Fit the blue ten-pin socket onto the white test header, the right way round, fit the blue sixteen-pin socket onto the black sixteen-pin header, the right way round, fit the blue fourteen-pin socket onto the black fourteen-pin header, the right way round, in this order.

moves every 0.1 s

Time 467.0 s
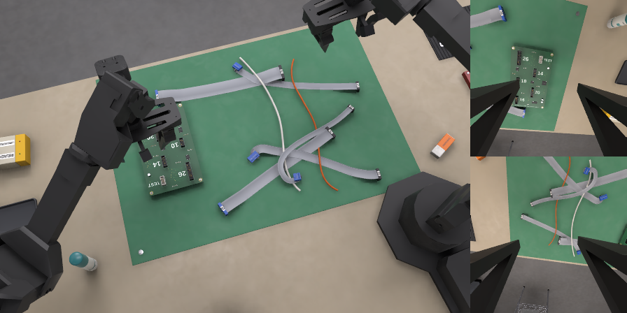C569 R545660364504600504411506455066 L457680319493600499408493462066

R501494499502500501470 L499487499503500498500
R500497496502498502500
R498501490502494503500 L499484499503500498500
R496510482502487503500
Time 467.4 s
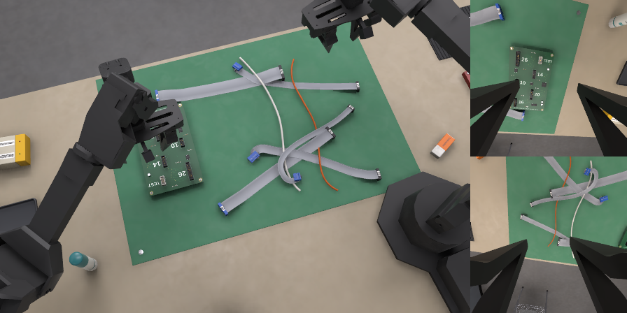C569 R544662363505600503412506453044 L457682320492600497408491462066

R493519475502481504500
R490530467502475504500 L499483499
R488541461502469504500
R486549456502465504500
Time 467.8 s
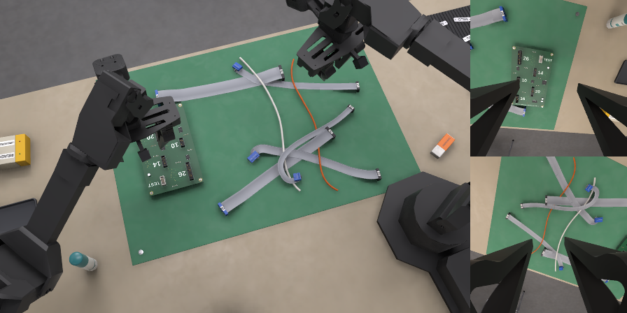C569 R541675355503600503429504430036 L457679319493600499408494462066

R485554453502462504500
R485559452501461503500
R487564452500461502500
R487564454500461502500
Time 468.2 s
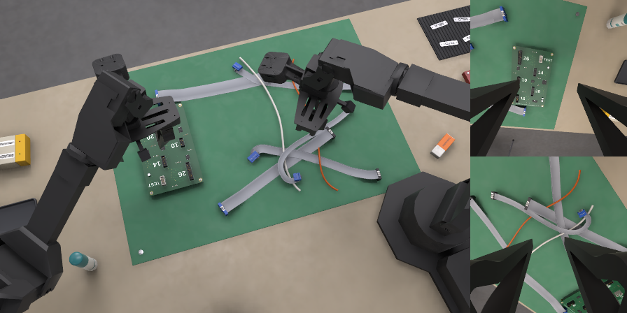C569 R537695341502600502465503406036 L457679319493600499408494462066

R487560455500462502500
R487555458499466501500
R488549462499470501500
R491541469500476501500
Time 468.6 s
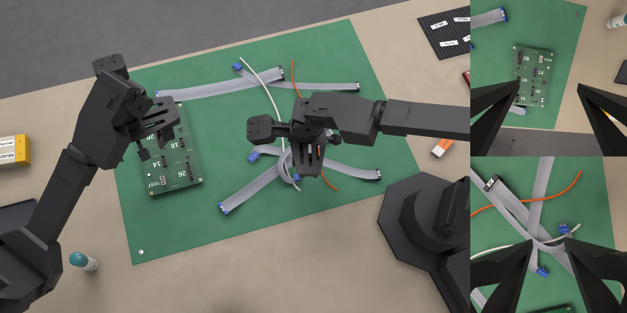C569 R533712328501600501503501400036 L457679319493600499408494462066

R493533476500481501500
R496524484500487501500
R498517490500492501500
R500511495
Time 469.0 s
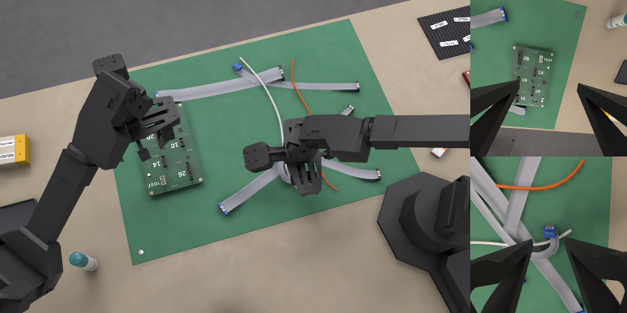C569 R531719323500600501517501401036 L457679319493600499408494462066

R500506497
R500503498500499500500
hold
R500501499500499500496
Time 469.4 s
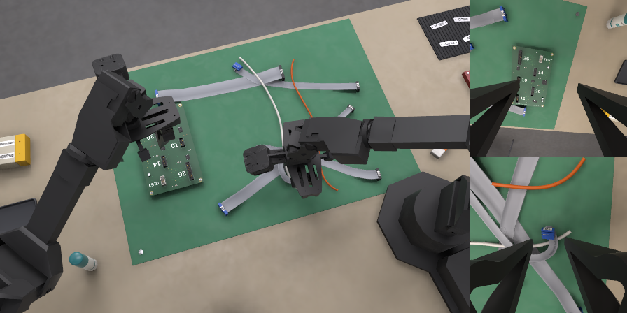C569 R532720323500600501518501402036 L457679319493600499408494462066

R500502500500500500500
R500503501500501500500
R501507501500503500500
R501510502500505500500
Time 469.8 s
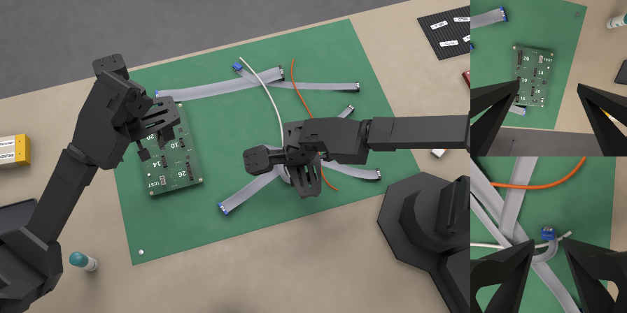C569 R532721323500600501517501401032 L457679319493600499408494462066

R502513502500506500500
R502515502500506500500
R502514501500505500500
R501512501499505500500
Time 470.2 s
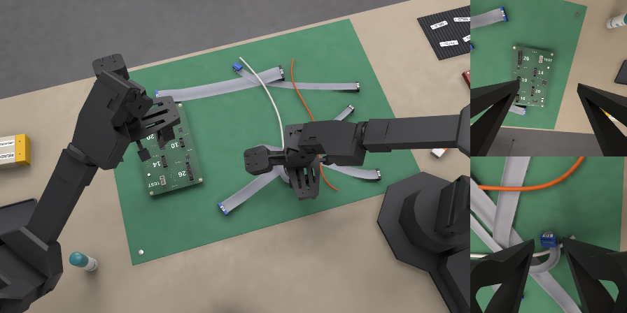C569 R532725323500600501512501401032 L457679319493600499408494462066

R501508501
hold
R501504501500502500468
hold
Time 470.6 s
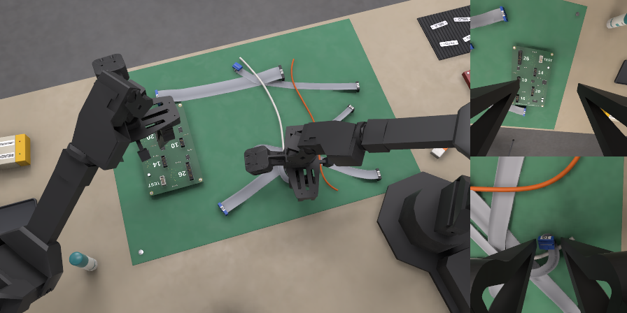C569 R532726322500600499510499401023 L457679319493600499408494462066

R501503503501501500500
hold
hold
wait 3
R494491508502505502500
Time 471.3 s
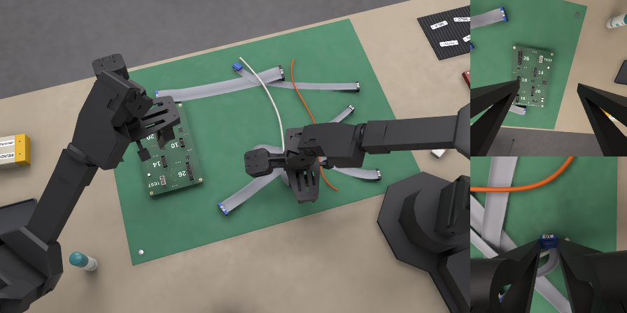C569 R532726321500600498510498401017 L457679319493600499408494462066

R488479508502510503500
R481468510501518503500
R475460511501526503500
R471460510500536501500
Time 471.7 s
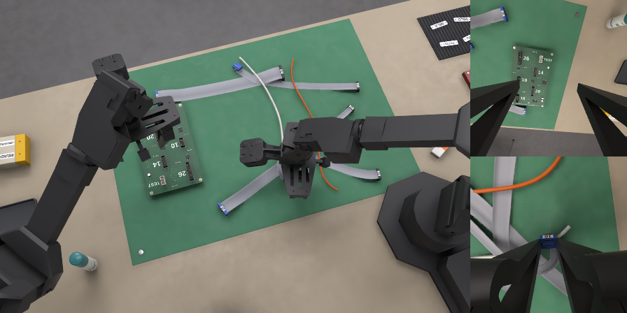C569 R529722323501600499494499400016 L457679319493600499408494462066

R467465510500544499500
R462473511500552499500
R459483511500558498500
R458490515500562498500
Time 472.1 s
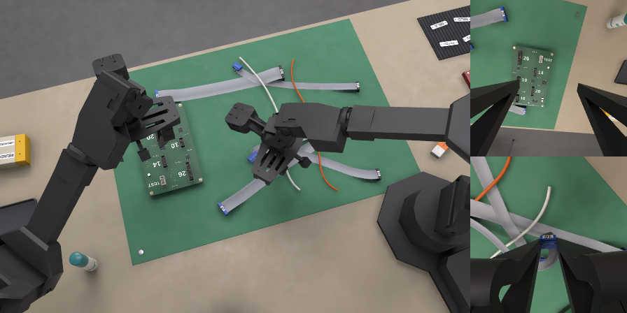C569 R520714326500600499442499419016 L457679319493600499408494462066

R458493520500564498500
R460495526499565498500
R462496532499565498500
R464499535499564498500
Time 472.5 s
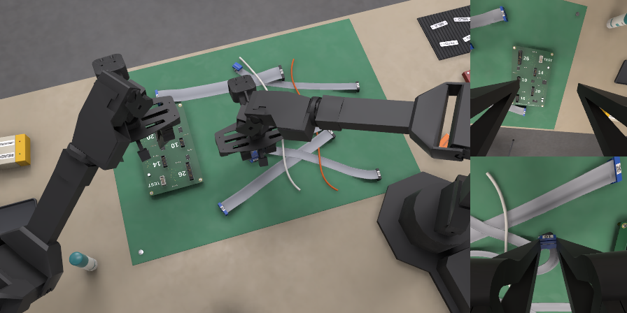C569 R508713331500600500402500478016 L457679319493600499408494462066

R467504536500561498500
R469512533500555499500
R472518529500549500500
R475523522500540500500
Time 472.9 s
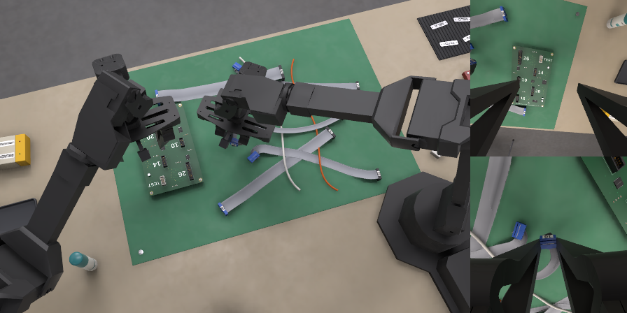C569 R499717341500600501409500541016 L457679319493600499408494462066

R478524517501531501500
R483520512501521501500
R487514509501514502514
hold
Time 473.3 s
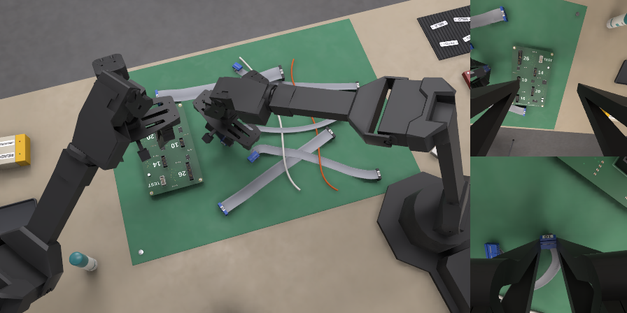C569 R494725344500600501424500565019 L457679319493600499408494462066

R493500505
hold
R495493504
R494480504502501503500
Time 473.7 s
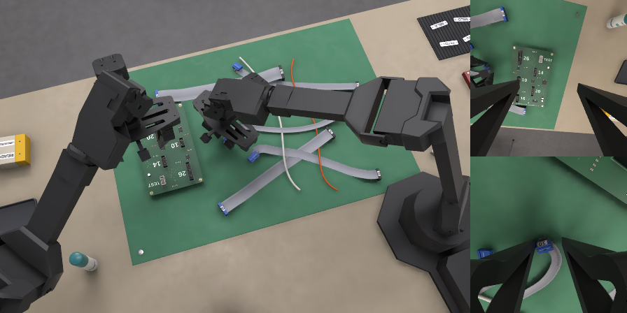C569 R493726344500600501426499567030 L457679319493600499408494462066

R493466505502501505500
R494457504
R494451503
R493451503503500506500
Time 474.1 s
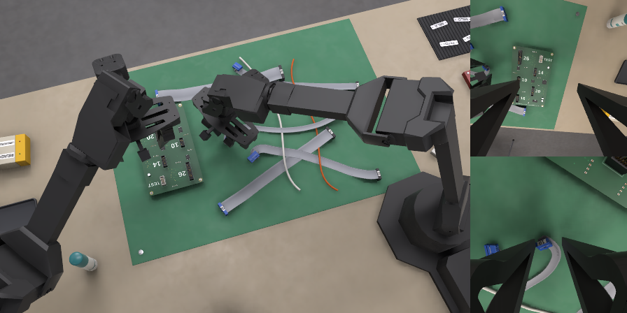C569 R493723344501600501426500568030 L457679319493600499408494462066

R493457503
R494465503
hold
hold
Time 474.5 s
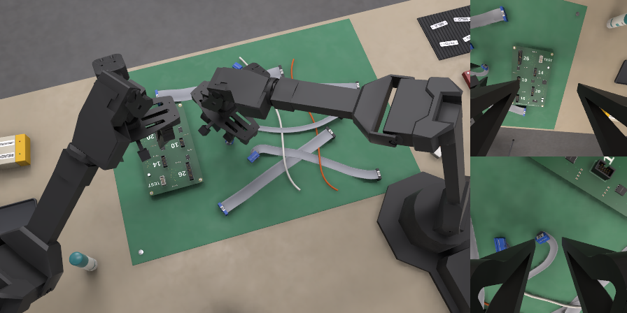C569 R493718344500600501426499568030 L457679319493600499408494462066

hold
hold
hold
hold
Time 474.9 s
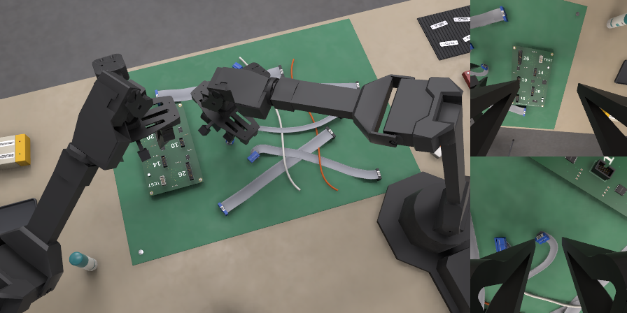C569 R493717344500600501426500568030 L457679319493600499408494462066

hold
hold
hold
hold
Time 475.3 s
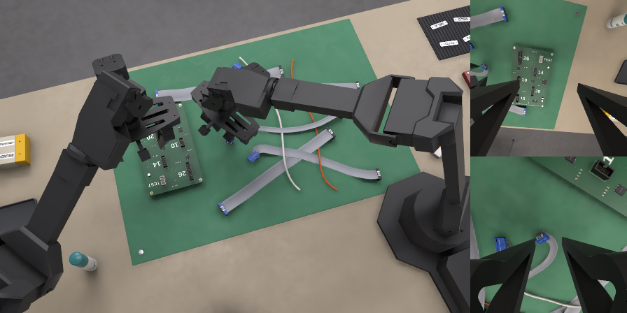C569 R493717344500600501426499568030 L457679319493600499408494462066

hold
hold
hold
hold
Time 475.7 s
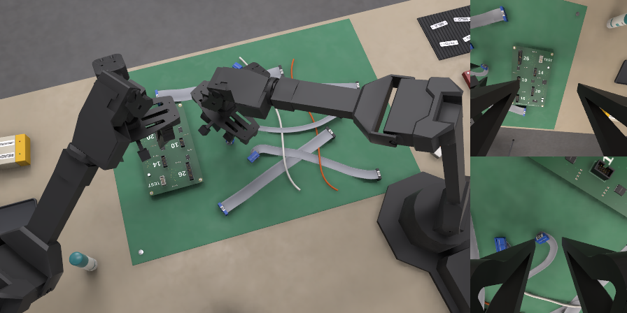C569 R493717344500600501426499568030 L457679319493600499408494462066

hold
hold
R501473502502498505500 L499485495504507497462
R509468502502495504500 L500480492507515496500
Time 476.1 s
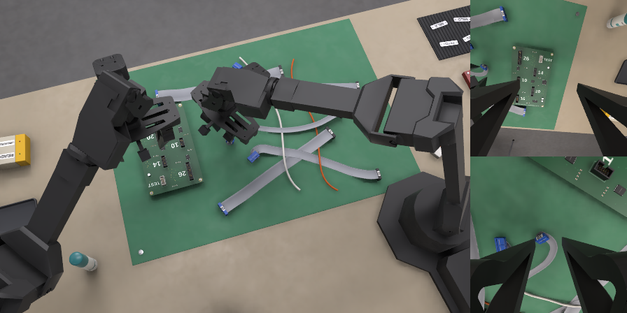C569 R493717344500600501426499568030 L457680319493600499407493463061

R519460502502489504500 L506484495509526495500
R529454502502485504500 L513489501511536495500
R541450502502479504500 L521500508512548497500
R553448501502473505500 L526504513513557499500
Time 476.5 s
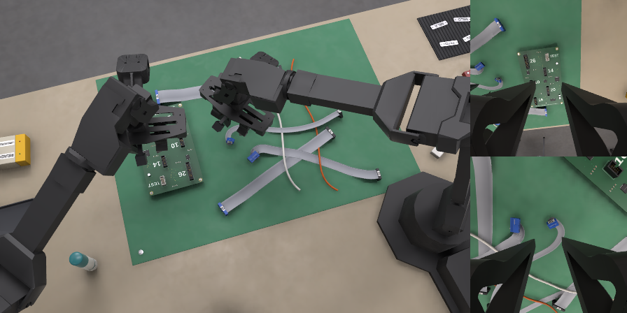C569 R501710345500600501417500556030 L461682322497600507400497498028

R564451500503468505500 L529501516515562499500
R570455499503465506500 L529508517515564502500
R569463500503466505500 L529518518515565505500
R563470501503469505500 L529521518516565507500
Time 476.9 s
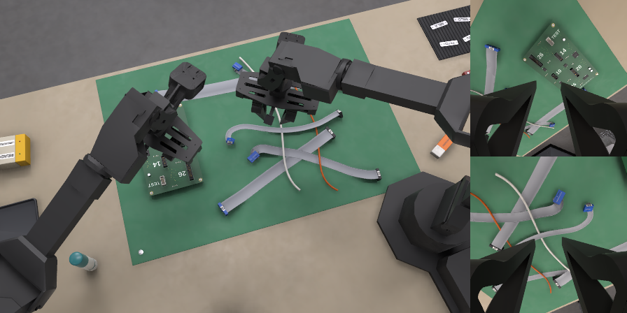C569 R521699345500600501402500521030 L468687326502599517424490564028

R552476501502475504500 L528523516517564509500
R540481501502481504500 L527522515517564511500
R526484500502489503500 L527520514518563513500
R514488500 L526519514519563514500
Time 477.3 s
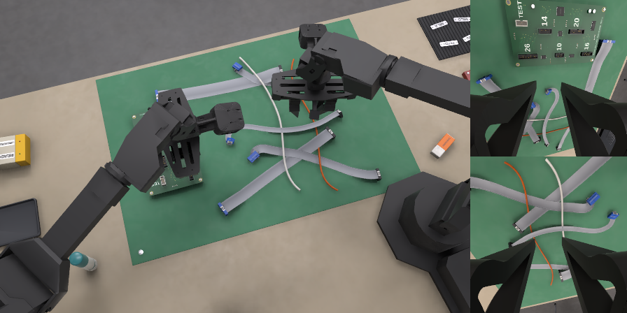C569 R535695346500600500400500496030 L477695331506596527487474596028

L526520514520562516500
L526520514521562517500
L526520514521561520500
L525519514522560521500
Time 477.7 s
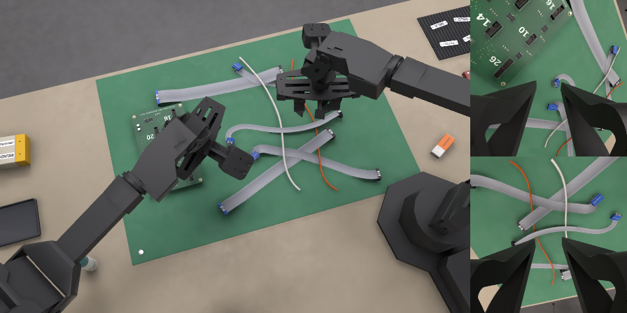C569 R536695346500600500400500495030 L485703336510592537557464574028

L526515514523559523500
L526509516524558523500
L525509515523554523500
L523506516522548521500
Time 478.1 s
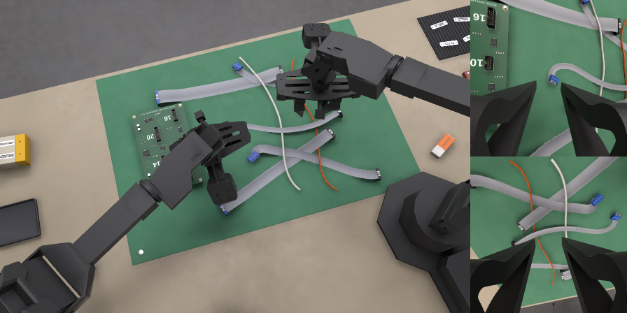C569 R536695346500600500400500495030 L492710339514588546596477514028

L520504514519539518500
L517502511516530514500
L512502507511519509500
L508502504507511505500
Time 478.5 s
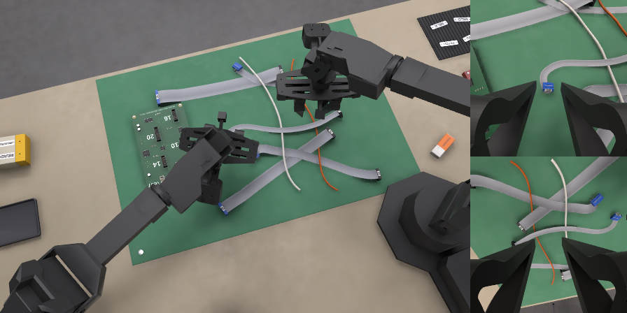C569 R536695346500600500400500495030 L496715342516584552597497475028

L505499503504506502500
hold
L503494501
hold
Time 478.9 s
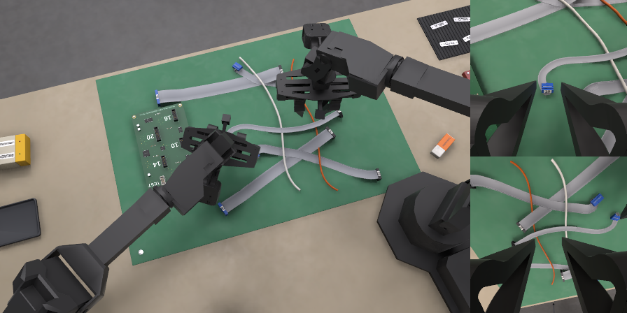C569 R536695346500600500400500495030 L497717343516584553595500470028

hold
L503493501
L502495501502500499500
L502498501
L502501500502499498500
L502503500
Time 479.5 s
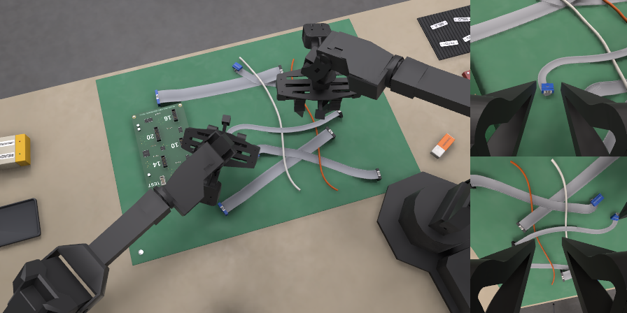C569 R536695346500600500400500495030 L497719343516583553596500471028

L502504500501499498500
L502501501
L502500501502499498500
L501502501
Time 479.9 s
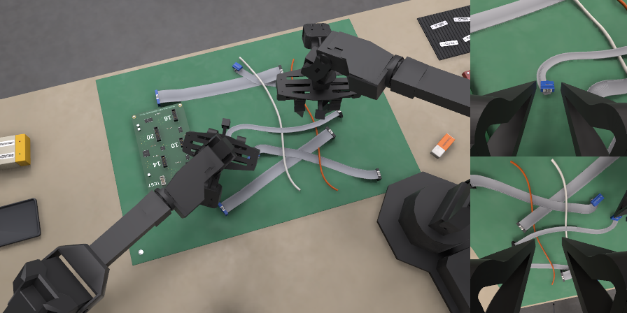C569 R536695346500600500400500495030 L497722343516583553596499472028

L501502500
hold
hold
L503491501
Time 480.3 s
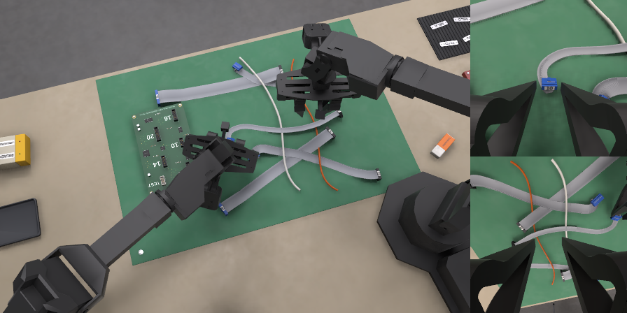C569 R536695346500600500400500495030 L496725343516583553596500472028

hold
hold
L503490501501500499472
hold
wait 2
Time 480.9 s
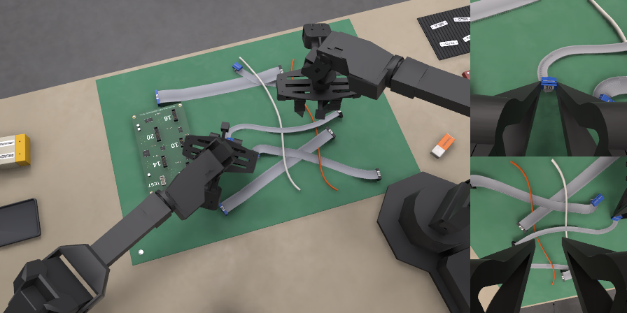C569 R536695346500600500400500495030 L496725342515583553596500473016

L504485502502500498500
L506467504504500496500
L508447505506500494500
L508438505
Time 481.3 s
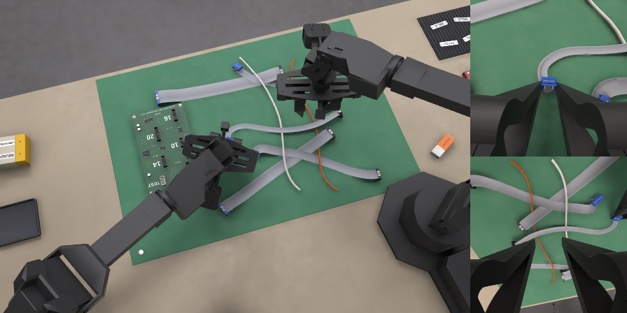C569 R536695346500600500400500495030 L496724343515583553596500473016

L507434504506501494500
L506434504
L506438503
L505443504
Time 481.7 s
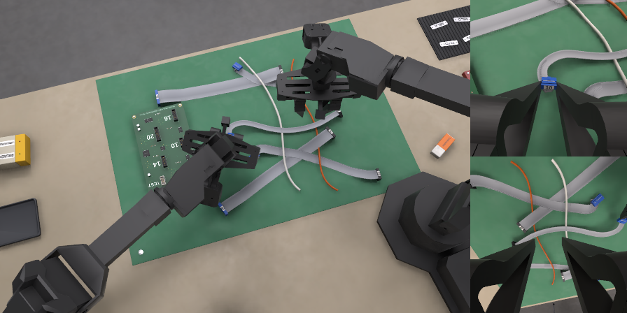C569 R536695346500600500400500495030 L497719343516583553596499472016

hold
hold
hold
hold
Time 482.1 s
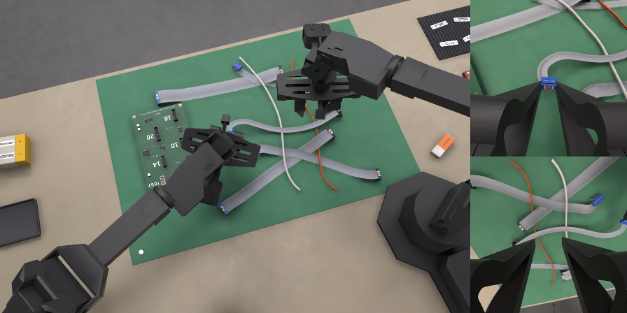C569 R536695346500600500400500495030 L497717343516583553596499472016

hold
hold
hold
hold
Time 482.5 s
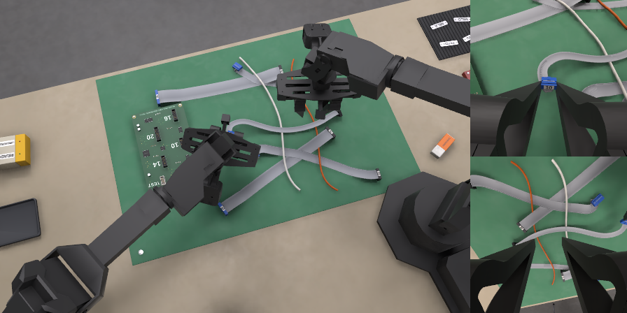C569 R536695346500600500400500495030 L497717343516583553596499472016

hold
hold
hold
hold
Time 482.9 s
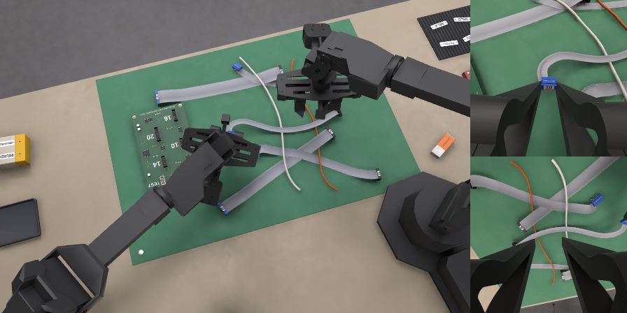C569 R536695346500600500400500495030 L497717343516583554596499472016

hold
L499457502503495492500
L494457500499490488500
L487456495494482482500
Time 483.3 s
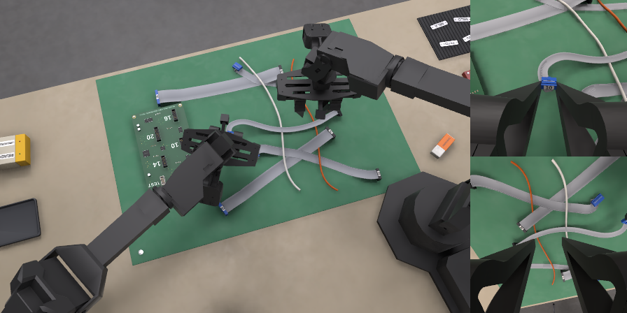C569 R536695346500600500400500495030 L496716342516583553597496476016

L480455491490474477500
L474454487485466473500
L469455484482459470500
L466458482478454469500
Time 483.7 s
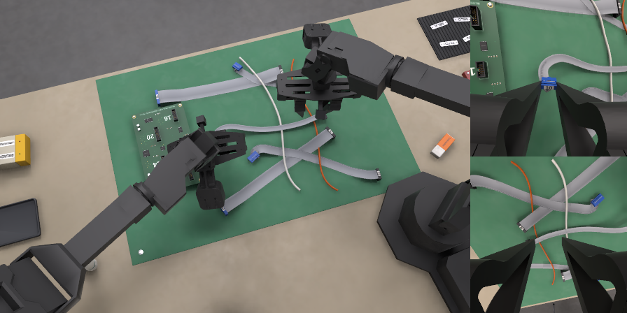C569 R537695346500600500400500495030 L489714338518588544596474513016

L464463481476451470500
L464466481475449471500
L464468480474448473500
L465470480474447476500
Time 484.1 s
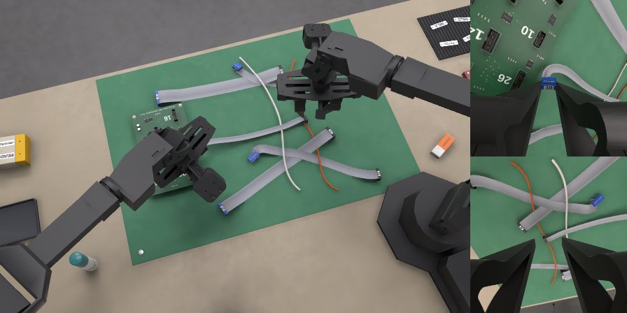C569 R537695346500600500400500495030 L479713332522592532568462562016

L465471481474448478500
L467475482475450481500
L469478484476453483500
L474481487480460486500
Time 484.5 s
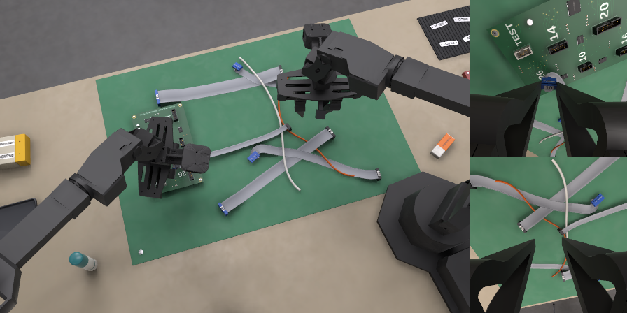C569 R537695346500600500400500495030 L467713324525595517507481598016

L479483490484468489500
L485483494491478492500
L490481497496485494500
L495479500
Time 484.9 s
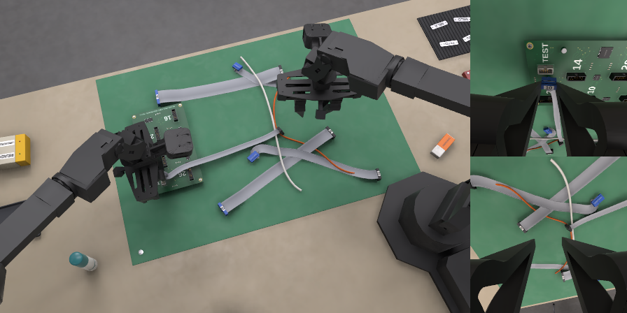C569 R537695346500600500400500495030 L461716321527596509476498597016

hold
hold
hold
hold
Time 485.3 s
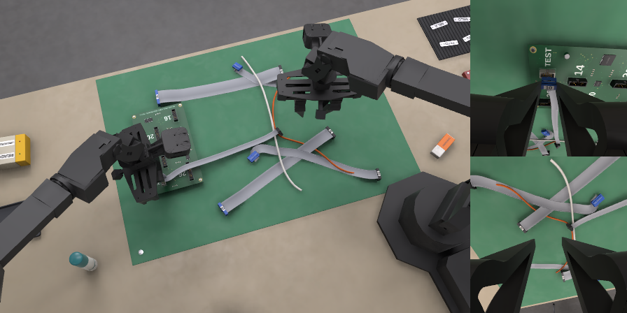C569 R537695346500600500400500495030 L461716321527596508473499596016

L502485502503499498500
L503494499501499499500
L504498498501499500500
L504499498
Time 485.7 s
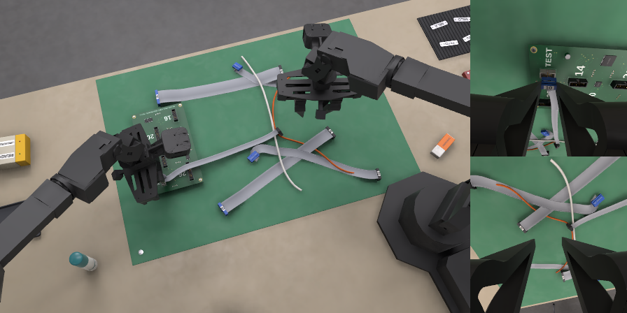C569 R537695346500600500400500495030 L461716320527596508473499596016

L503499499
L502500500
L502501500
L501503500500500500500
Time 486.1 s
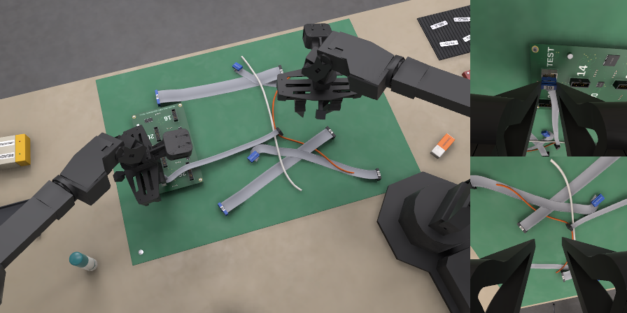C569 R537695346500600500400500495030 L462717320527596509472499596016

L501505499
L500506499
L500505499499500500500
L500505498
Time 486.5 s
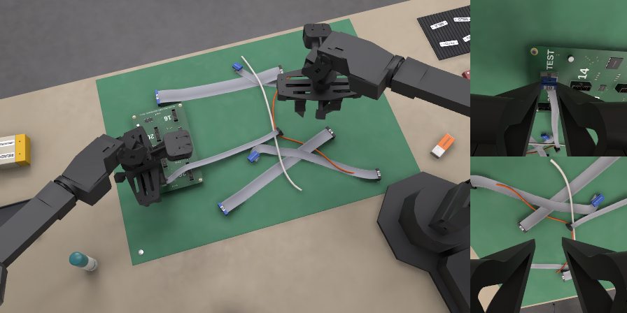C569 R537695346500600500400500495030 L461719320527596509472499596016

hold
hold
L500507498498501501500
L499509497498501502500
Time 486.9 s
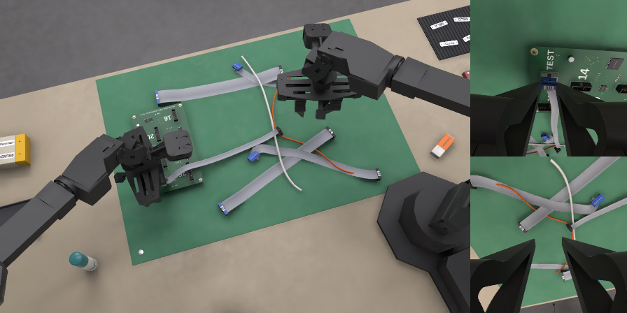C569 R537695346500600500400500495030 L461719320527596508472499596016

L497507497499500501500
L494504497499500500500
L492504497500500499500
L492505497499500499500
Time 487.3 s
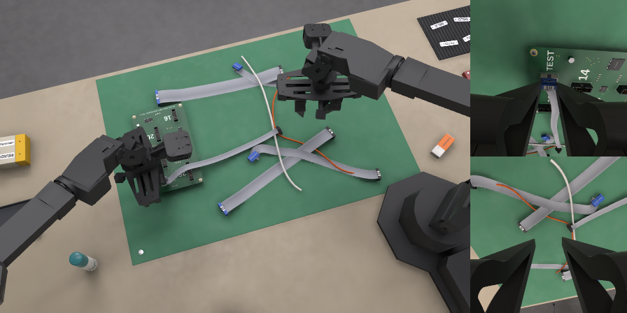C569 R537695346500600500400500495030 L461719320528596509473499596016

L495510495497500502500
L500517494495500506500
L502518494494501508500
L503516494495501508500
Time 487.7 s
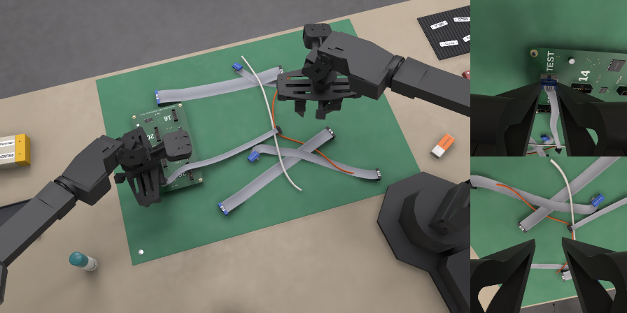C569 R537695346500600500400500495030 L461720320526596508472500596016

L500510495497501504500
L497502496500501500500
L498491500502500497500
L500481503504500495500
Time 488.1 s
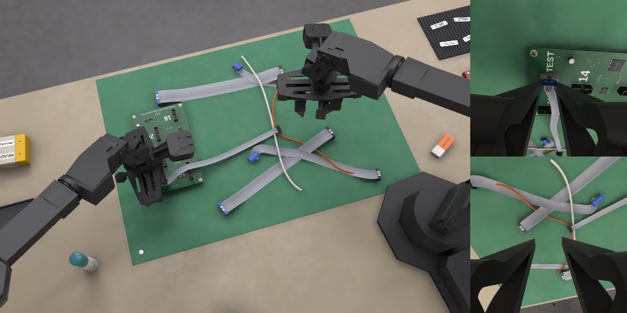C569 R537695346500600500400500495030 L461720320525597508472499596016

L501479503504500496500
L501478503
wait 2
L502480503
L502481503503500498510
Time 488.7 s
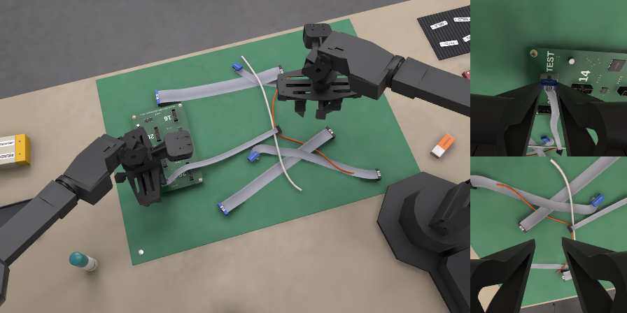C569 R537695346500600500400500495030 L461720320526596508473500596016

L502482503503500498507
hold
hold
L503480503
L504472504504500497500
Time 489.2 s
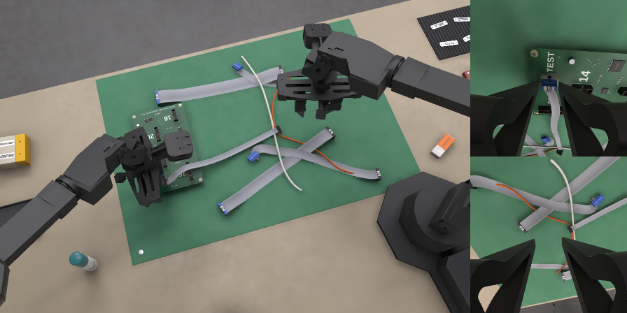C569 R537695346500600500400500495030 L461720320526596507473500596023

L506464505506500496500
L507460507
L508460507
L508470506504500497500
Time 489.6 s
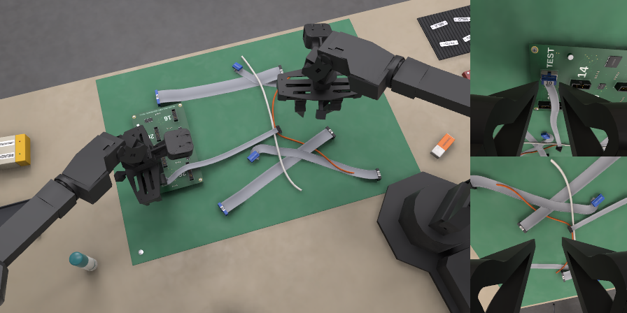C569 R537695346500600500400500495030 L462718320526596508472500596023

L507483504503500499477
L506487504502500499500
L505490503
hold
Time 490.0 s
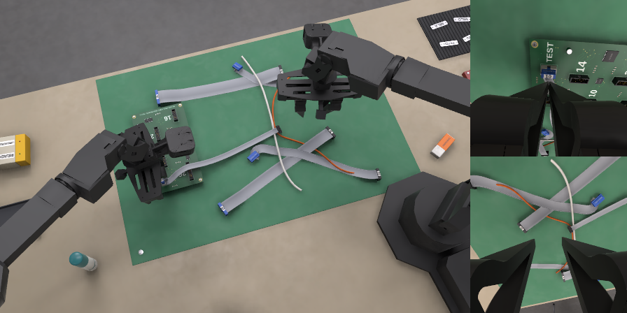C569 R537695346500600500400500495030 L462716321526596508472499596000

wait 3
L503496501
L502499500501500499500
L502502499
L501506498500501500500
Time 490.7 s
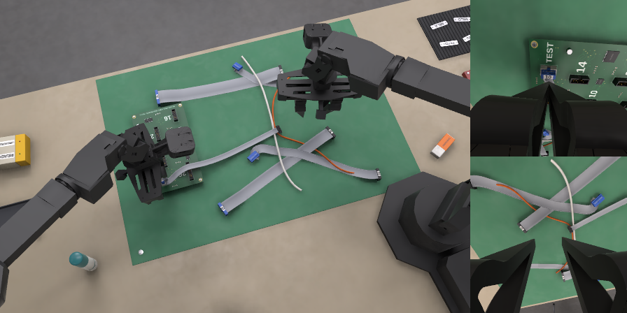C569 R537695346500600500400500495030 L463716321527596509472499596000

L500511497499501501500
L499514496498501501500
L497508497498500501500
L495505497
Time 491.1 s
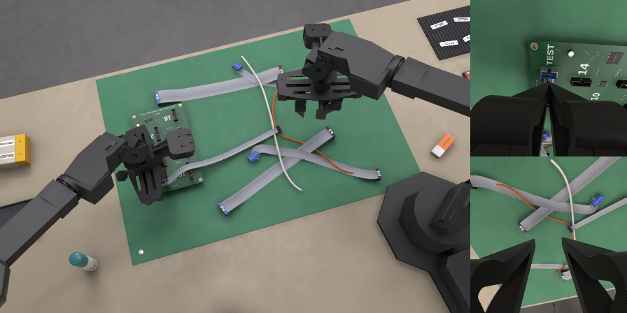C569 R537695346500600500400500495030 L462718320527596508473499596000

L497511496497500502500
L498517495496500503500
L497512496498500503500
L496506496499500502500
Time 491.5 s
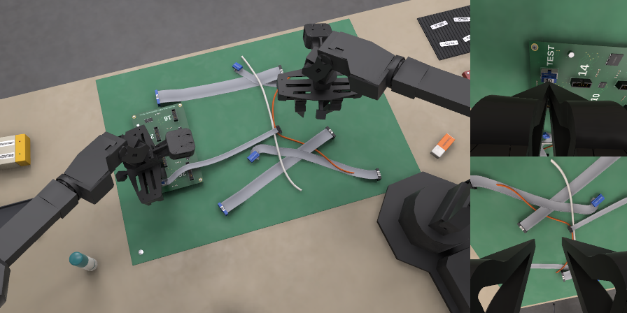C569 R537695346500600500400500495030 L462718320526596508472499596000

L495504496
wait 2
L496504497
L497498498500500500500
L500488501502500499500
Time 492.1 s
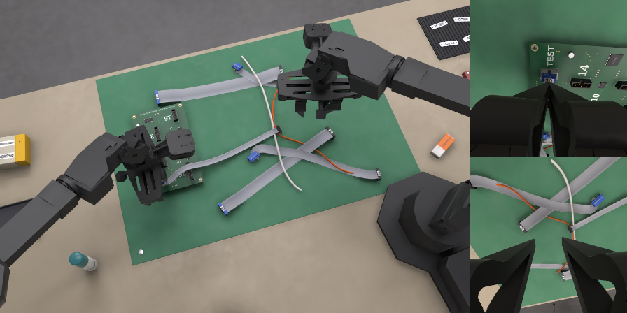C569 R537695346500600500400500495030 L462718320526596508472499596000

L500479502503500498500
L498472502
L493464501504500497536
L486456499
L481451498
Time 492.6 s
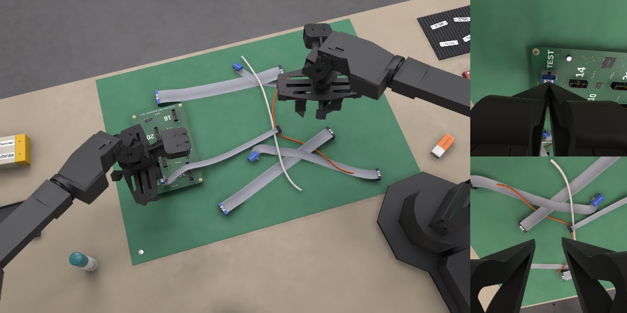C569 R537695346500600500400500495030 L460715320526596508472500596000

L479454496
L482461496504499497500
L488468498
L494473499
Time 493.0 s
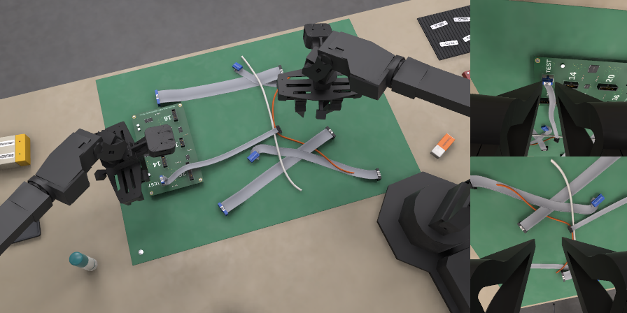C569 R537695346500600500400500495030 L455710318526596508472500596019

hold
hold
hold
hold
L505486504503500498464
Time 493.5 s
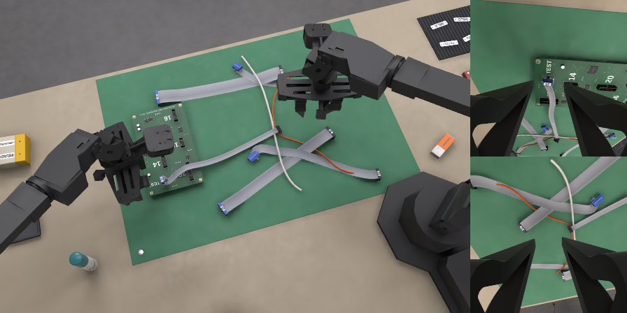C569 R537695346500600500400500495030 L454710318526596508472500596036

L511494507
L518499509
L524506510502501499500
L524509510
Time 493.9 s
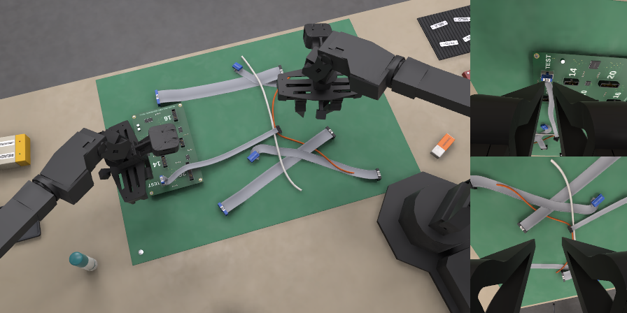C569 R537695346500600500400500495030 L457711319527596509472499596005

L522509509
L515509505
L509507502501500499500
L505503502
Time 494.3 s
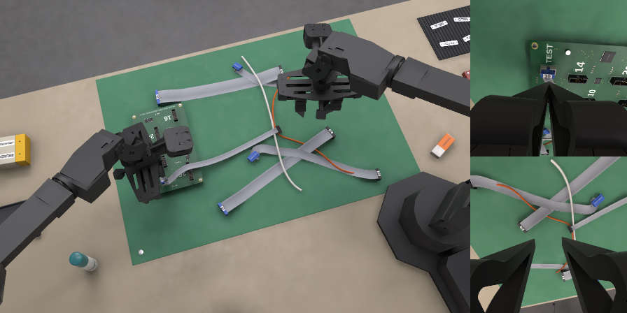C569 R537695346500600500400500495030 L462716321527596508472499596000

hold
L503498501
hold
hold
L504496502
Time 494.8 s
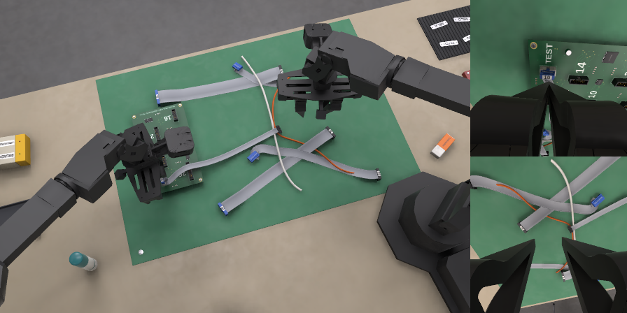C569 R537695346500600500400500495030 L462716321527596509472499596000

L505496504502500498500
L504499502501500499500
L502503500500500499500
L499510499499501501500
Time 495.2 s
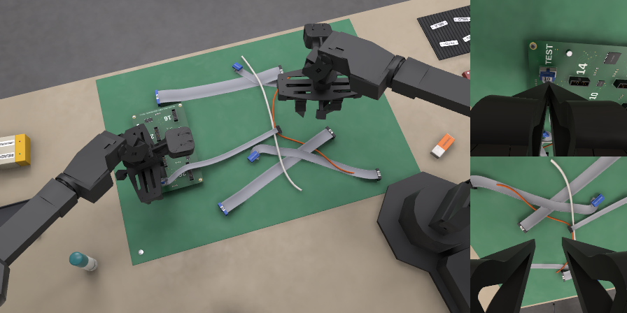C569 R537695346500600500400500495030 L462718321527596508472500596000

L497516498498500502500
L495521497497500503500
L494527495496500504500
L495529492495501504500
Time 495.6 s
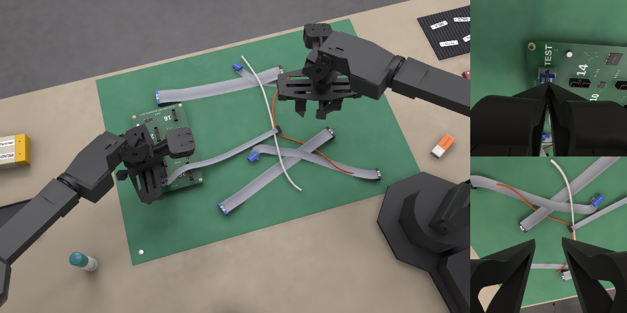C569 R537695346500600500400500495030 L462718321527596508472499596000

L496530490494501504500
L494531490
L492533490493501505500
hold
L493532490
L494532490
hold
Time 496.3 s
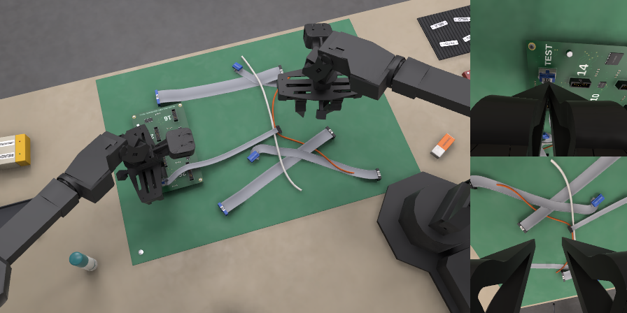C569 R537695346500600500400500495030 L462718321527596508473499596000

hold
R491498499502494502513 L498508498498500501500
R482505496501489502500 L502487504502500498500
R469514491502480502500 L502477504504499497500
R459523487502473501500 L501469503505498497536
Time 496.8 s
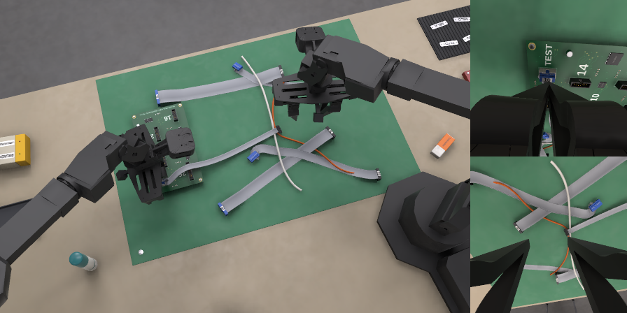C569 R534697345500600500401500486043 L462718321527596508472500596000

R449530483502467502500 L498462503506493496500
R443535482502463502500 L493456504508486494500
R444537482502463503500 L488452504510478492500
R449536484502467503500 L484452504512473490500
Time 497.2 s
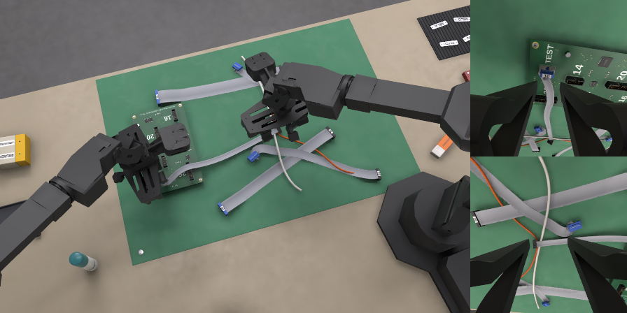C569 R519708339500600500413500450043 L461714321528595514461498592030

R460531488502474502500 L480454502512469488500
R471526492502482502500 L479455501512468486500
R483519495501489501500 L479457501512469485500
R491514497501494501500 L479459501512472484500
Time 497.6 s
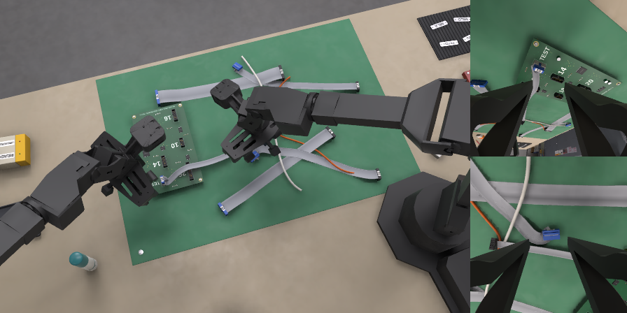C569 R510718335500600501428501431043 L455708321529590532432496573036

R495507499 L482463501511477486500
R496503500 L486467501510482488500
L491471501
hold
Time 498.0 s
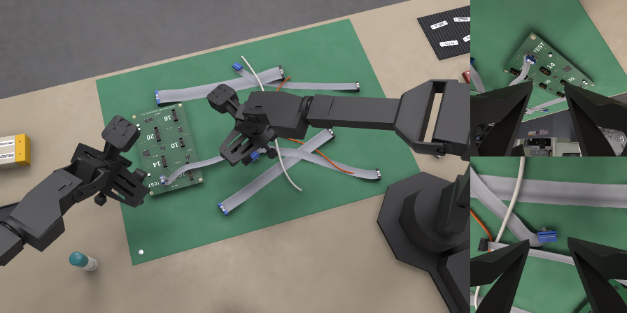C569 R509720335500600501429501429043 L451703320530584545417499556036

L498477502505498496500
hold
L499479502
R499499500500499500496
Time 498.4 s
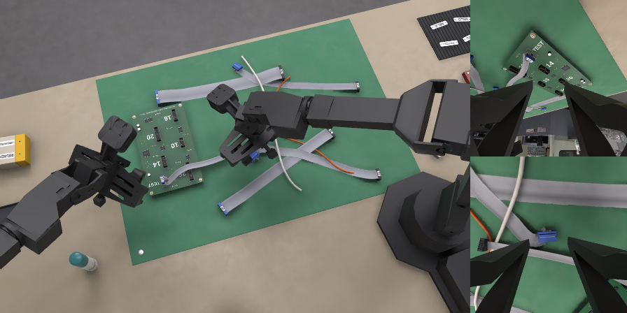C569 R509720335500600501429501429043 L450703320530583546416500555036

R500502500
R500505501500500501500
R501509502
R501513502
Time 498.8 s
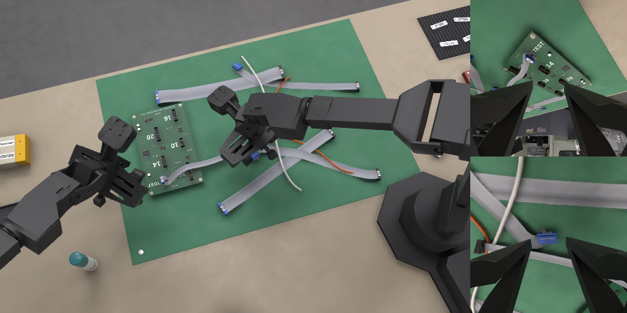C569 R509722335500600501430500429039 L450703320530583546416500555036

R502514503
R501512502
hold
R500504501
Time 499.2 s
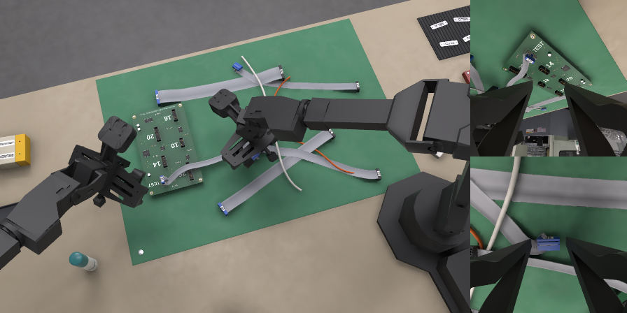C569 R509725335500600500430500429039 L450703320530583546416500555036

hold
R500500501500500500461
hold
hold
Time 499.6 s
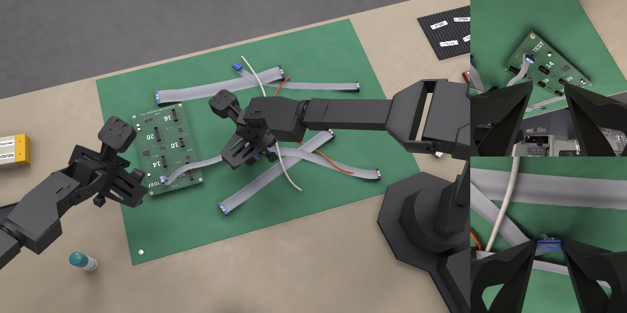C569 R509726335500600500430500429025 L450703320530583546416500555036

hold
hold
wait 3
R494484504501505503500
R489472507501511504500
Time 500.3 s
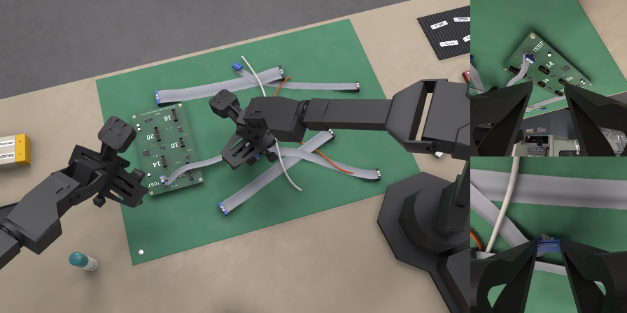C569 R509726335500600500429500429024 L450703320530583546416500555036

R484468509500523502500
R479468511500535501500
R473471513500547500500
R469478515499556499500
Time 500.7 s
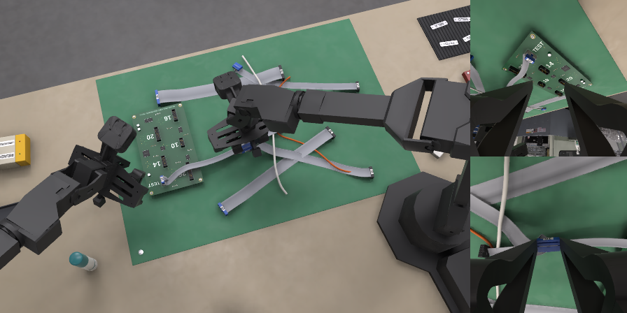C569 R504718337500600501407500464024 L450703320530583546416500555036

R465486516499563498500
R463491517499566498500
R463498516499565499500
R465505516499561499500
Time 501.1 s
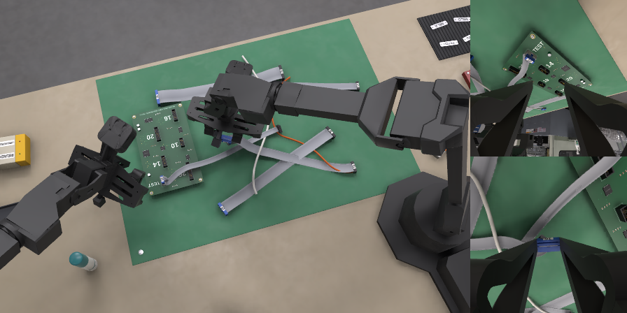C569 R493717342500600501407500536024 L450703320530583546416500555036

R470512515499552500500
R475517513500542500500
R482517510500529501500
R487513507500518501514
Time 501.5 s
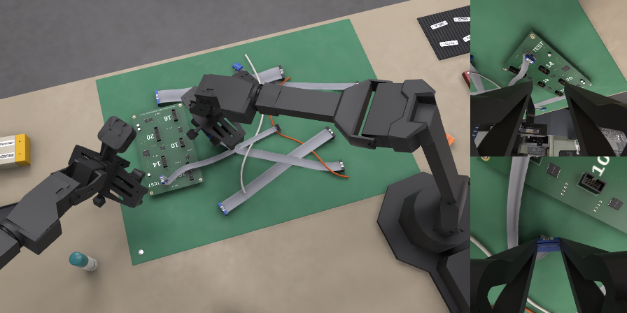C569 R487724344500600501432500573024 L450703320530583546416500555036

R491506506501509502500
hold
R494496504
R494492504
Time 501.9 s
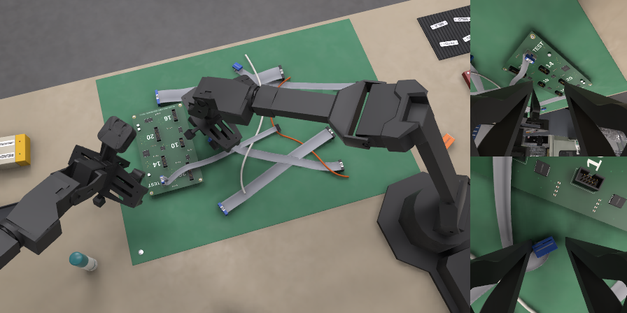C569 R486726345500600501435499576038 L450703320530583546416500555036

R494479504502501504500
R493465504502500505500
R494456503502500505500
R494449503
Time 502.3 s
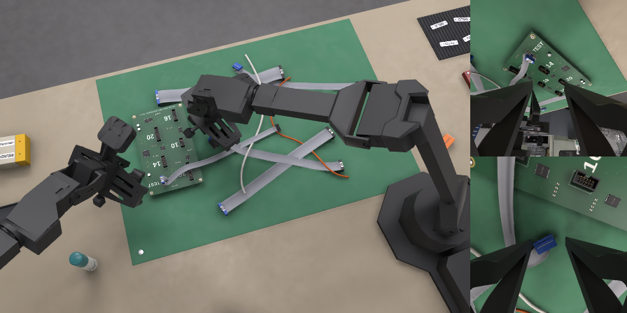C569 R486724345501600500435500576038 L450703320530583546416500555036

R494448503
R494454503
R494462503
R494468503
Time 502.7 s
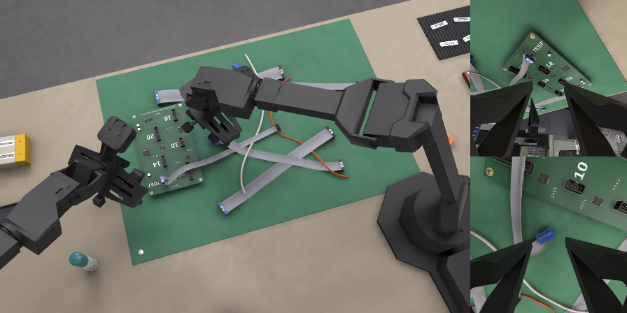C569 R486718345500600500435500576038 L450703320530583546416500555036

hold
hold
R500470505502499505500 L508486507
R507467507502498505500 L518493512505499497500
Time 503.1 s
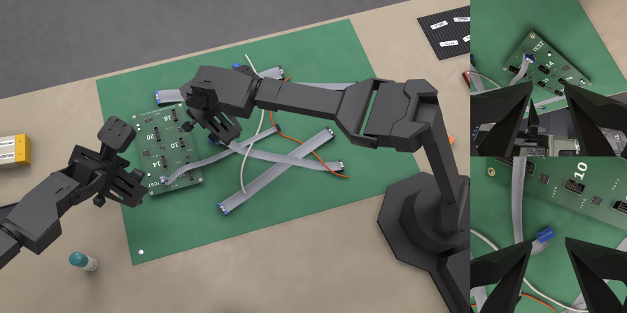C569 R486717345501600500435500576038 L450703320530583547416500554036

R516459514502496505500 L530497519507498496500
R525453522502495505500 L542503525507498496500
R536450532502494504500 L552505530509497494500
R546449541503493505500 L561506535511497493500
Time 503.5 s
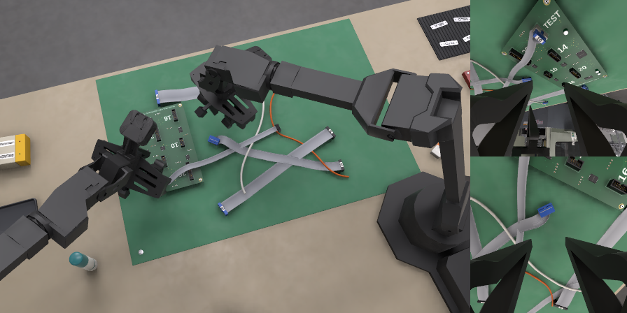C569 R493711350500600500431500573038 L459705326531579552414500551036

R555453547503492505500 L565508536512497493500
R559457550504491505500 L565510535512498493500
R558463548504491504500 L558511531510498494500
R553467544504492504500 L550511527509499495500
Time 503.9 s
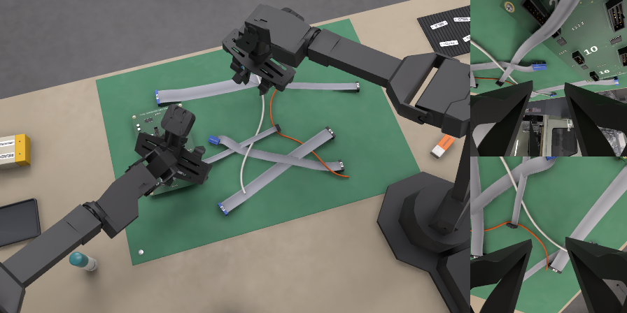C569 R511702366500600501423500564038 L479711338533571563411501546036

R544471535503494504500 L539509521508500496500
R534474527503496504500 L529507516506500497500
R522477516 L520504511
L513500507
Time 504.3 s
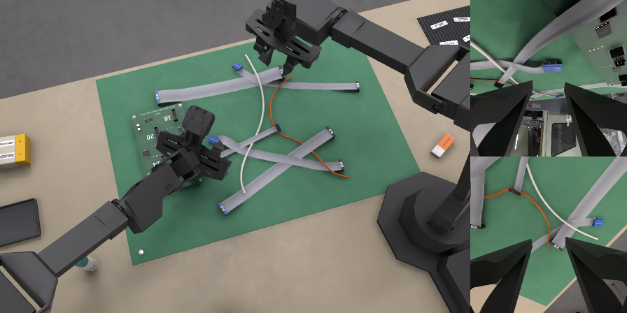C569 R521699375500600501420500560038 L487717342534567566411500545036

L508496505503501498500
hold
hold
hold
L503492503502499498500
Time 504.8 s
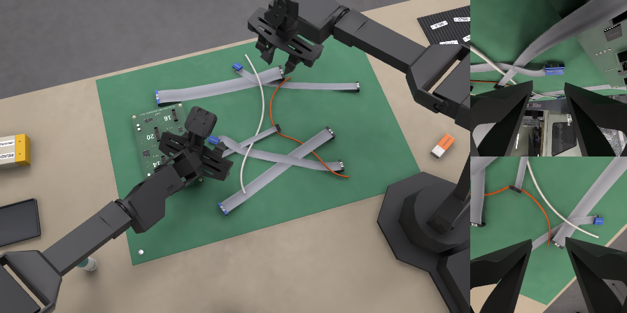C569 R522699375500600500420500560038 L487718343534567566411500546036

L502494504502499499500
L501499506501498499500
L500503508501497500500
L500504509501497499500
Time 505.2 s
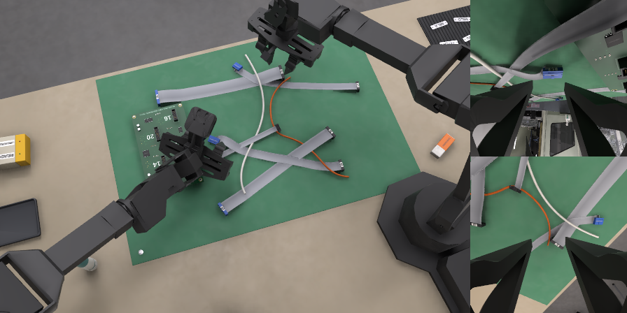C569 R522699375500600500420500560038 L487720343532567567410500544036

L500504509
L499504506
L499503505501499499500
L499500504
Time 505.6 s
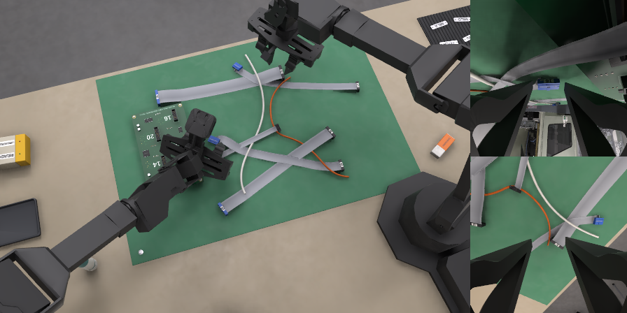C569 R522699375500600500420500560038 L486724344531567567409500542036

L499498502501500500500
hold
hold
L500495502501500499464
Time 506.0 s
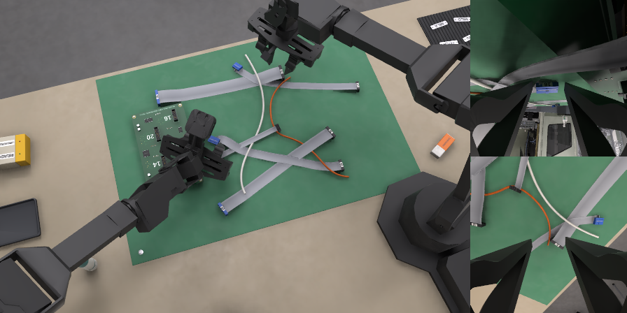C569 R522699375500600500420500560038 L486725344530567567409499542036

hold
hold
hold
hold
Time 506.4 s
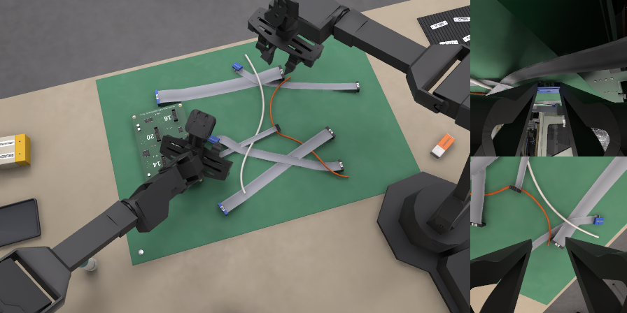C569 R522699375500600500420500560038 L486725344530567567409499542024

hold
L501483504502500498500
L502464507504500496500
L503450508505499495500
L504442508506499495500
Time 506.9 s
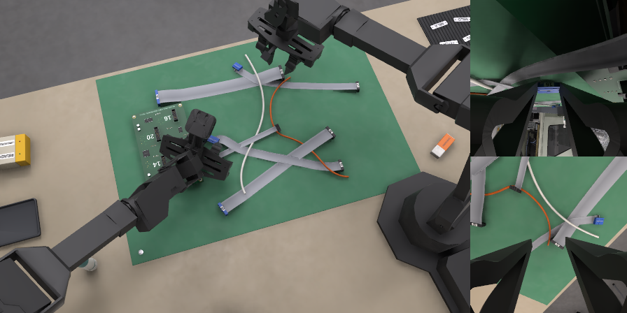C569 R522699375500600500420500560038 L486724344530568567409499542024

L504436508
L504436507
L504442506
hold
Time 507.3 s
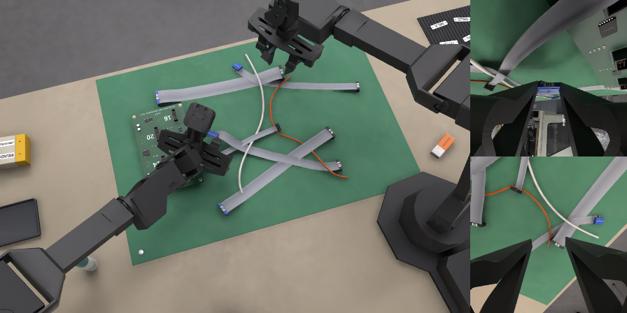C569 R522699375500600500420500560038 L486718345530567567409499542024

hold
hold
hold
L502454507503497490500
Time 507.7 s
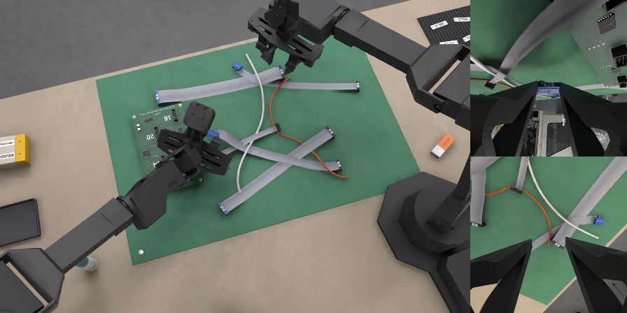C569 R522699375500600500420500560038 L486718345530567567409499541024

L500451510500494484500
L495447513494489477500
L490444517490484470500
L485442519483479463500
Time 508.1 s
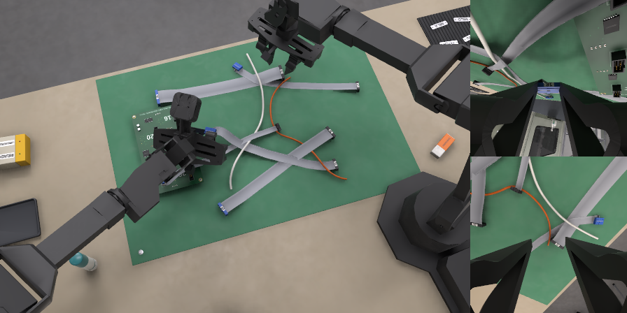C569 R522699375500600500420500560038 L484716346535570563407521529024

L482445521478474458500
L480461521471470456500
L479477520466468456500
L480483519463468457500
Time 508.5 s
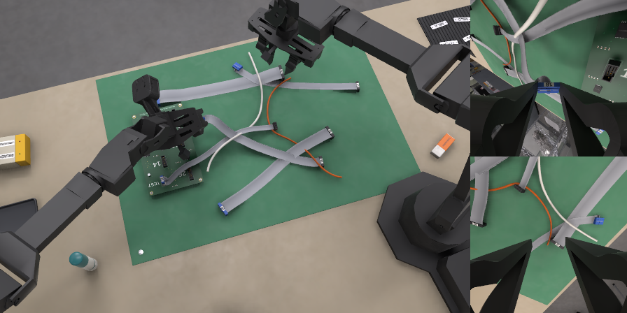C569 R522699375500600500420500560038 L479712350547572552423561484024

L480488519461468458500
L480492518458469460500
L480491517457469461500
L480490517456470463500
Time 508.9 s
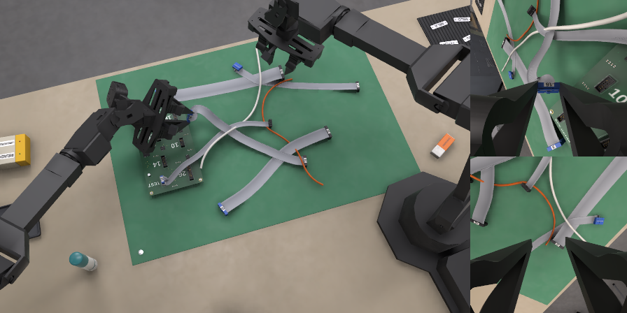C569 R522699375500600500420500560038 L473713353560571537466565432024

L481490517455471465500
L482491516456474468500
L484493515459477472500
L486495513465481477500
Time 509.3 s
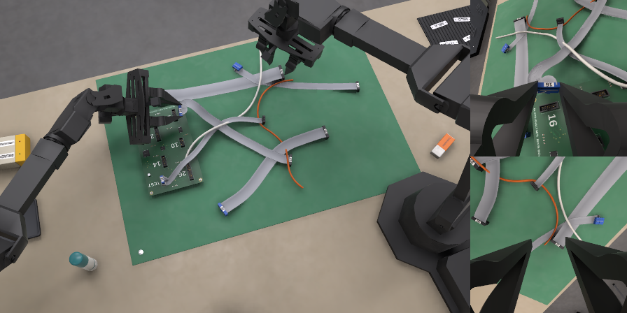C569 R522699375500600500420500560038 L468714357571566524508527404024

L489496511472485482500
L492496509481490487500
L495495508488494491500
hold
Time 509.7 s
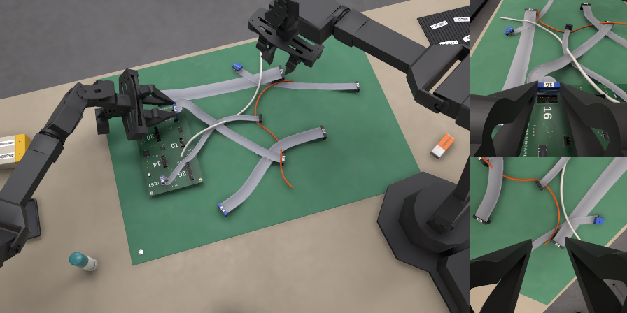C569 R522699375500600500420500560038 L465716358576563518522502402024

hold
L500489504501499498500
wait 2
L500487504
L500486503
L499488503502500498500
L498492502501501499500
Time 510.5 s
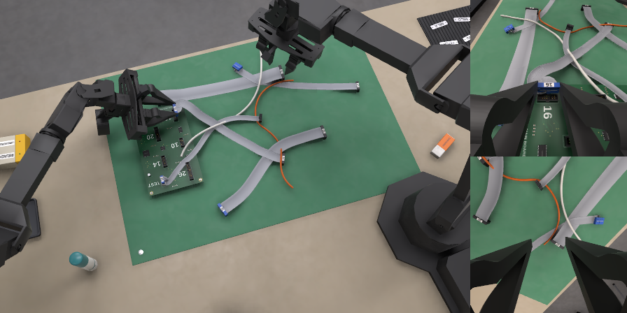C569 R522699375500600500420500560038 L465716358576562518522500403024

L497494502500502499500
L496495502500502499500
L497493503500502499500
hold
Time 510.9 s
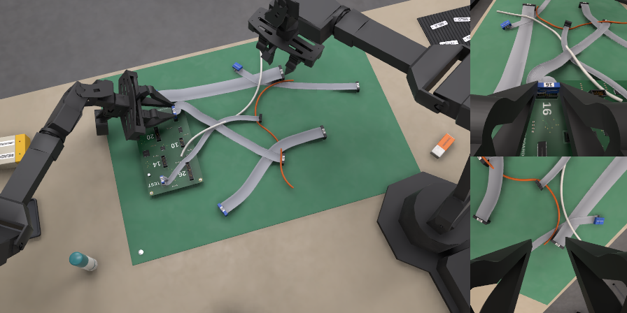C569 R522699375500600500420500560038 L464718358576563514520498402024

hold
hold
L499493504502499498500
L498495504
L498497504
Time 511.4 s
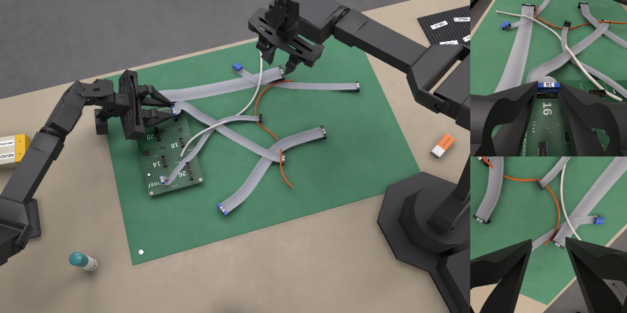C569 R522699375500600500420500560038 L464718358577562514520498402024

L498498503502499498500
L498499502501499498500
L498501501
L498503501500499499500
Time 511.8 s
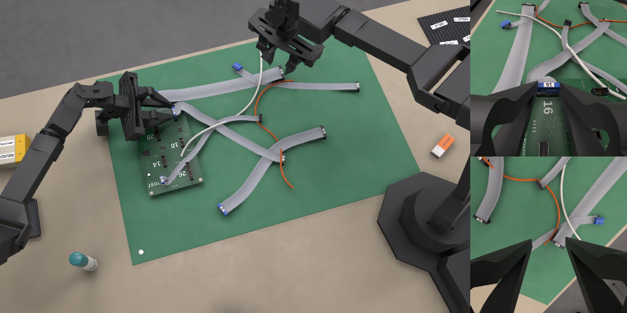C569 R522699375500600500420500560038 L464719358578561515520498402024

L498506501500499500500
L498507500499500501500
L497509500
hold
hold
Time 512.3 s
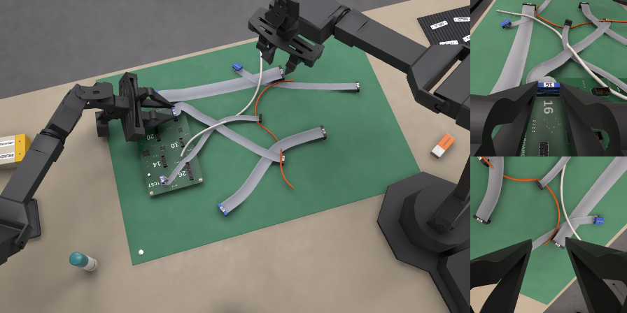C569 R522699375500600500420500560038 L464720358578561515520498402024

L499518497497501503500
L499528495496501504500
L497539493494501505500
L494544492494501505500
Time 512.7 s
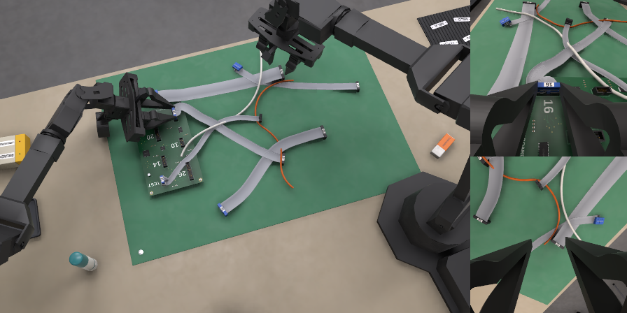C569 R522699375500600500420500560038 L464721358578561514520497402024

L492533494496501504500
L493522495498501503500
L496532493496501505500
L500543490493502509500
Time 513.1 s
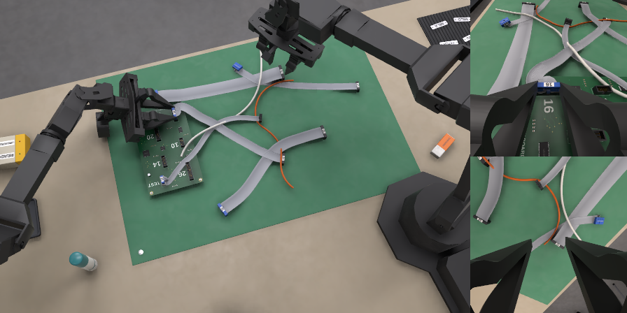C569 R522699375500600500420500560038 L464721358578560514520498402024

L502546489491502510500
L502543489492503510500
L499533491495502507500
L495519494498500503500
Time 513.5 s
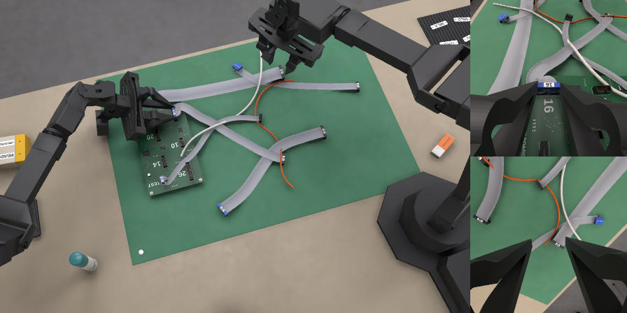C569 R522699375500600500420500560038 L464721358576564513519497402024

L495496498502499500500
L496475503505499498500
L497470504505499498500
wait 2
L498473504504500498500
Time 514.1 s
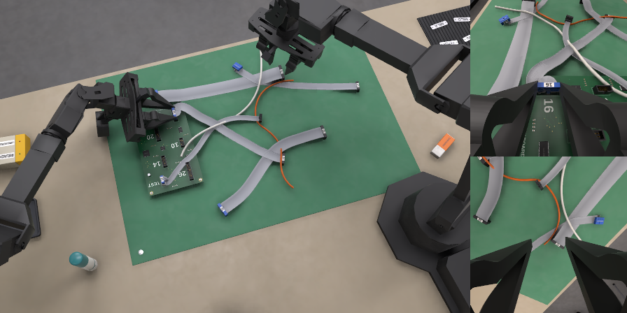C569 R522699375500600500420500560038 L464721358577563515520498402024

L499475503504500498510
L499475503504500498507
hold
hold
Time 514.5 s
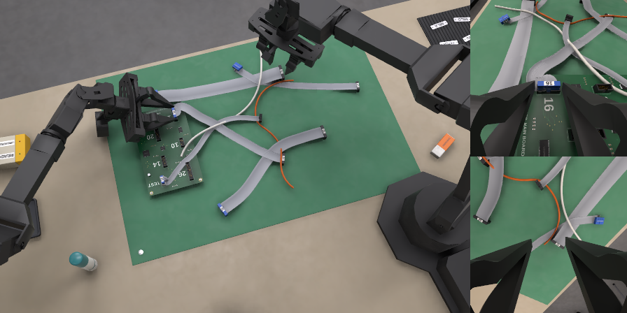C569 R522699375500600500420500560038 L464721358577563514520498402031

L501472503
L501464504505498498500
L502455504507496498500
L503449504507494498500
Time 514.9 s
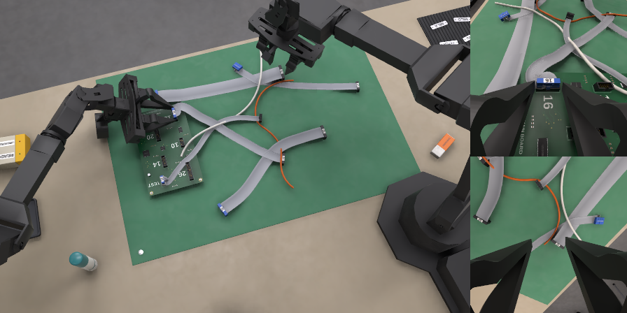C569 R522699375500600500420500560038 L463721358576563516522498402031

L504444504508493497500
L505449504508494497500
L505457504507496498469
L504461504506497498500
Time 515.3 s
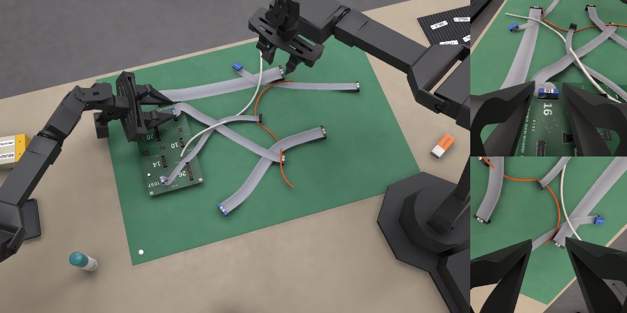C569 R522699375500600500420500560038 L464717358575562521527500404031

L504463503
L503463503506499498500
hold
hold
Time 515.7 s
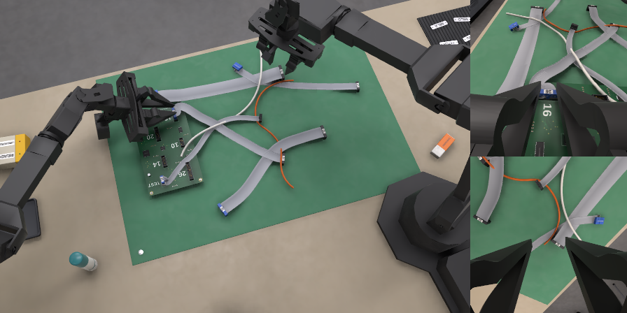C569 R522699375500600500420500560038 L465717358575563522528500404013

hold
hold
L502465503
L502479502504500499500
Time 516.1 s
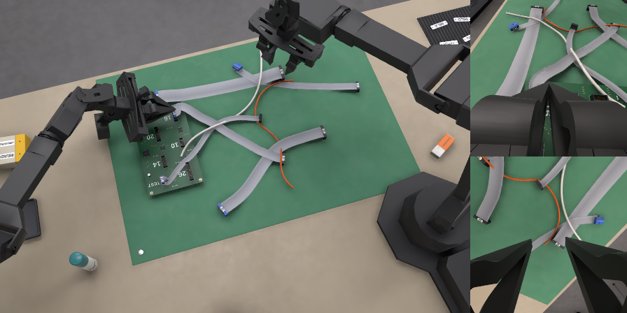C569 R522699375500600500420500560038 L464717358575563522528500404000

L502494501502500499500
L502500501501500500500
L501507500500500500500
L500519497498500501500
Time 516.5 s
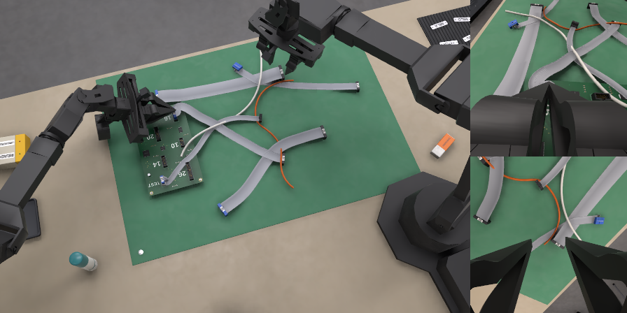C569 R522699375500600500420500560038 L465718358575563522528500404000

L499527494496501503500
L495527492496501504500
L493528491496501505500
L494539489494501506500
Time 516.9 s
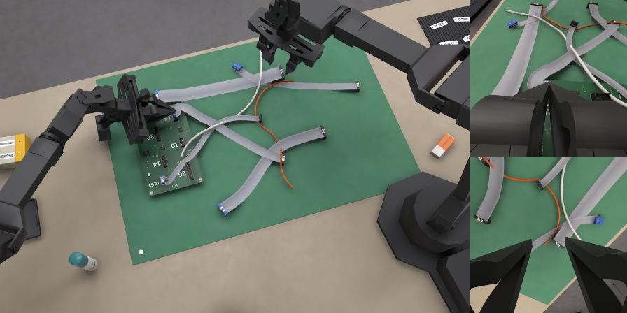C569 R522699375500600500420500560038 L465719358575562521528500404000

L495549490493501506500
L495541491494501505500
L493531491496501505500
L493528491
hold
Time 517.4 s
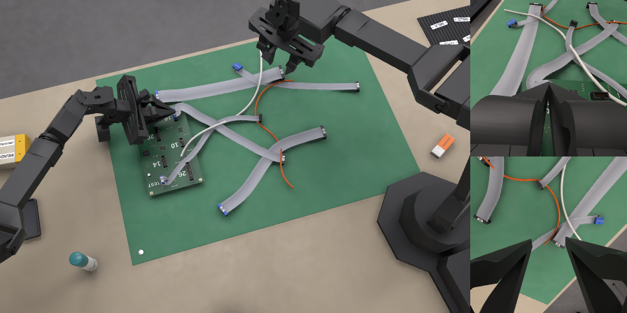C569 R522699375500600500420500560038 L464719357575563522528500404000

hold
hold
R493493505502500502503 L497503499500501501500
R485502510501501501500 L500481504503500499500
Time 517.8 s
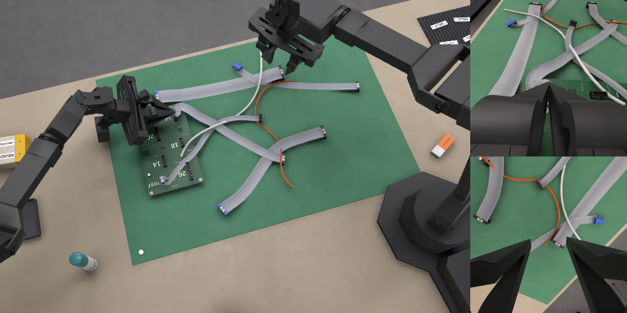C569 R522698375500600501420499560041 L464719357575563521528500404000

R475510519501502501500 L499467504505500498500
R468519525500503500500 L497457503505500498536
R461523532501504500500 L490448500506500498500
R457527535501504501500 L482440497
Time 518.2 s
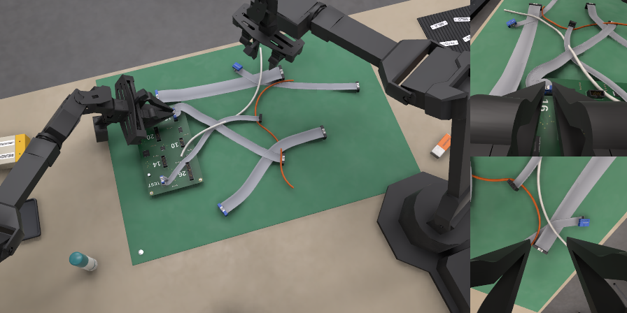C569 R513705382500600501423500563041 L463717357575563521528499404012

R458528534501504501500 L477439496
R463528530501504501500 L477444496
R471523523 L483453497
R479519516
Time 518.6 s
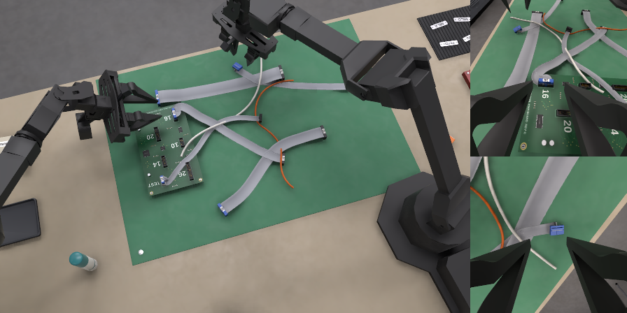C569 R502715391500600501425499566041 L457710355575563522528500404036

R486514509501501501500
R492510504501501500500
R495504502
hold
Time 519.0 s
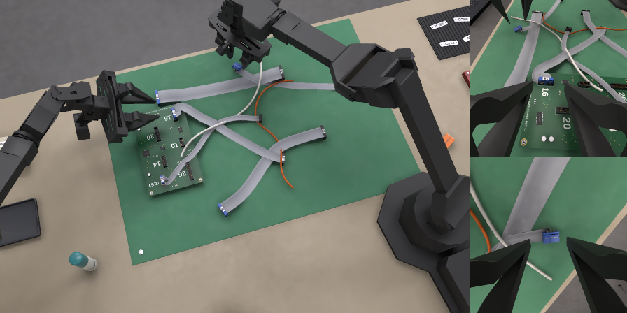C569 R501720392501600500426501567041 L456710355575563521528500404036

hold
R496494502
R496494502502500502496
R496496502
R497499502501501502500
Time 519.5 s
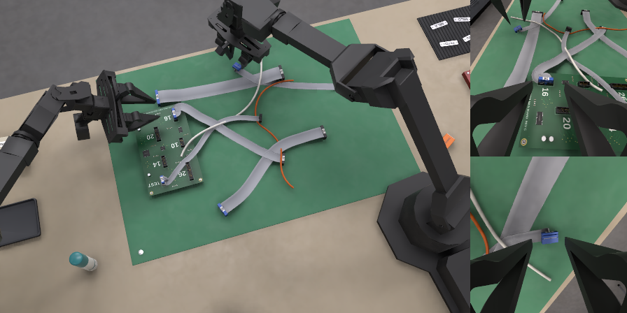C569 R500721392501600501426500567037 L456710355575563521528500404036

R498504502501503502500
R499508503501504502500
R499510503501504501500
R499508503501504501500
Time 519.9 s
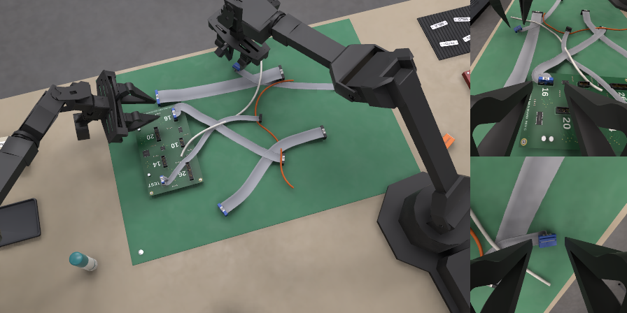C569 R500723392499600501428499569037 L456710355575563521528500404036

R499505503
hold
hold
R500497502501501501463
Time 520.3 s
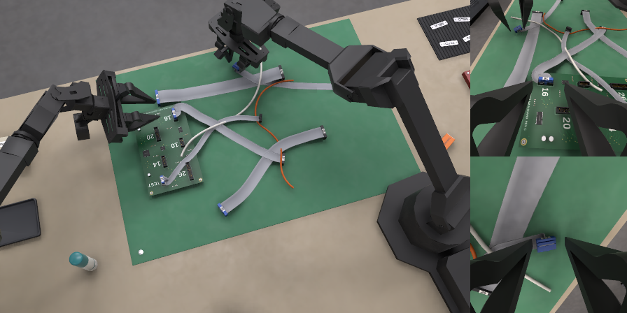C569 R499725393499600501429499570037 L456710355575563521528500404036

hold
hold
hold
hold
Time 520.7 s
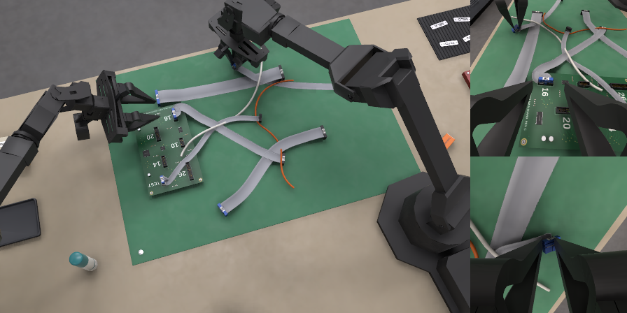C569 R499724393499600502429498570013 L456710355575563521528500404036

hold
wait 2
R500499501500500500529
hold
hold
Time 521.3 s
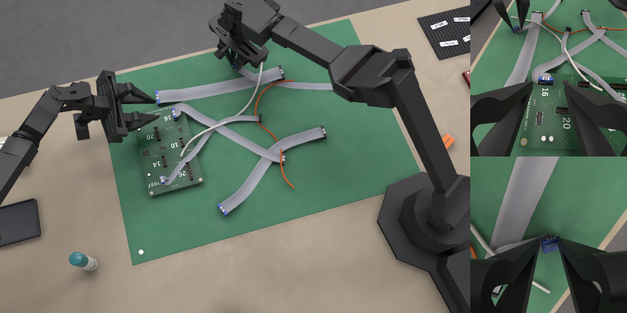C569 R500725393499600501429499570026 L456710355575563521528500404036

R500496502
R500494502501500501500
hold
R497486504502500502500
R493473506504500505500
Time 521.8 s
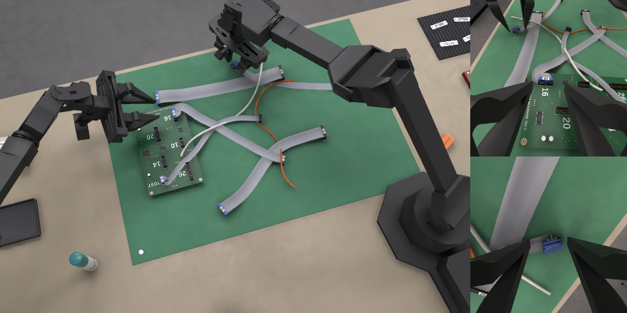C569 R500726393500600501429499570042 L456710355575563521528500404036

R491462507505500506500
R491454507
R492449506505500506500
R494448504
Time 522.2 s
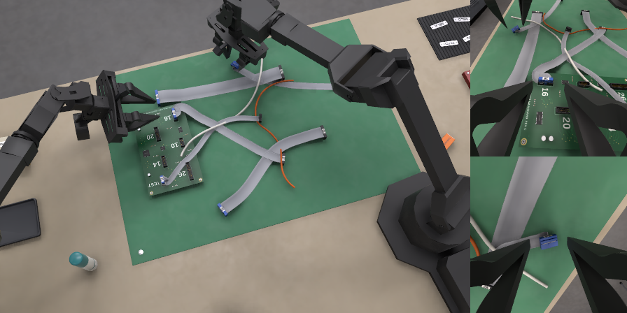C569 R499722393499600501429498570042 L456710355575563521528500404036

R494450504
hold
hold
R495465503505500505500
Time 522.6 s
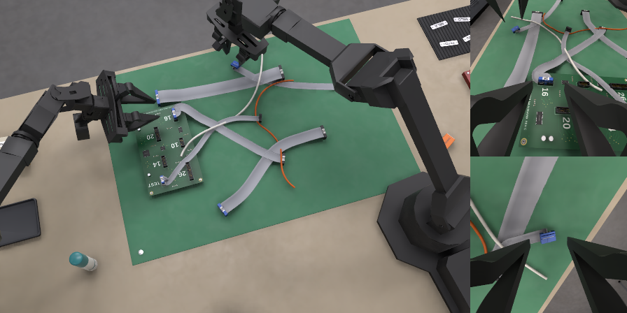C569 R499718393498600502429498571042 L456710355575563521528500404036

hold
hold
R497482503502499502492
R499496502499497498500
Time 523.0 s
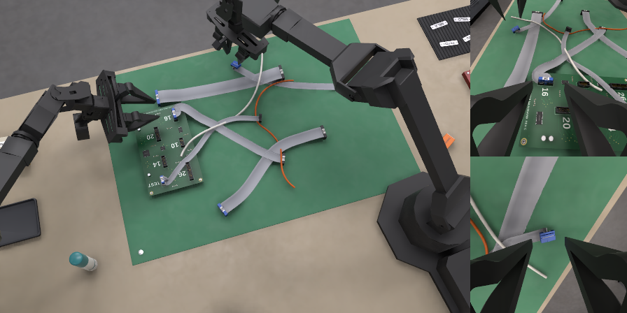C569 R498717393498600502429497570035 L456710355575563521528500404036

R500504503497495496500
R502514503495494493500
R501514503495495494500
R501510503496496495500
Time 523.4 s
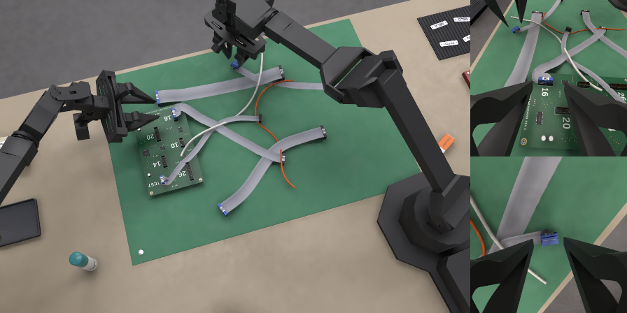C569 R499722393506600496426507567034 L456710355575563521528500404036

R500507504497498497500
R500503504
R499500504
hold
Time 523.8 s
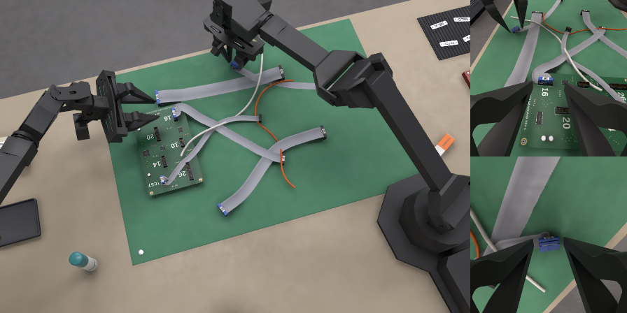C569 R499726394509599493426511566034 L456710355575563521528500404036

hold
hold
R499492503501499501466
hold
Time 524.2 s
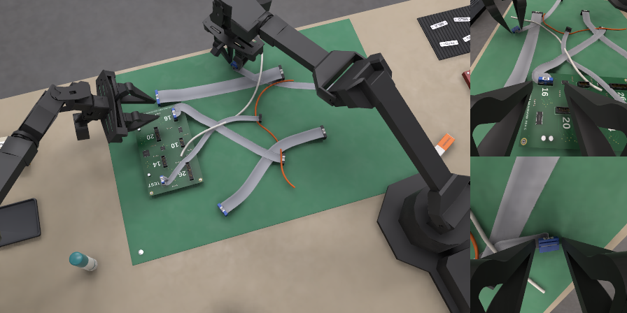C569 R499726394509599493425511566025 L456710355575563521528500404036

hold
hold
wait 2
R496477499503500503500
R493461493504500504500
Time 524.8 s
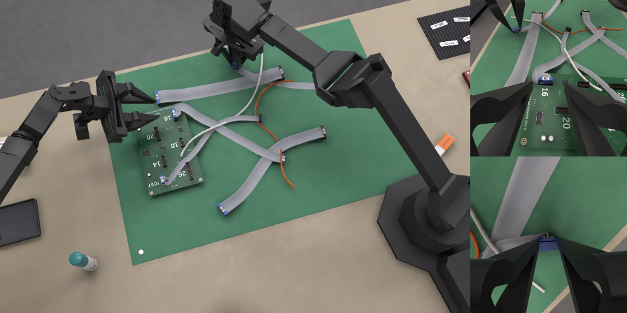C569 R499726394509599493425511565021 L456710355575563521528500404036

R492451482504501505500
R492441471505502505500
R496435459505504505500
R500434450504505505500
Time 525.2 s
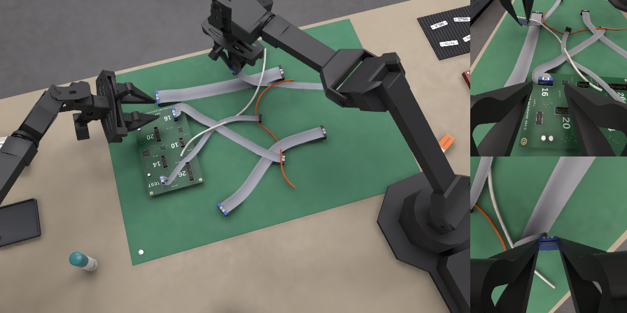C569 R499717384509599493427511568021 L456710355575563521528500404036

R503438442503505505500
R502446436503505505500
R498462433503506504500
R493477431503506504500
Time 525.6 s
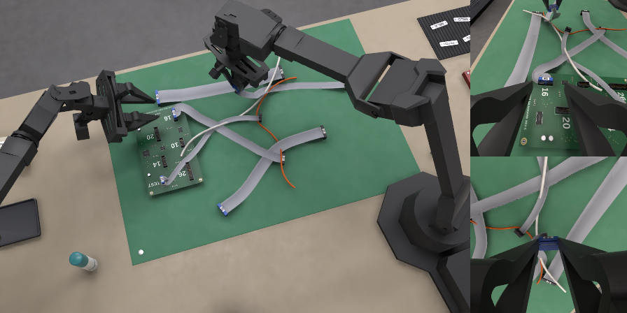C569 R500708365508599493432510572021 L456710355575563521528500404036

R486494431502506504500
R482507433502506504500
R482522437501505502500
R485532443501505501500
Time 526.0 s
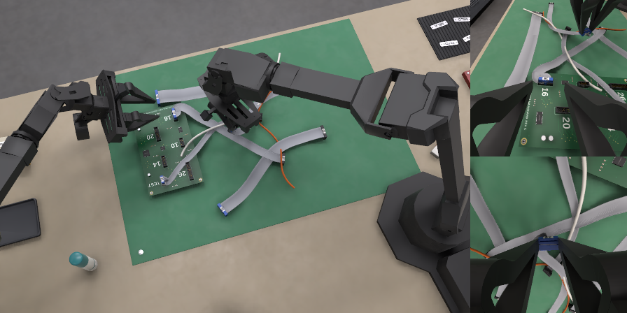C569 R496715345507600493436510577021 L456710355575563521528500404036

R489530454501504501500
R492526465
R495520476500502501500
R497515485500501500514
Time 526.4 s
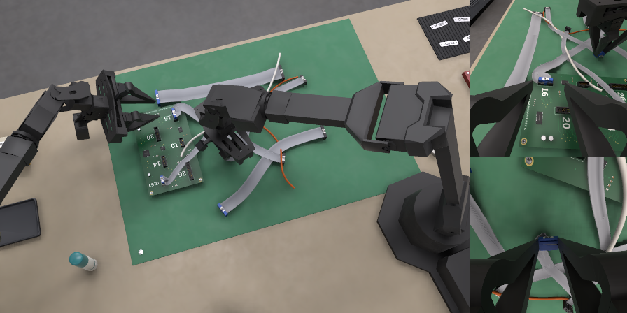C569 R494724335506600493438509578022 L456710355575563521528500404036

hold
hold
hold
R499497499
R497484500501500503500
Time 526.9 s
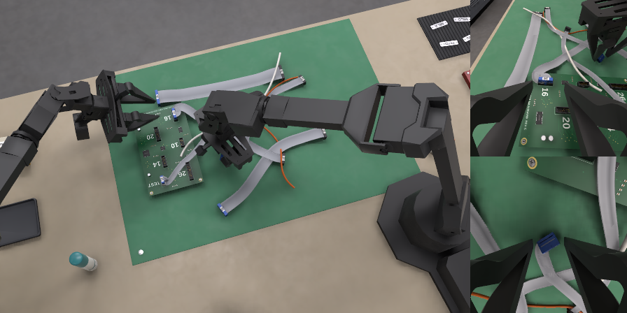C569 R494725333506600493438509578035 L456710355575562521528500404036

R495469502502500505500
R495458502
R494450503
R493451503
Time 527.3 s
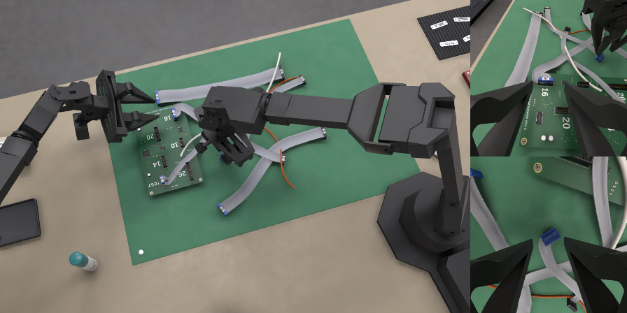C569 R494720333507600493438509578035 L456710355575562521528500404036

R494458503
hold
hold
R494475503
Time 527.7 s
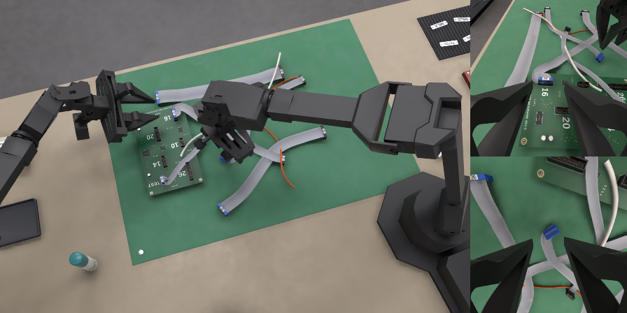C569 R494717333506600493439509578035 L456710355575562521528500404036

hold
R495476503 L501467502506500498497
R501474502503498505500 L504467500511502501500
R507470503503496505500 L509467497518505504500
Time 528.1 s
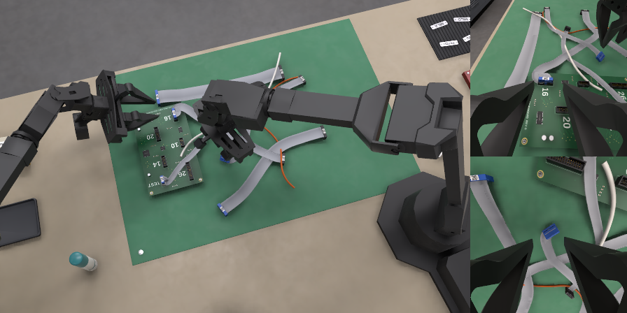C569 R494716334506600494438509578035 L456710355575563522527502404033

R515463504503492505500 L515467494527508510500
R523457506503489505531 L521466490535512515500
R533451509503485506500 L526467486544516522500
R542448512504481507500 L530467483550520527500
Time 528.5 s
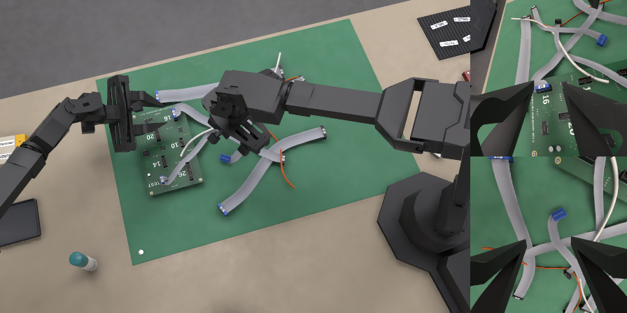C569 R502708335506600495428507569055 L462710351568566532507537407033

R550450516504477508500 L533467481553522532500
R556455519505473508500 L535466480554524535500
R562461520505471508500 L536466478553525537500
R565467519505470508500 L537465478551525538500
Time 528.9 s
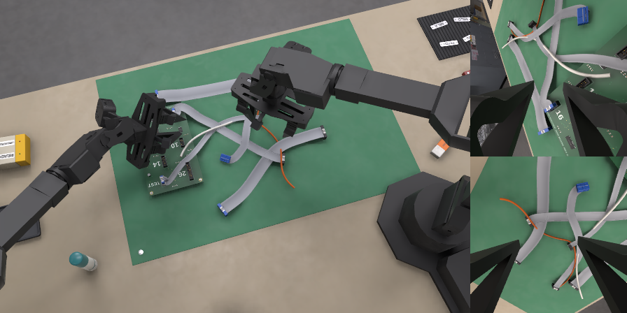C569 R516699340503600498412504548066 L470710346556568547468570437033

R556472516505475507500 L535465479544523534500
R544477512505481507500 L532465481538521529500
R533481510505486506500 L529467483533519525500
R527483508504488505500 L527472484529518524500
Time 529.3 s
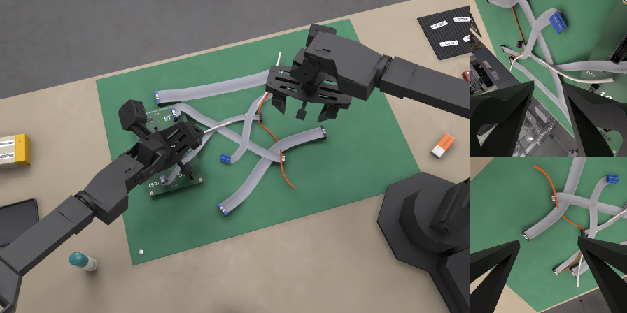C569 R533693345501600500403501522066 L479710340544565562428567480033

R522485506503490504500 L526480485527518525500
R518486505503492503500 L526489485525518527500
R516487503503494503500 L526499485524518529500
R512488502 L526510484524517534500
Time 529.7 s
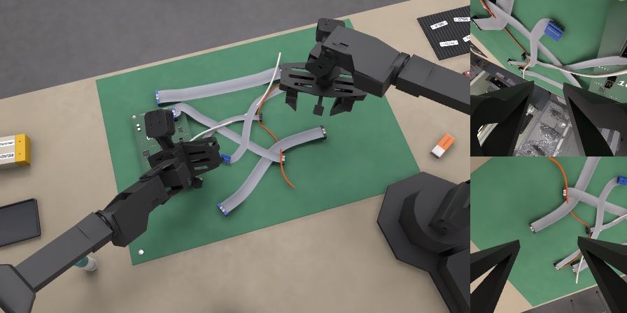C569 R538692346500600501401500513066 L485709337537560571411545508033

R508490501502498502500 L526519483524517537500
L525517485523515534500
L523513489520513528500
L517508494514509518500
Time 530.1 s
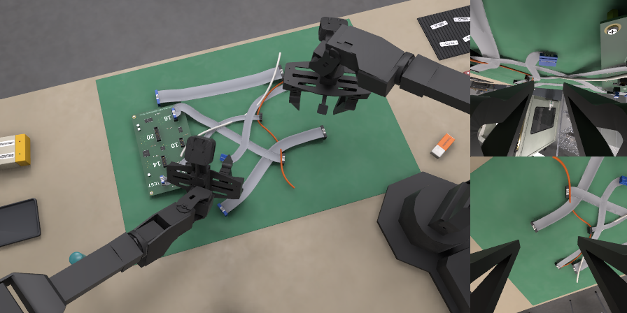C569 R539692347500600501401500513066 L492716333528555579405507529033

L511504498509505511500
hold
L505494502
hold
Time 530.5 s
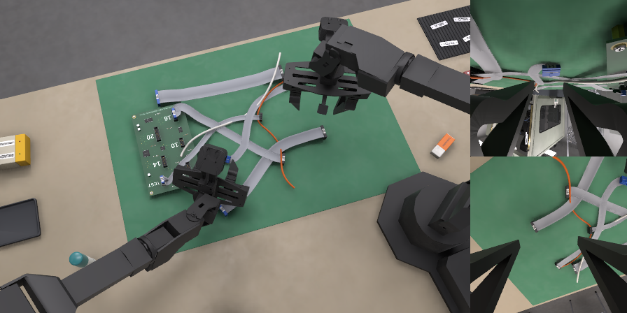C569 R539692347500600501401500513066 L493719332526554580405499532033

hold
L502496504502503499500
L499502505502504499500
L498507506502506499500
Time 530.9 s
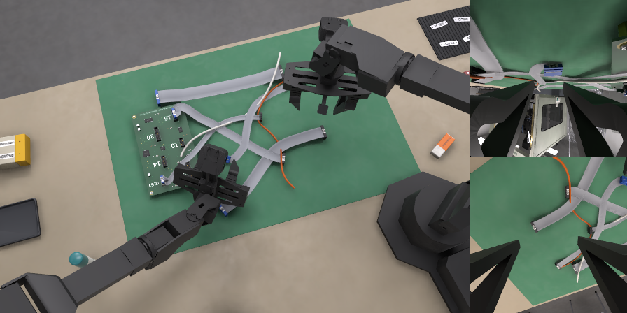C569 R539692347500600501401500513066 L494719332529553580406499534033

L496512506502506500500
L497511505502505500500
L498508503
L499504502
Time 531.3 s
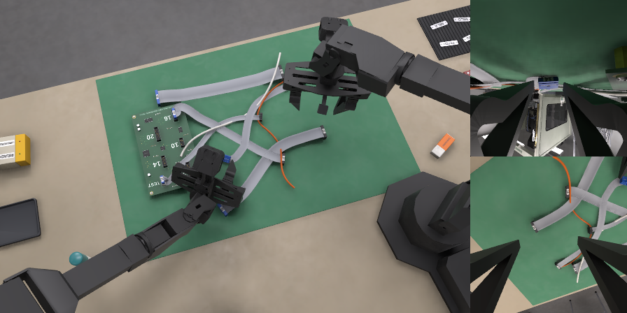C569 R539692347500600501401500513066 L493723334533551579408499538033

hold
L500498501
hold
L500494501
R502491500 L501484502502500498500
L502473503503500497500
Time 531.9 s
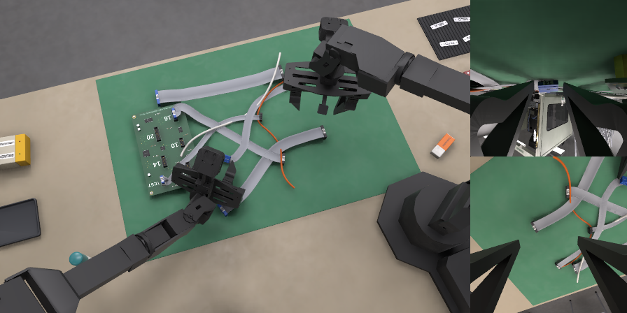C569 R539692347500600501401500513066 L493724334533551579408499539033

L502470503504501496500
L502469502505501495500
hold
hold
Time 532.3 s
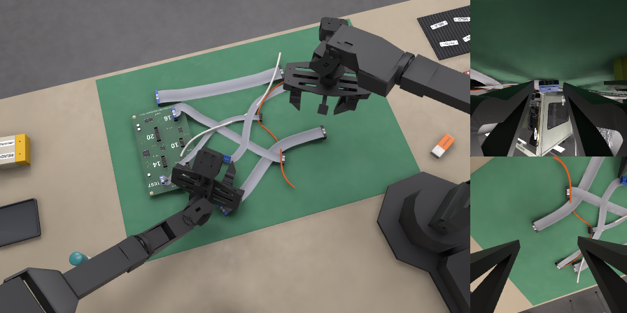C569 R539692347500600501401500513066 L493724333534550580408499540033

L502469504504501496500
hold
hold
L502469504503500496467
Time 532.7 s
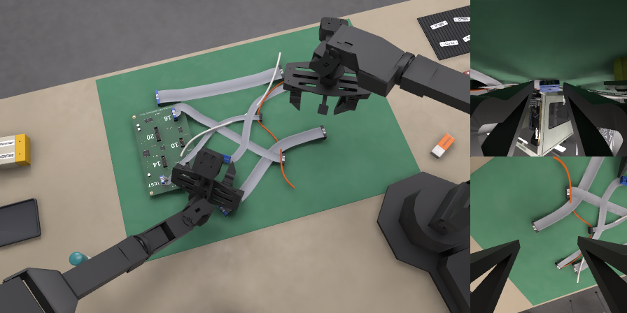C569 R539692347500600501401500513066 L493724333535550579409499541033

hold
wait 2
L502468504504500496500
L502464504
L502459504
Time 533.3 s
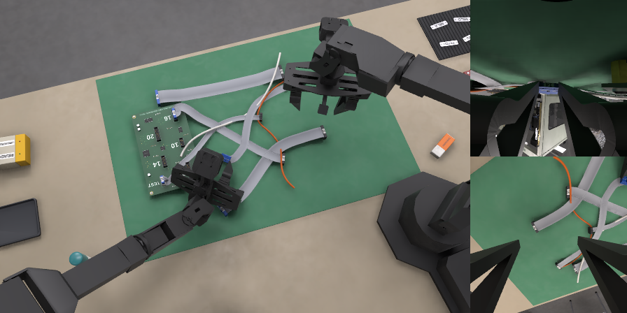C569 R539692347500600501401500513066 L493724333535550579409499541021

L504449506505500495500
L505442507505500494500
L506441507
L506443506
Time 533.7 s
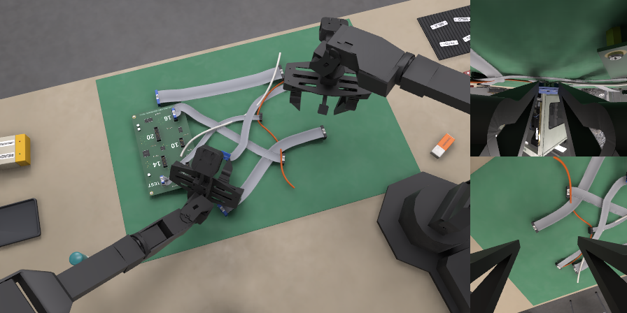C569 R539692347500600501401500513066 L493720333534550579409498541021

L506449506
hold
L505459505505500494500
hold
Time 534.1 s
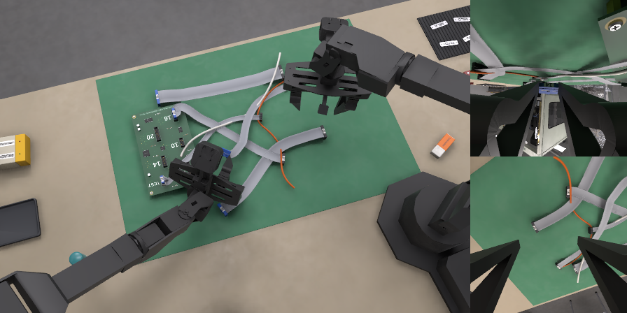C569 R539692347500600501401500513066 L493717333534550579408499540021

hold
hold
L501461504502499491500
L496458503498497486500
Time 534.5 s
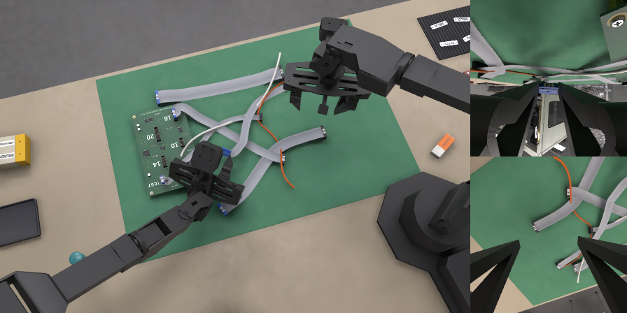C569 R539692347500600501401500513066 L493716333535550579408500540021

L491453503492493479500
L488449502487491473500
L486448503484489469500
L486449503484488468500
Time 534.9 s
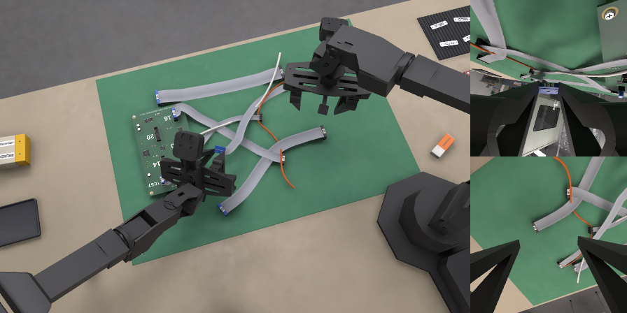C569 R539692347500600501401500513066 L490712333539554575408524530021

L485452503483488468500
L485456503485488470500
L486460504487489473500
L486463505488488476500
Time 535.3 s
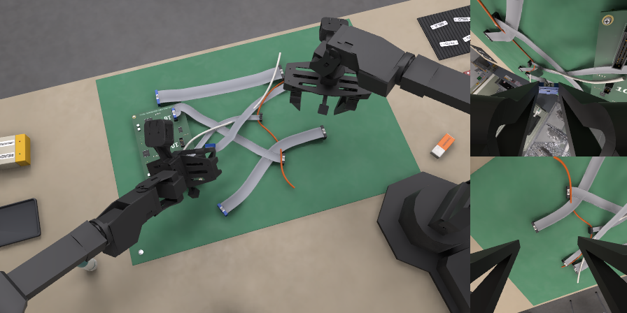C569 R539692347500600501401500513066 L485709333544558568416552510021

L486465505489489479500
L486466505489489479500
L486466506489489478500
L484468506486487476500
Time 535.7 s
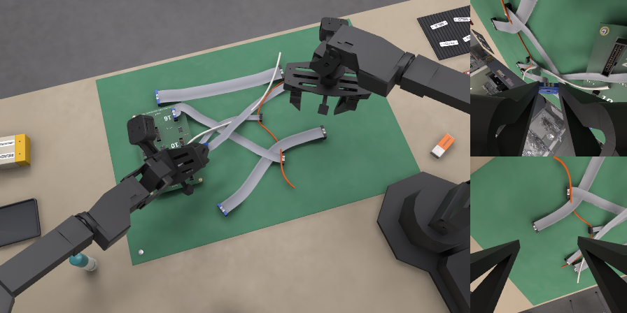C569 R539692347500600501401500513066 L482708333548561563425566493021

L482470505481485474500
L481472503477484472500
L480473502473482469500
L477474501467479465500
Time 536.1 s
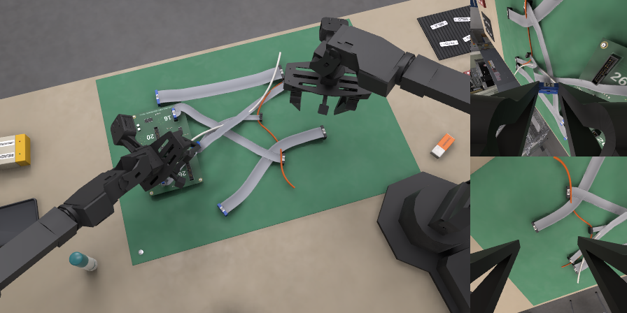C569 R539692347500600501401500513066 L478708332555563554447577465021

L474477501460476462500
L471486502454474461500
L471495503452473463500
L472501503453475466500
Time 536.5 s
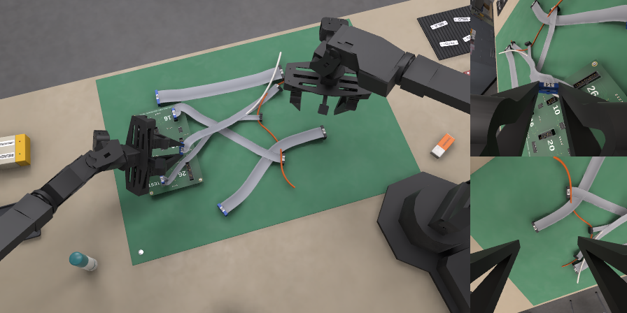C569 R539692347500600501401500513066 L470708332565565539490559420021

L475508503455477471500
L479513502461481477500
L484511502470485482500
L490508503480490487500
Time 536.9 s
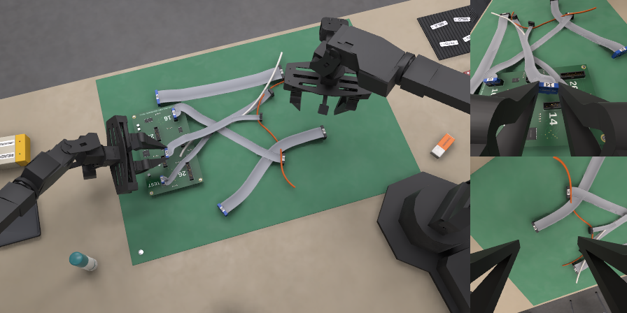C569 R539692347500600501401500513066 L462713331573564526522514403021

L495504503488494492500
L498501503494497495500
hold
hold
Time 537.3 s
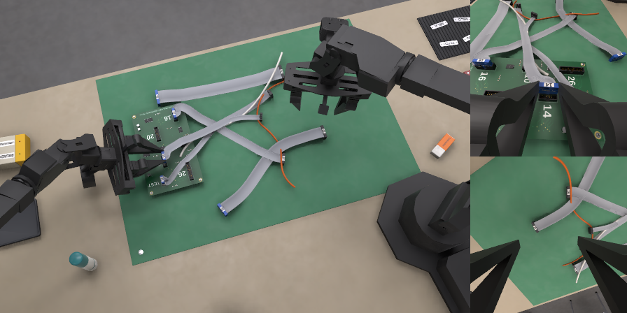C569 R539692347500600501401500513066 L461716330575563522527501404021

hold
L500496502500499499500
L499499500498499499500
L498502500498498499500
L498503501
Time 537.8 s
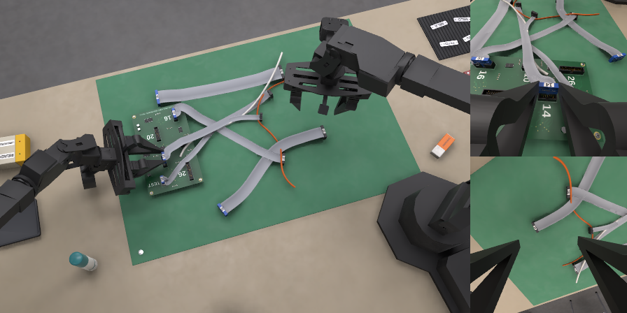C569 R539692347500600501401500513066 L461717330575563522528499404021

L498503501
L498503501
L498503501
L498504501500499500500
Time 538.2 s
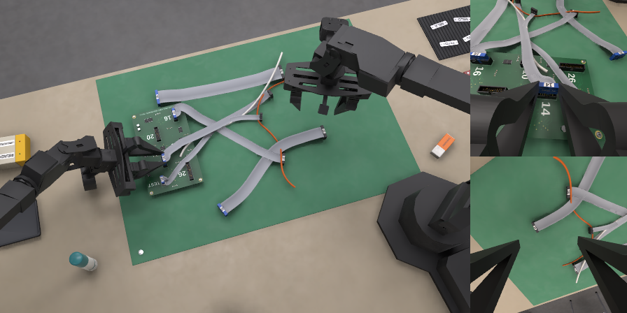C569 R539692347500600501401500513066 L460719330575563521528499404021

L498505501
L498507501499499500500
L498509500499500501500
L498510499
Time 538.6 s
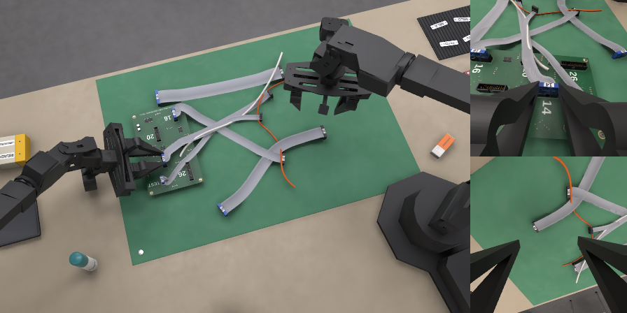C569 R539692346500600501401500513066 L460720330575562522529498404021

L498509499499500501500
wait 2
L496512499498499502504
L493516499
L491521498497499503500
L490526497496499504500
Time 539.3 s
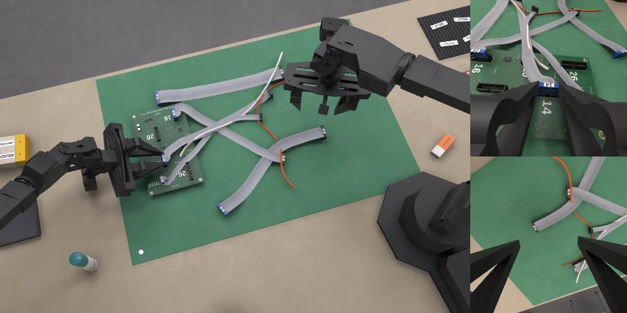C569 R539692346500600501401500513066 L460720330575562522529498404021

L488532495495499504500
L488536494494499505500
L490537492
L491536492494500505500
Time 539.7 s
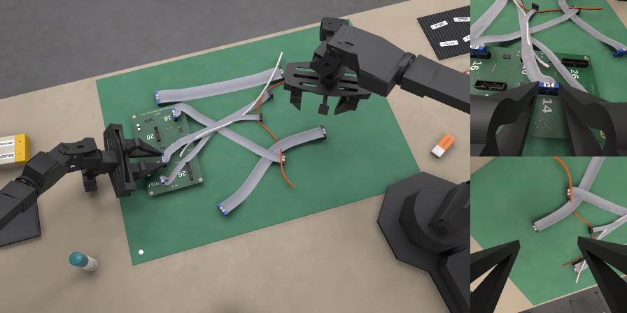C569 R539692346500600501401500513066 L460721330575562521529498404021

L489536492
L488537493494499505500
L488536492
L490533493
L494519496497499503500
L498505500499499501500
L498501501
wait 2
L500493502501500500490
L501486503503500498510
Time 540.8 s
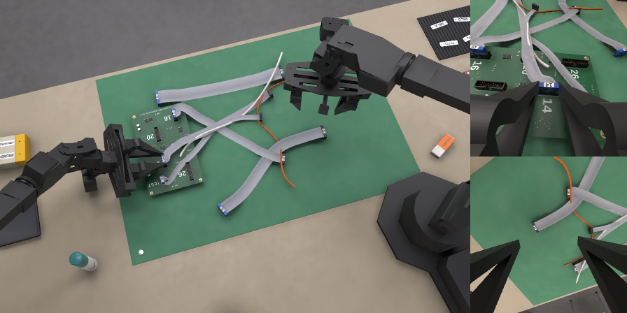C569 R540692346500600501401500513066 L460721330575562522529498404021

L501485503503500498507
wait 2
L500484503
L502475504505500498500
L503465505506501498500
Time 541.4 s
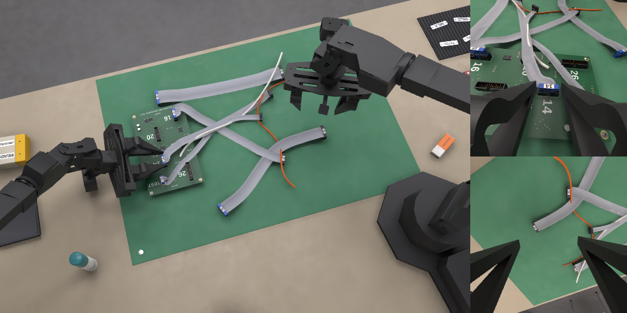C569 R540692346500600501401500513066 L460720330576562522529498404028

L504460506507501498500
L505459506508502498500
L505469506506501499500
L505483505504501500472
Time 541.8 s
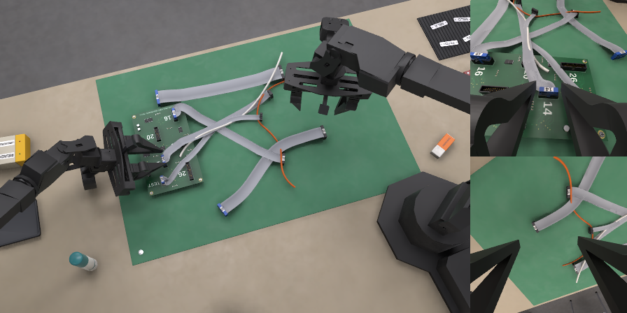C569 R540692346500600501401500513066 L460719330575562521528499404028

L504487504
L504487505
hold
hold
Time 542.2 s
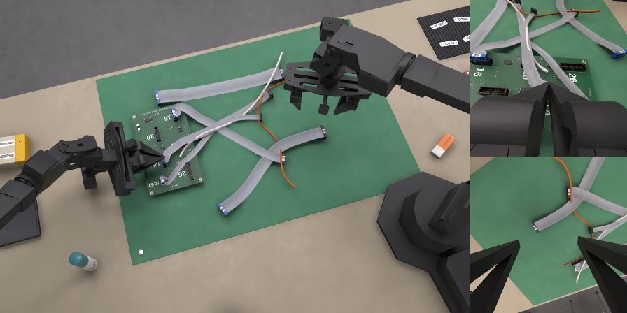C569 R540692346500600501401500513066 L460718330575563521528500404000

hold
L502488505
L502491503502500499500
L501494502
L501498501501500499500
L500503500500500500500
L498513498498500501500
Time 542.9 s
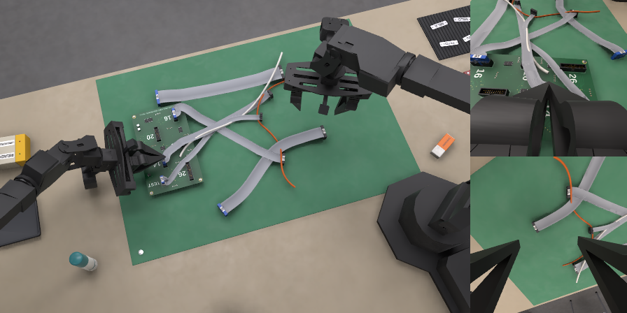C569 R540692346500600501401500513066 L461719330575562521527500404000

L496520496497500502500
L494520494497500503500
L492519493
L493527493496501505500
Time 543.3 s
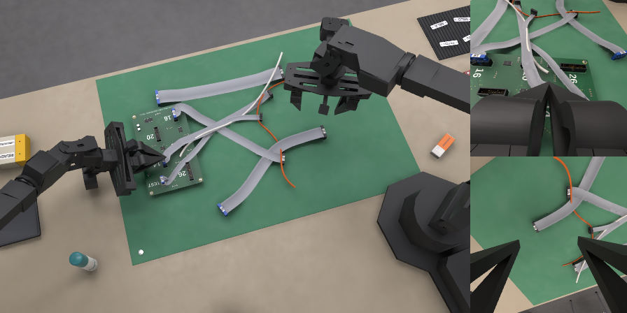C569 R540691346500600501401500513066 L461719330576562522528500404000

L494534493495501506500
L494529493496501505500
L493521492497501505500
L493519491
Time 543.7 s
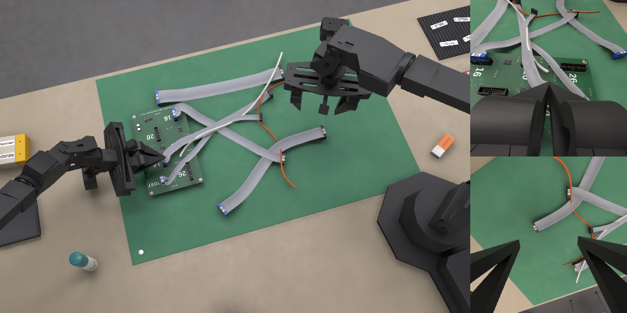C569 R540691346500600501401500513066 L461719330575562522528500404000

L493519491498501504500
L493519492
L494519493498501504500
hold
L494519494
L494516495
L497502498500500501500
L499486502503500499500
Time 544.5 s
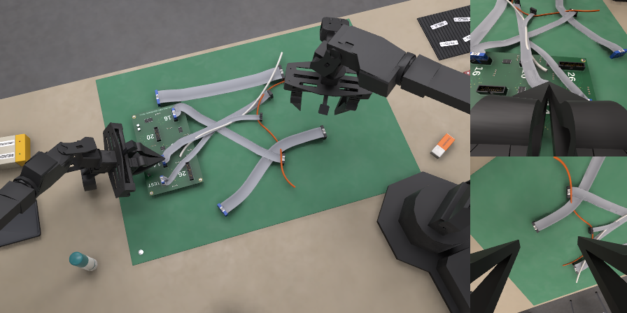C569 R540691346500600501401500513066 L460719330575562522527500404000

L499476502504500498500
L497468501504500498540
L492460499504500498540
L485452497505500497540
L476446495505500497540
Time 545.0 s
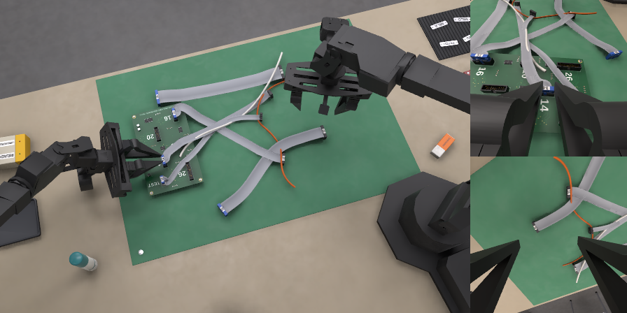C569 R540691346500600501401500513066 L459716329575562521527500404018

L469444492505500498540
L464444490505500498539
L463446490
L468451492
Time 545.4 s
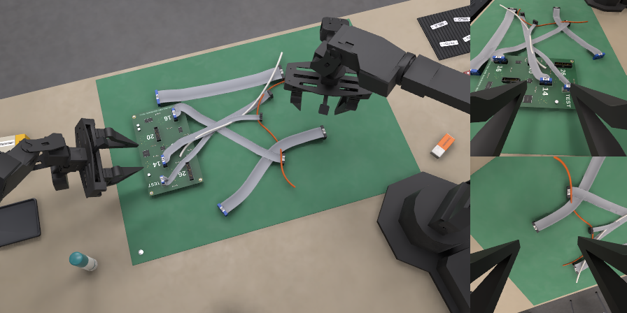C569 R540691346500600501401500513066 L449706326576561521527500404054

L475458494
L484466496
hold
hold
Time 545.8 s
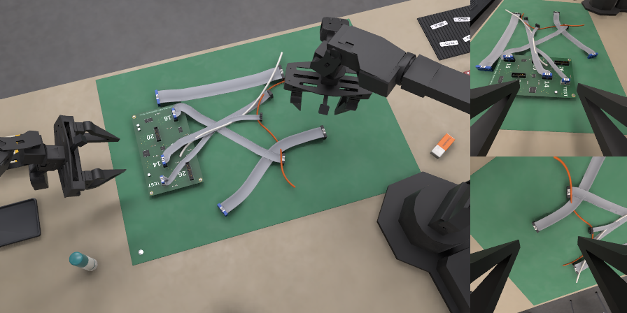C569 R540691346500600501401500513066 L442700325576561522527500404066

hold
hold
hold
hold
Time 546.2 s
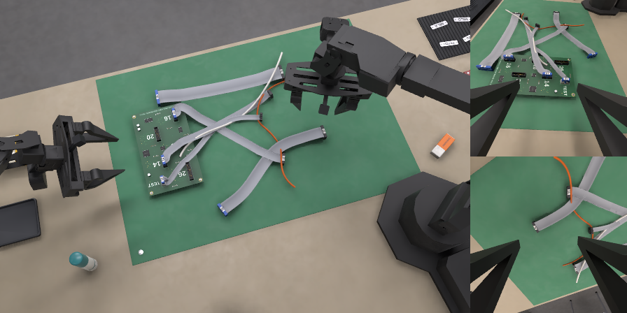C569 R540691346500600501401500513066 L442700324576561522527500404066

hold
hold
hold
hold
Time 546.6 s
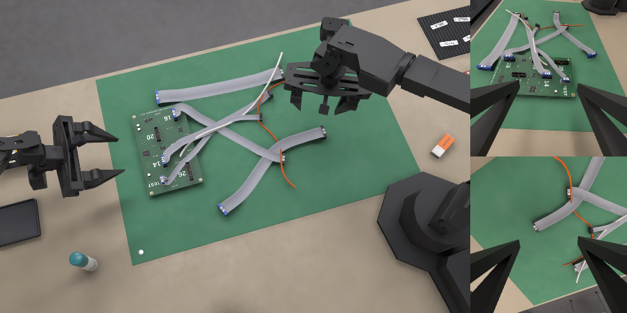C569 R540691346500600501401500513066 L442700324576561522527500404066

done
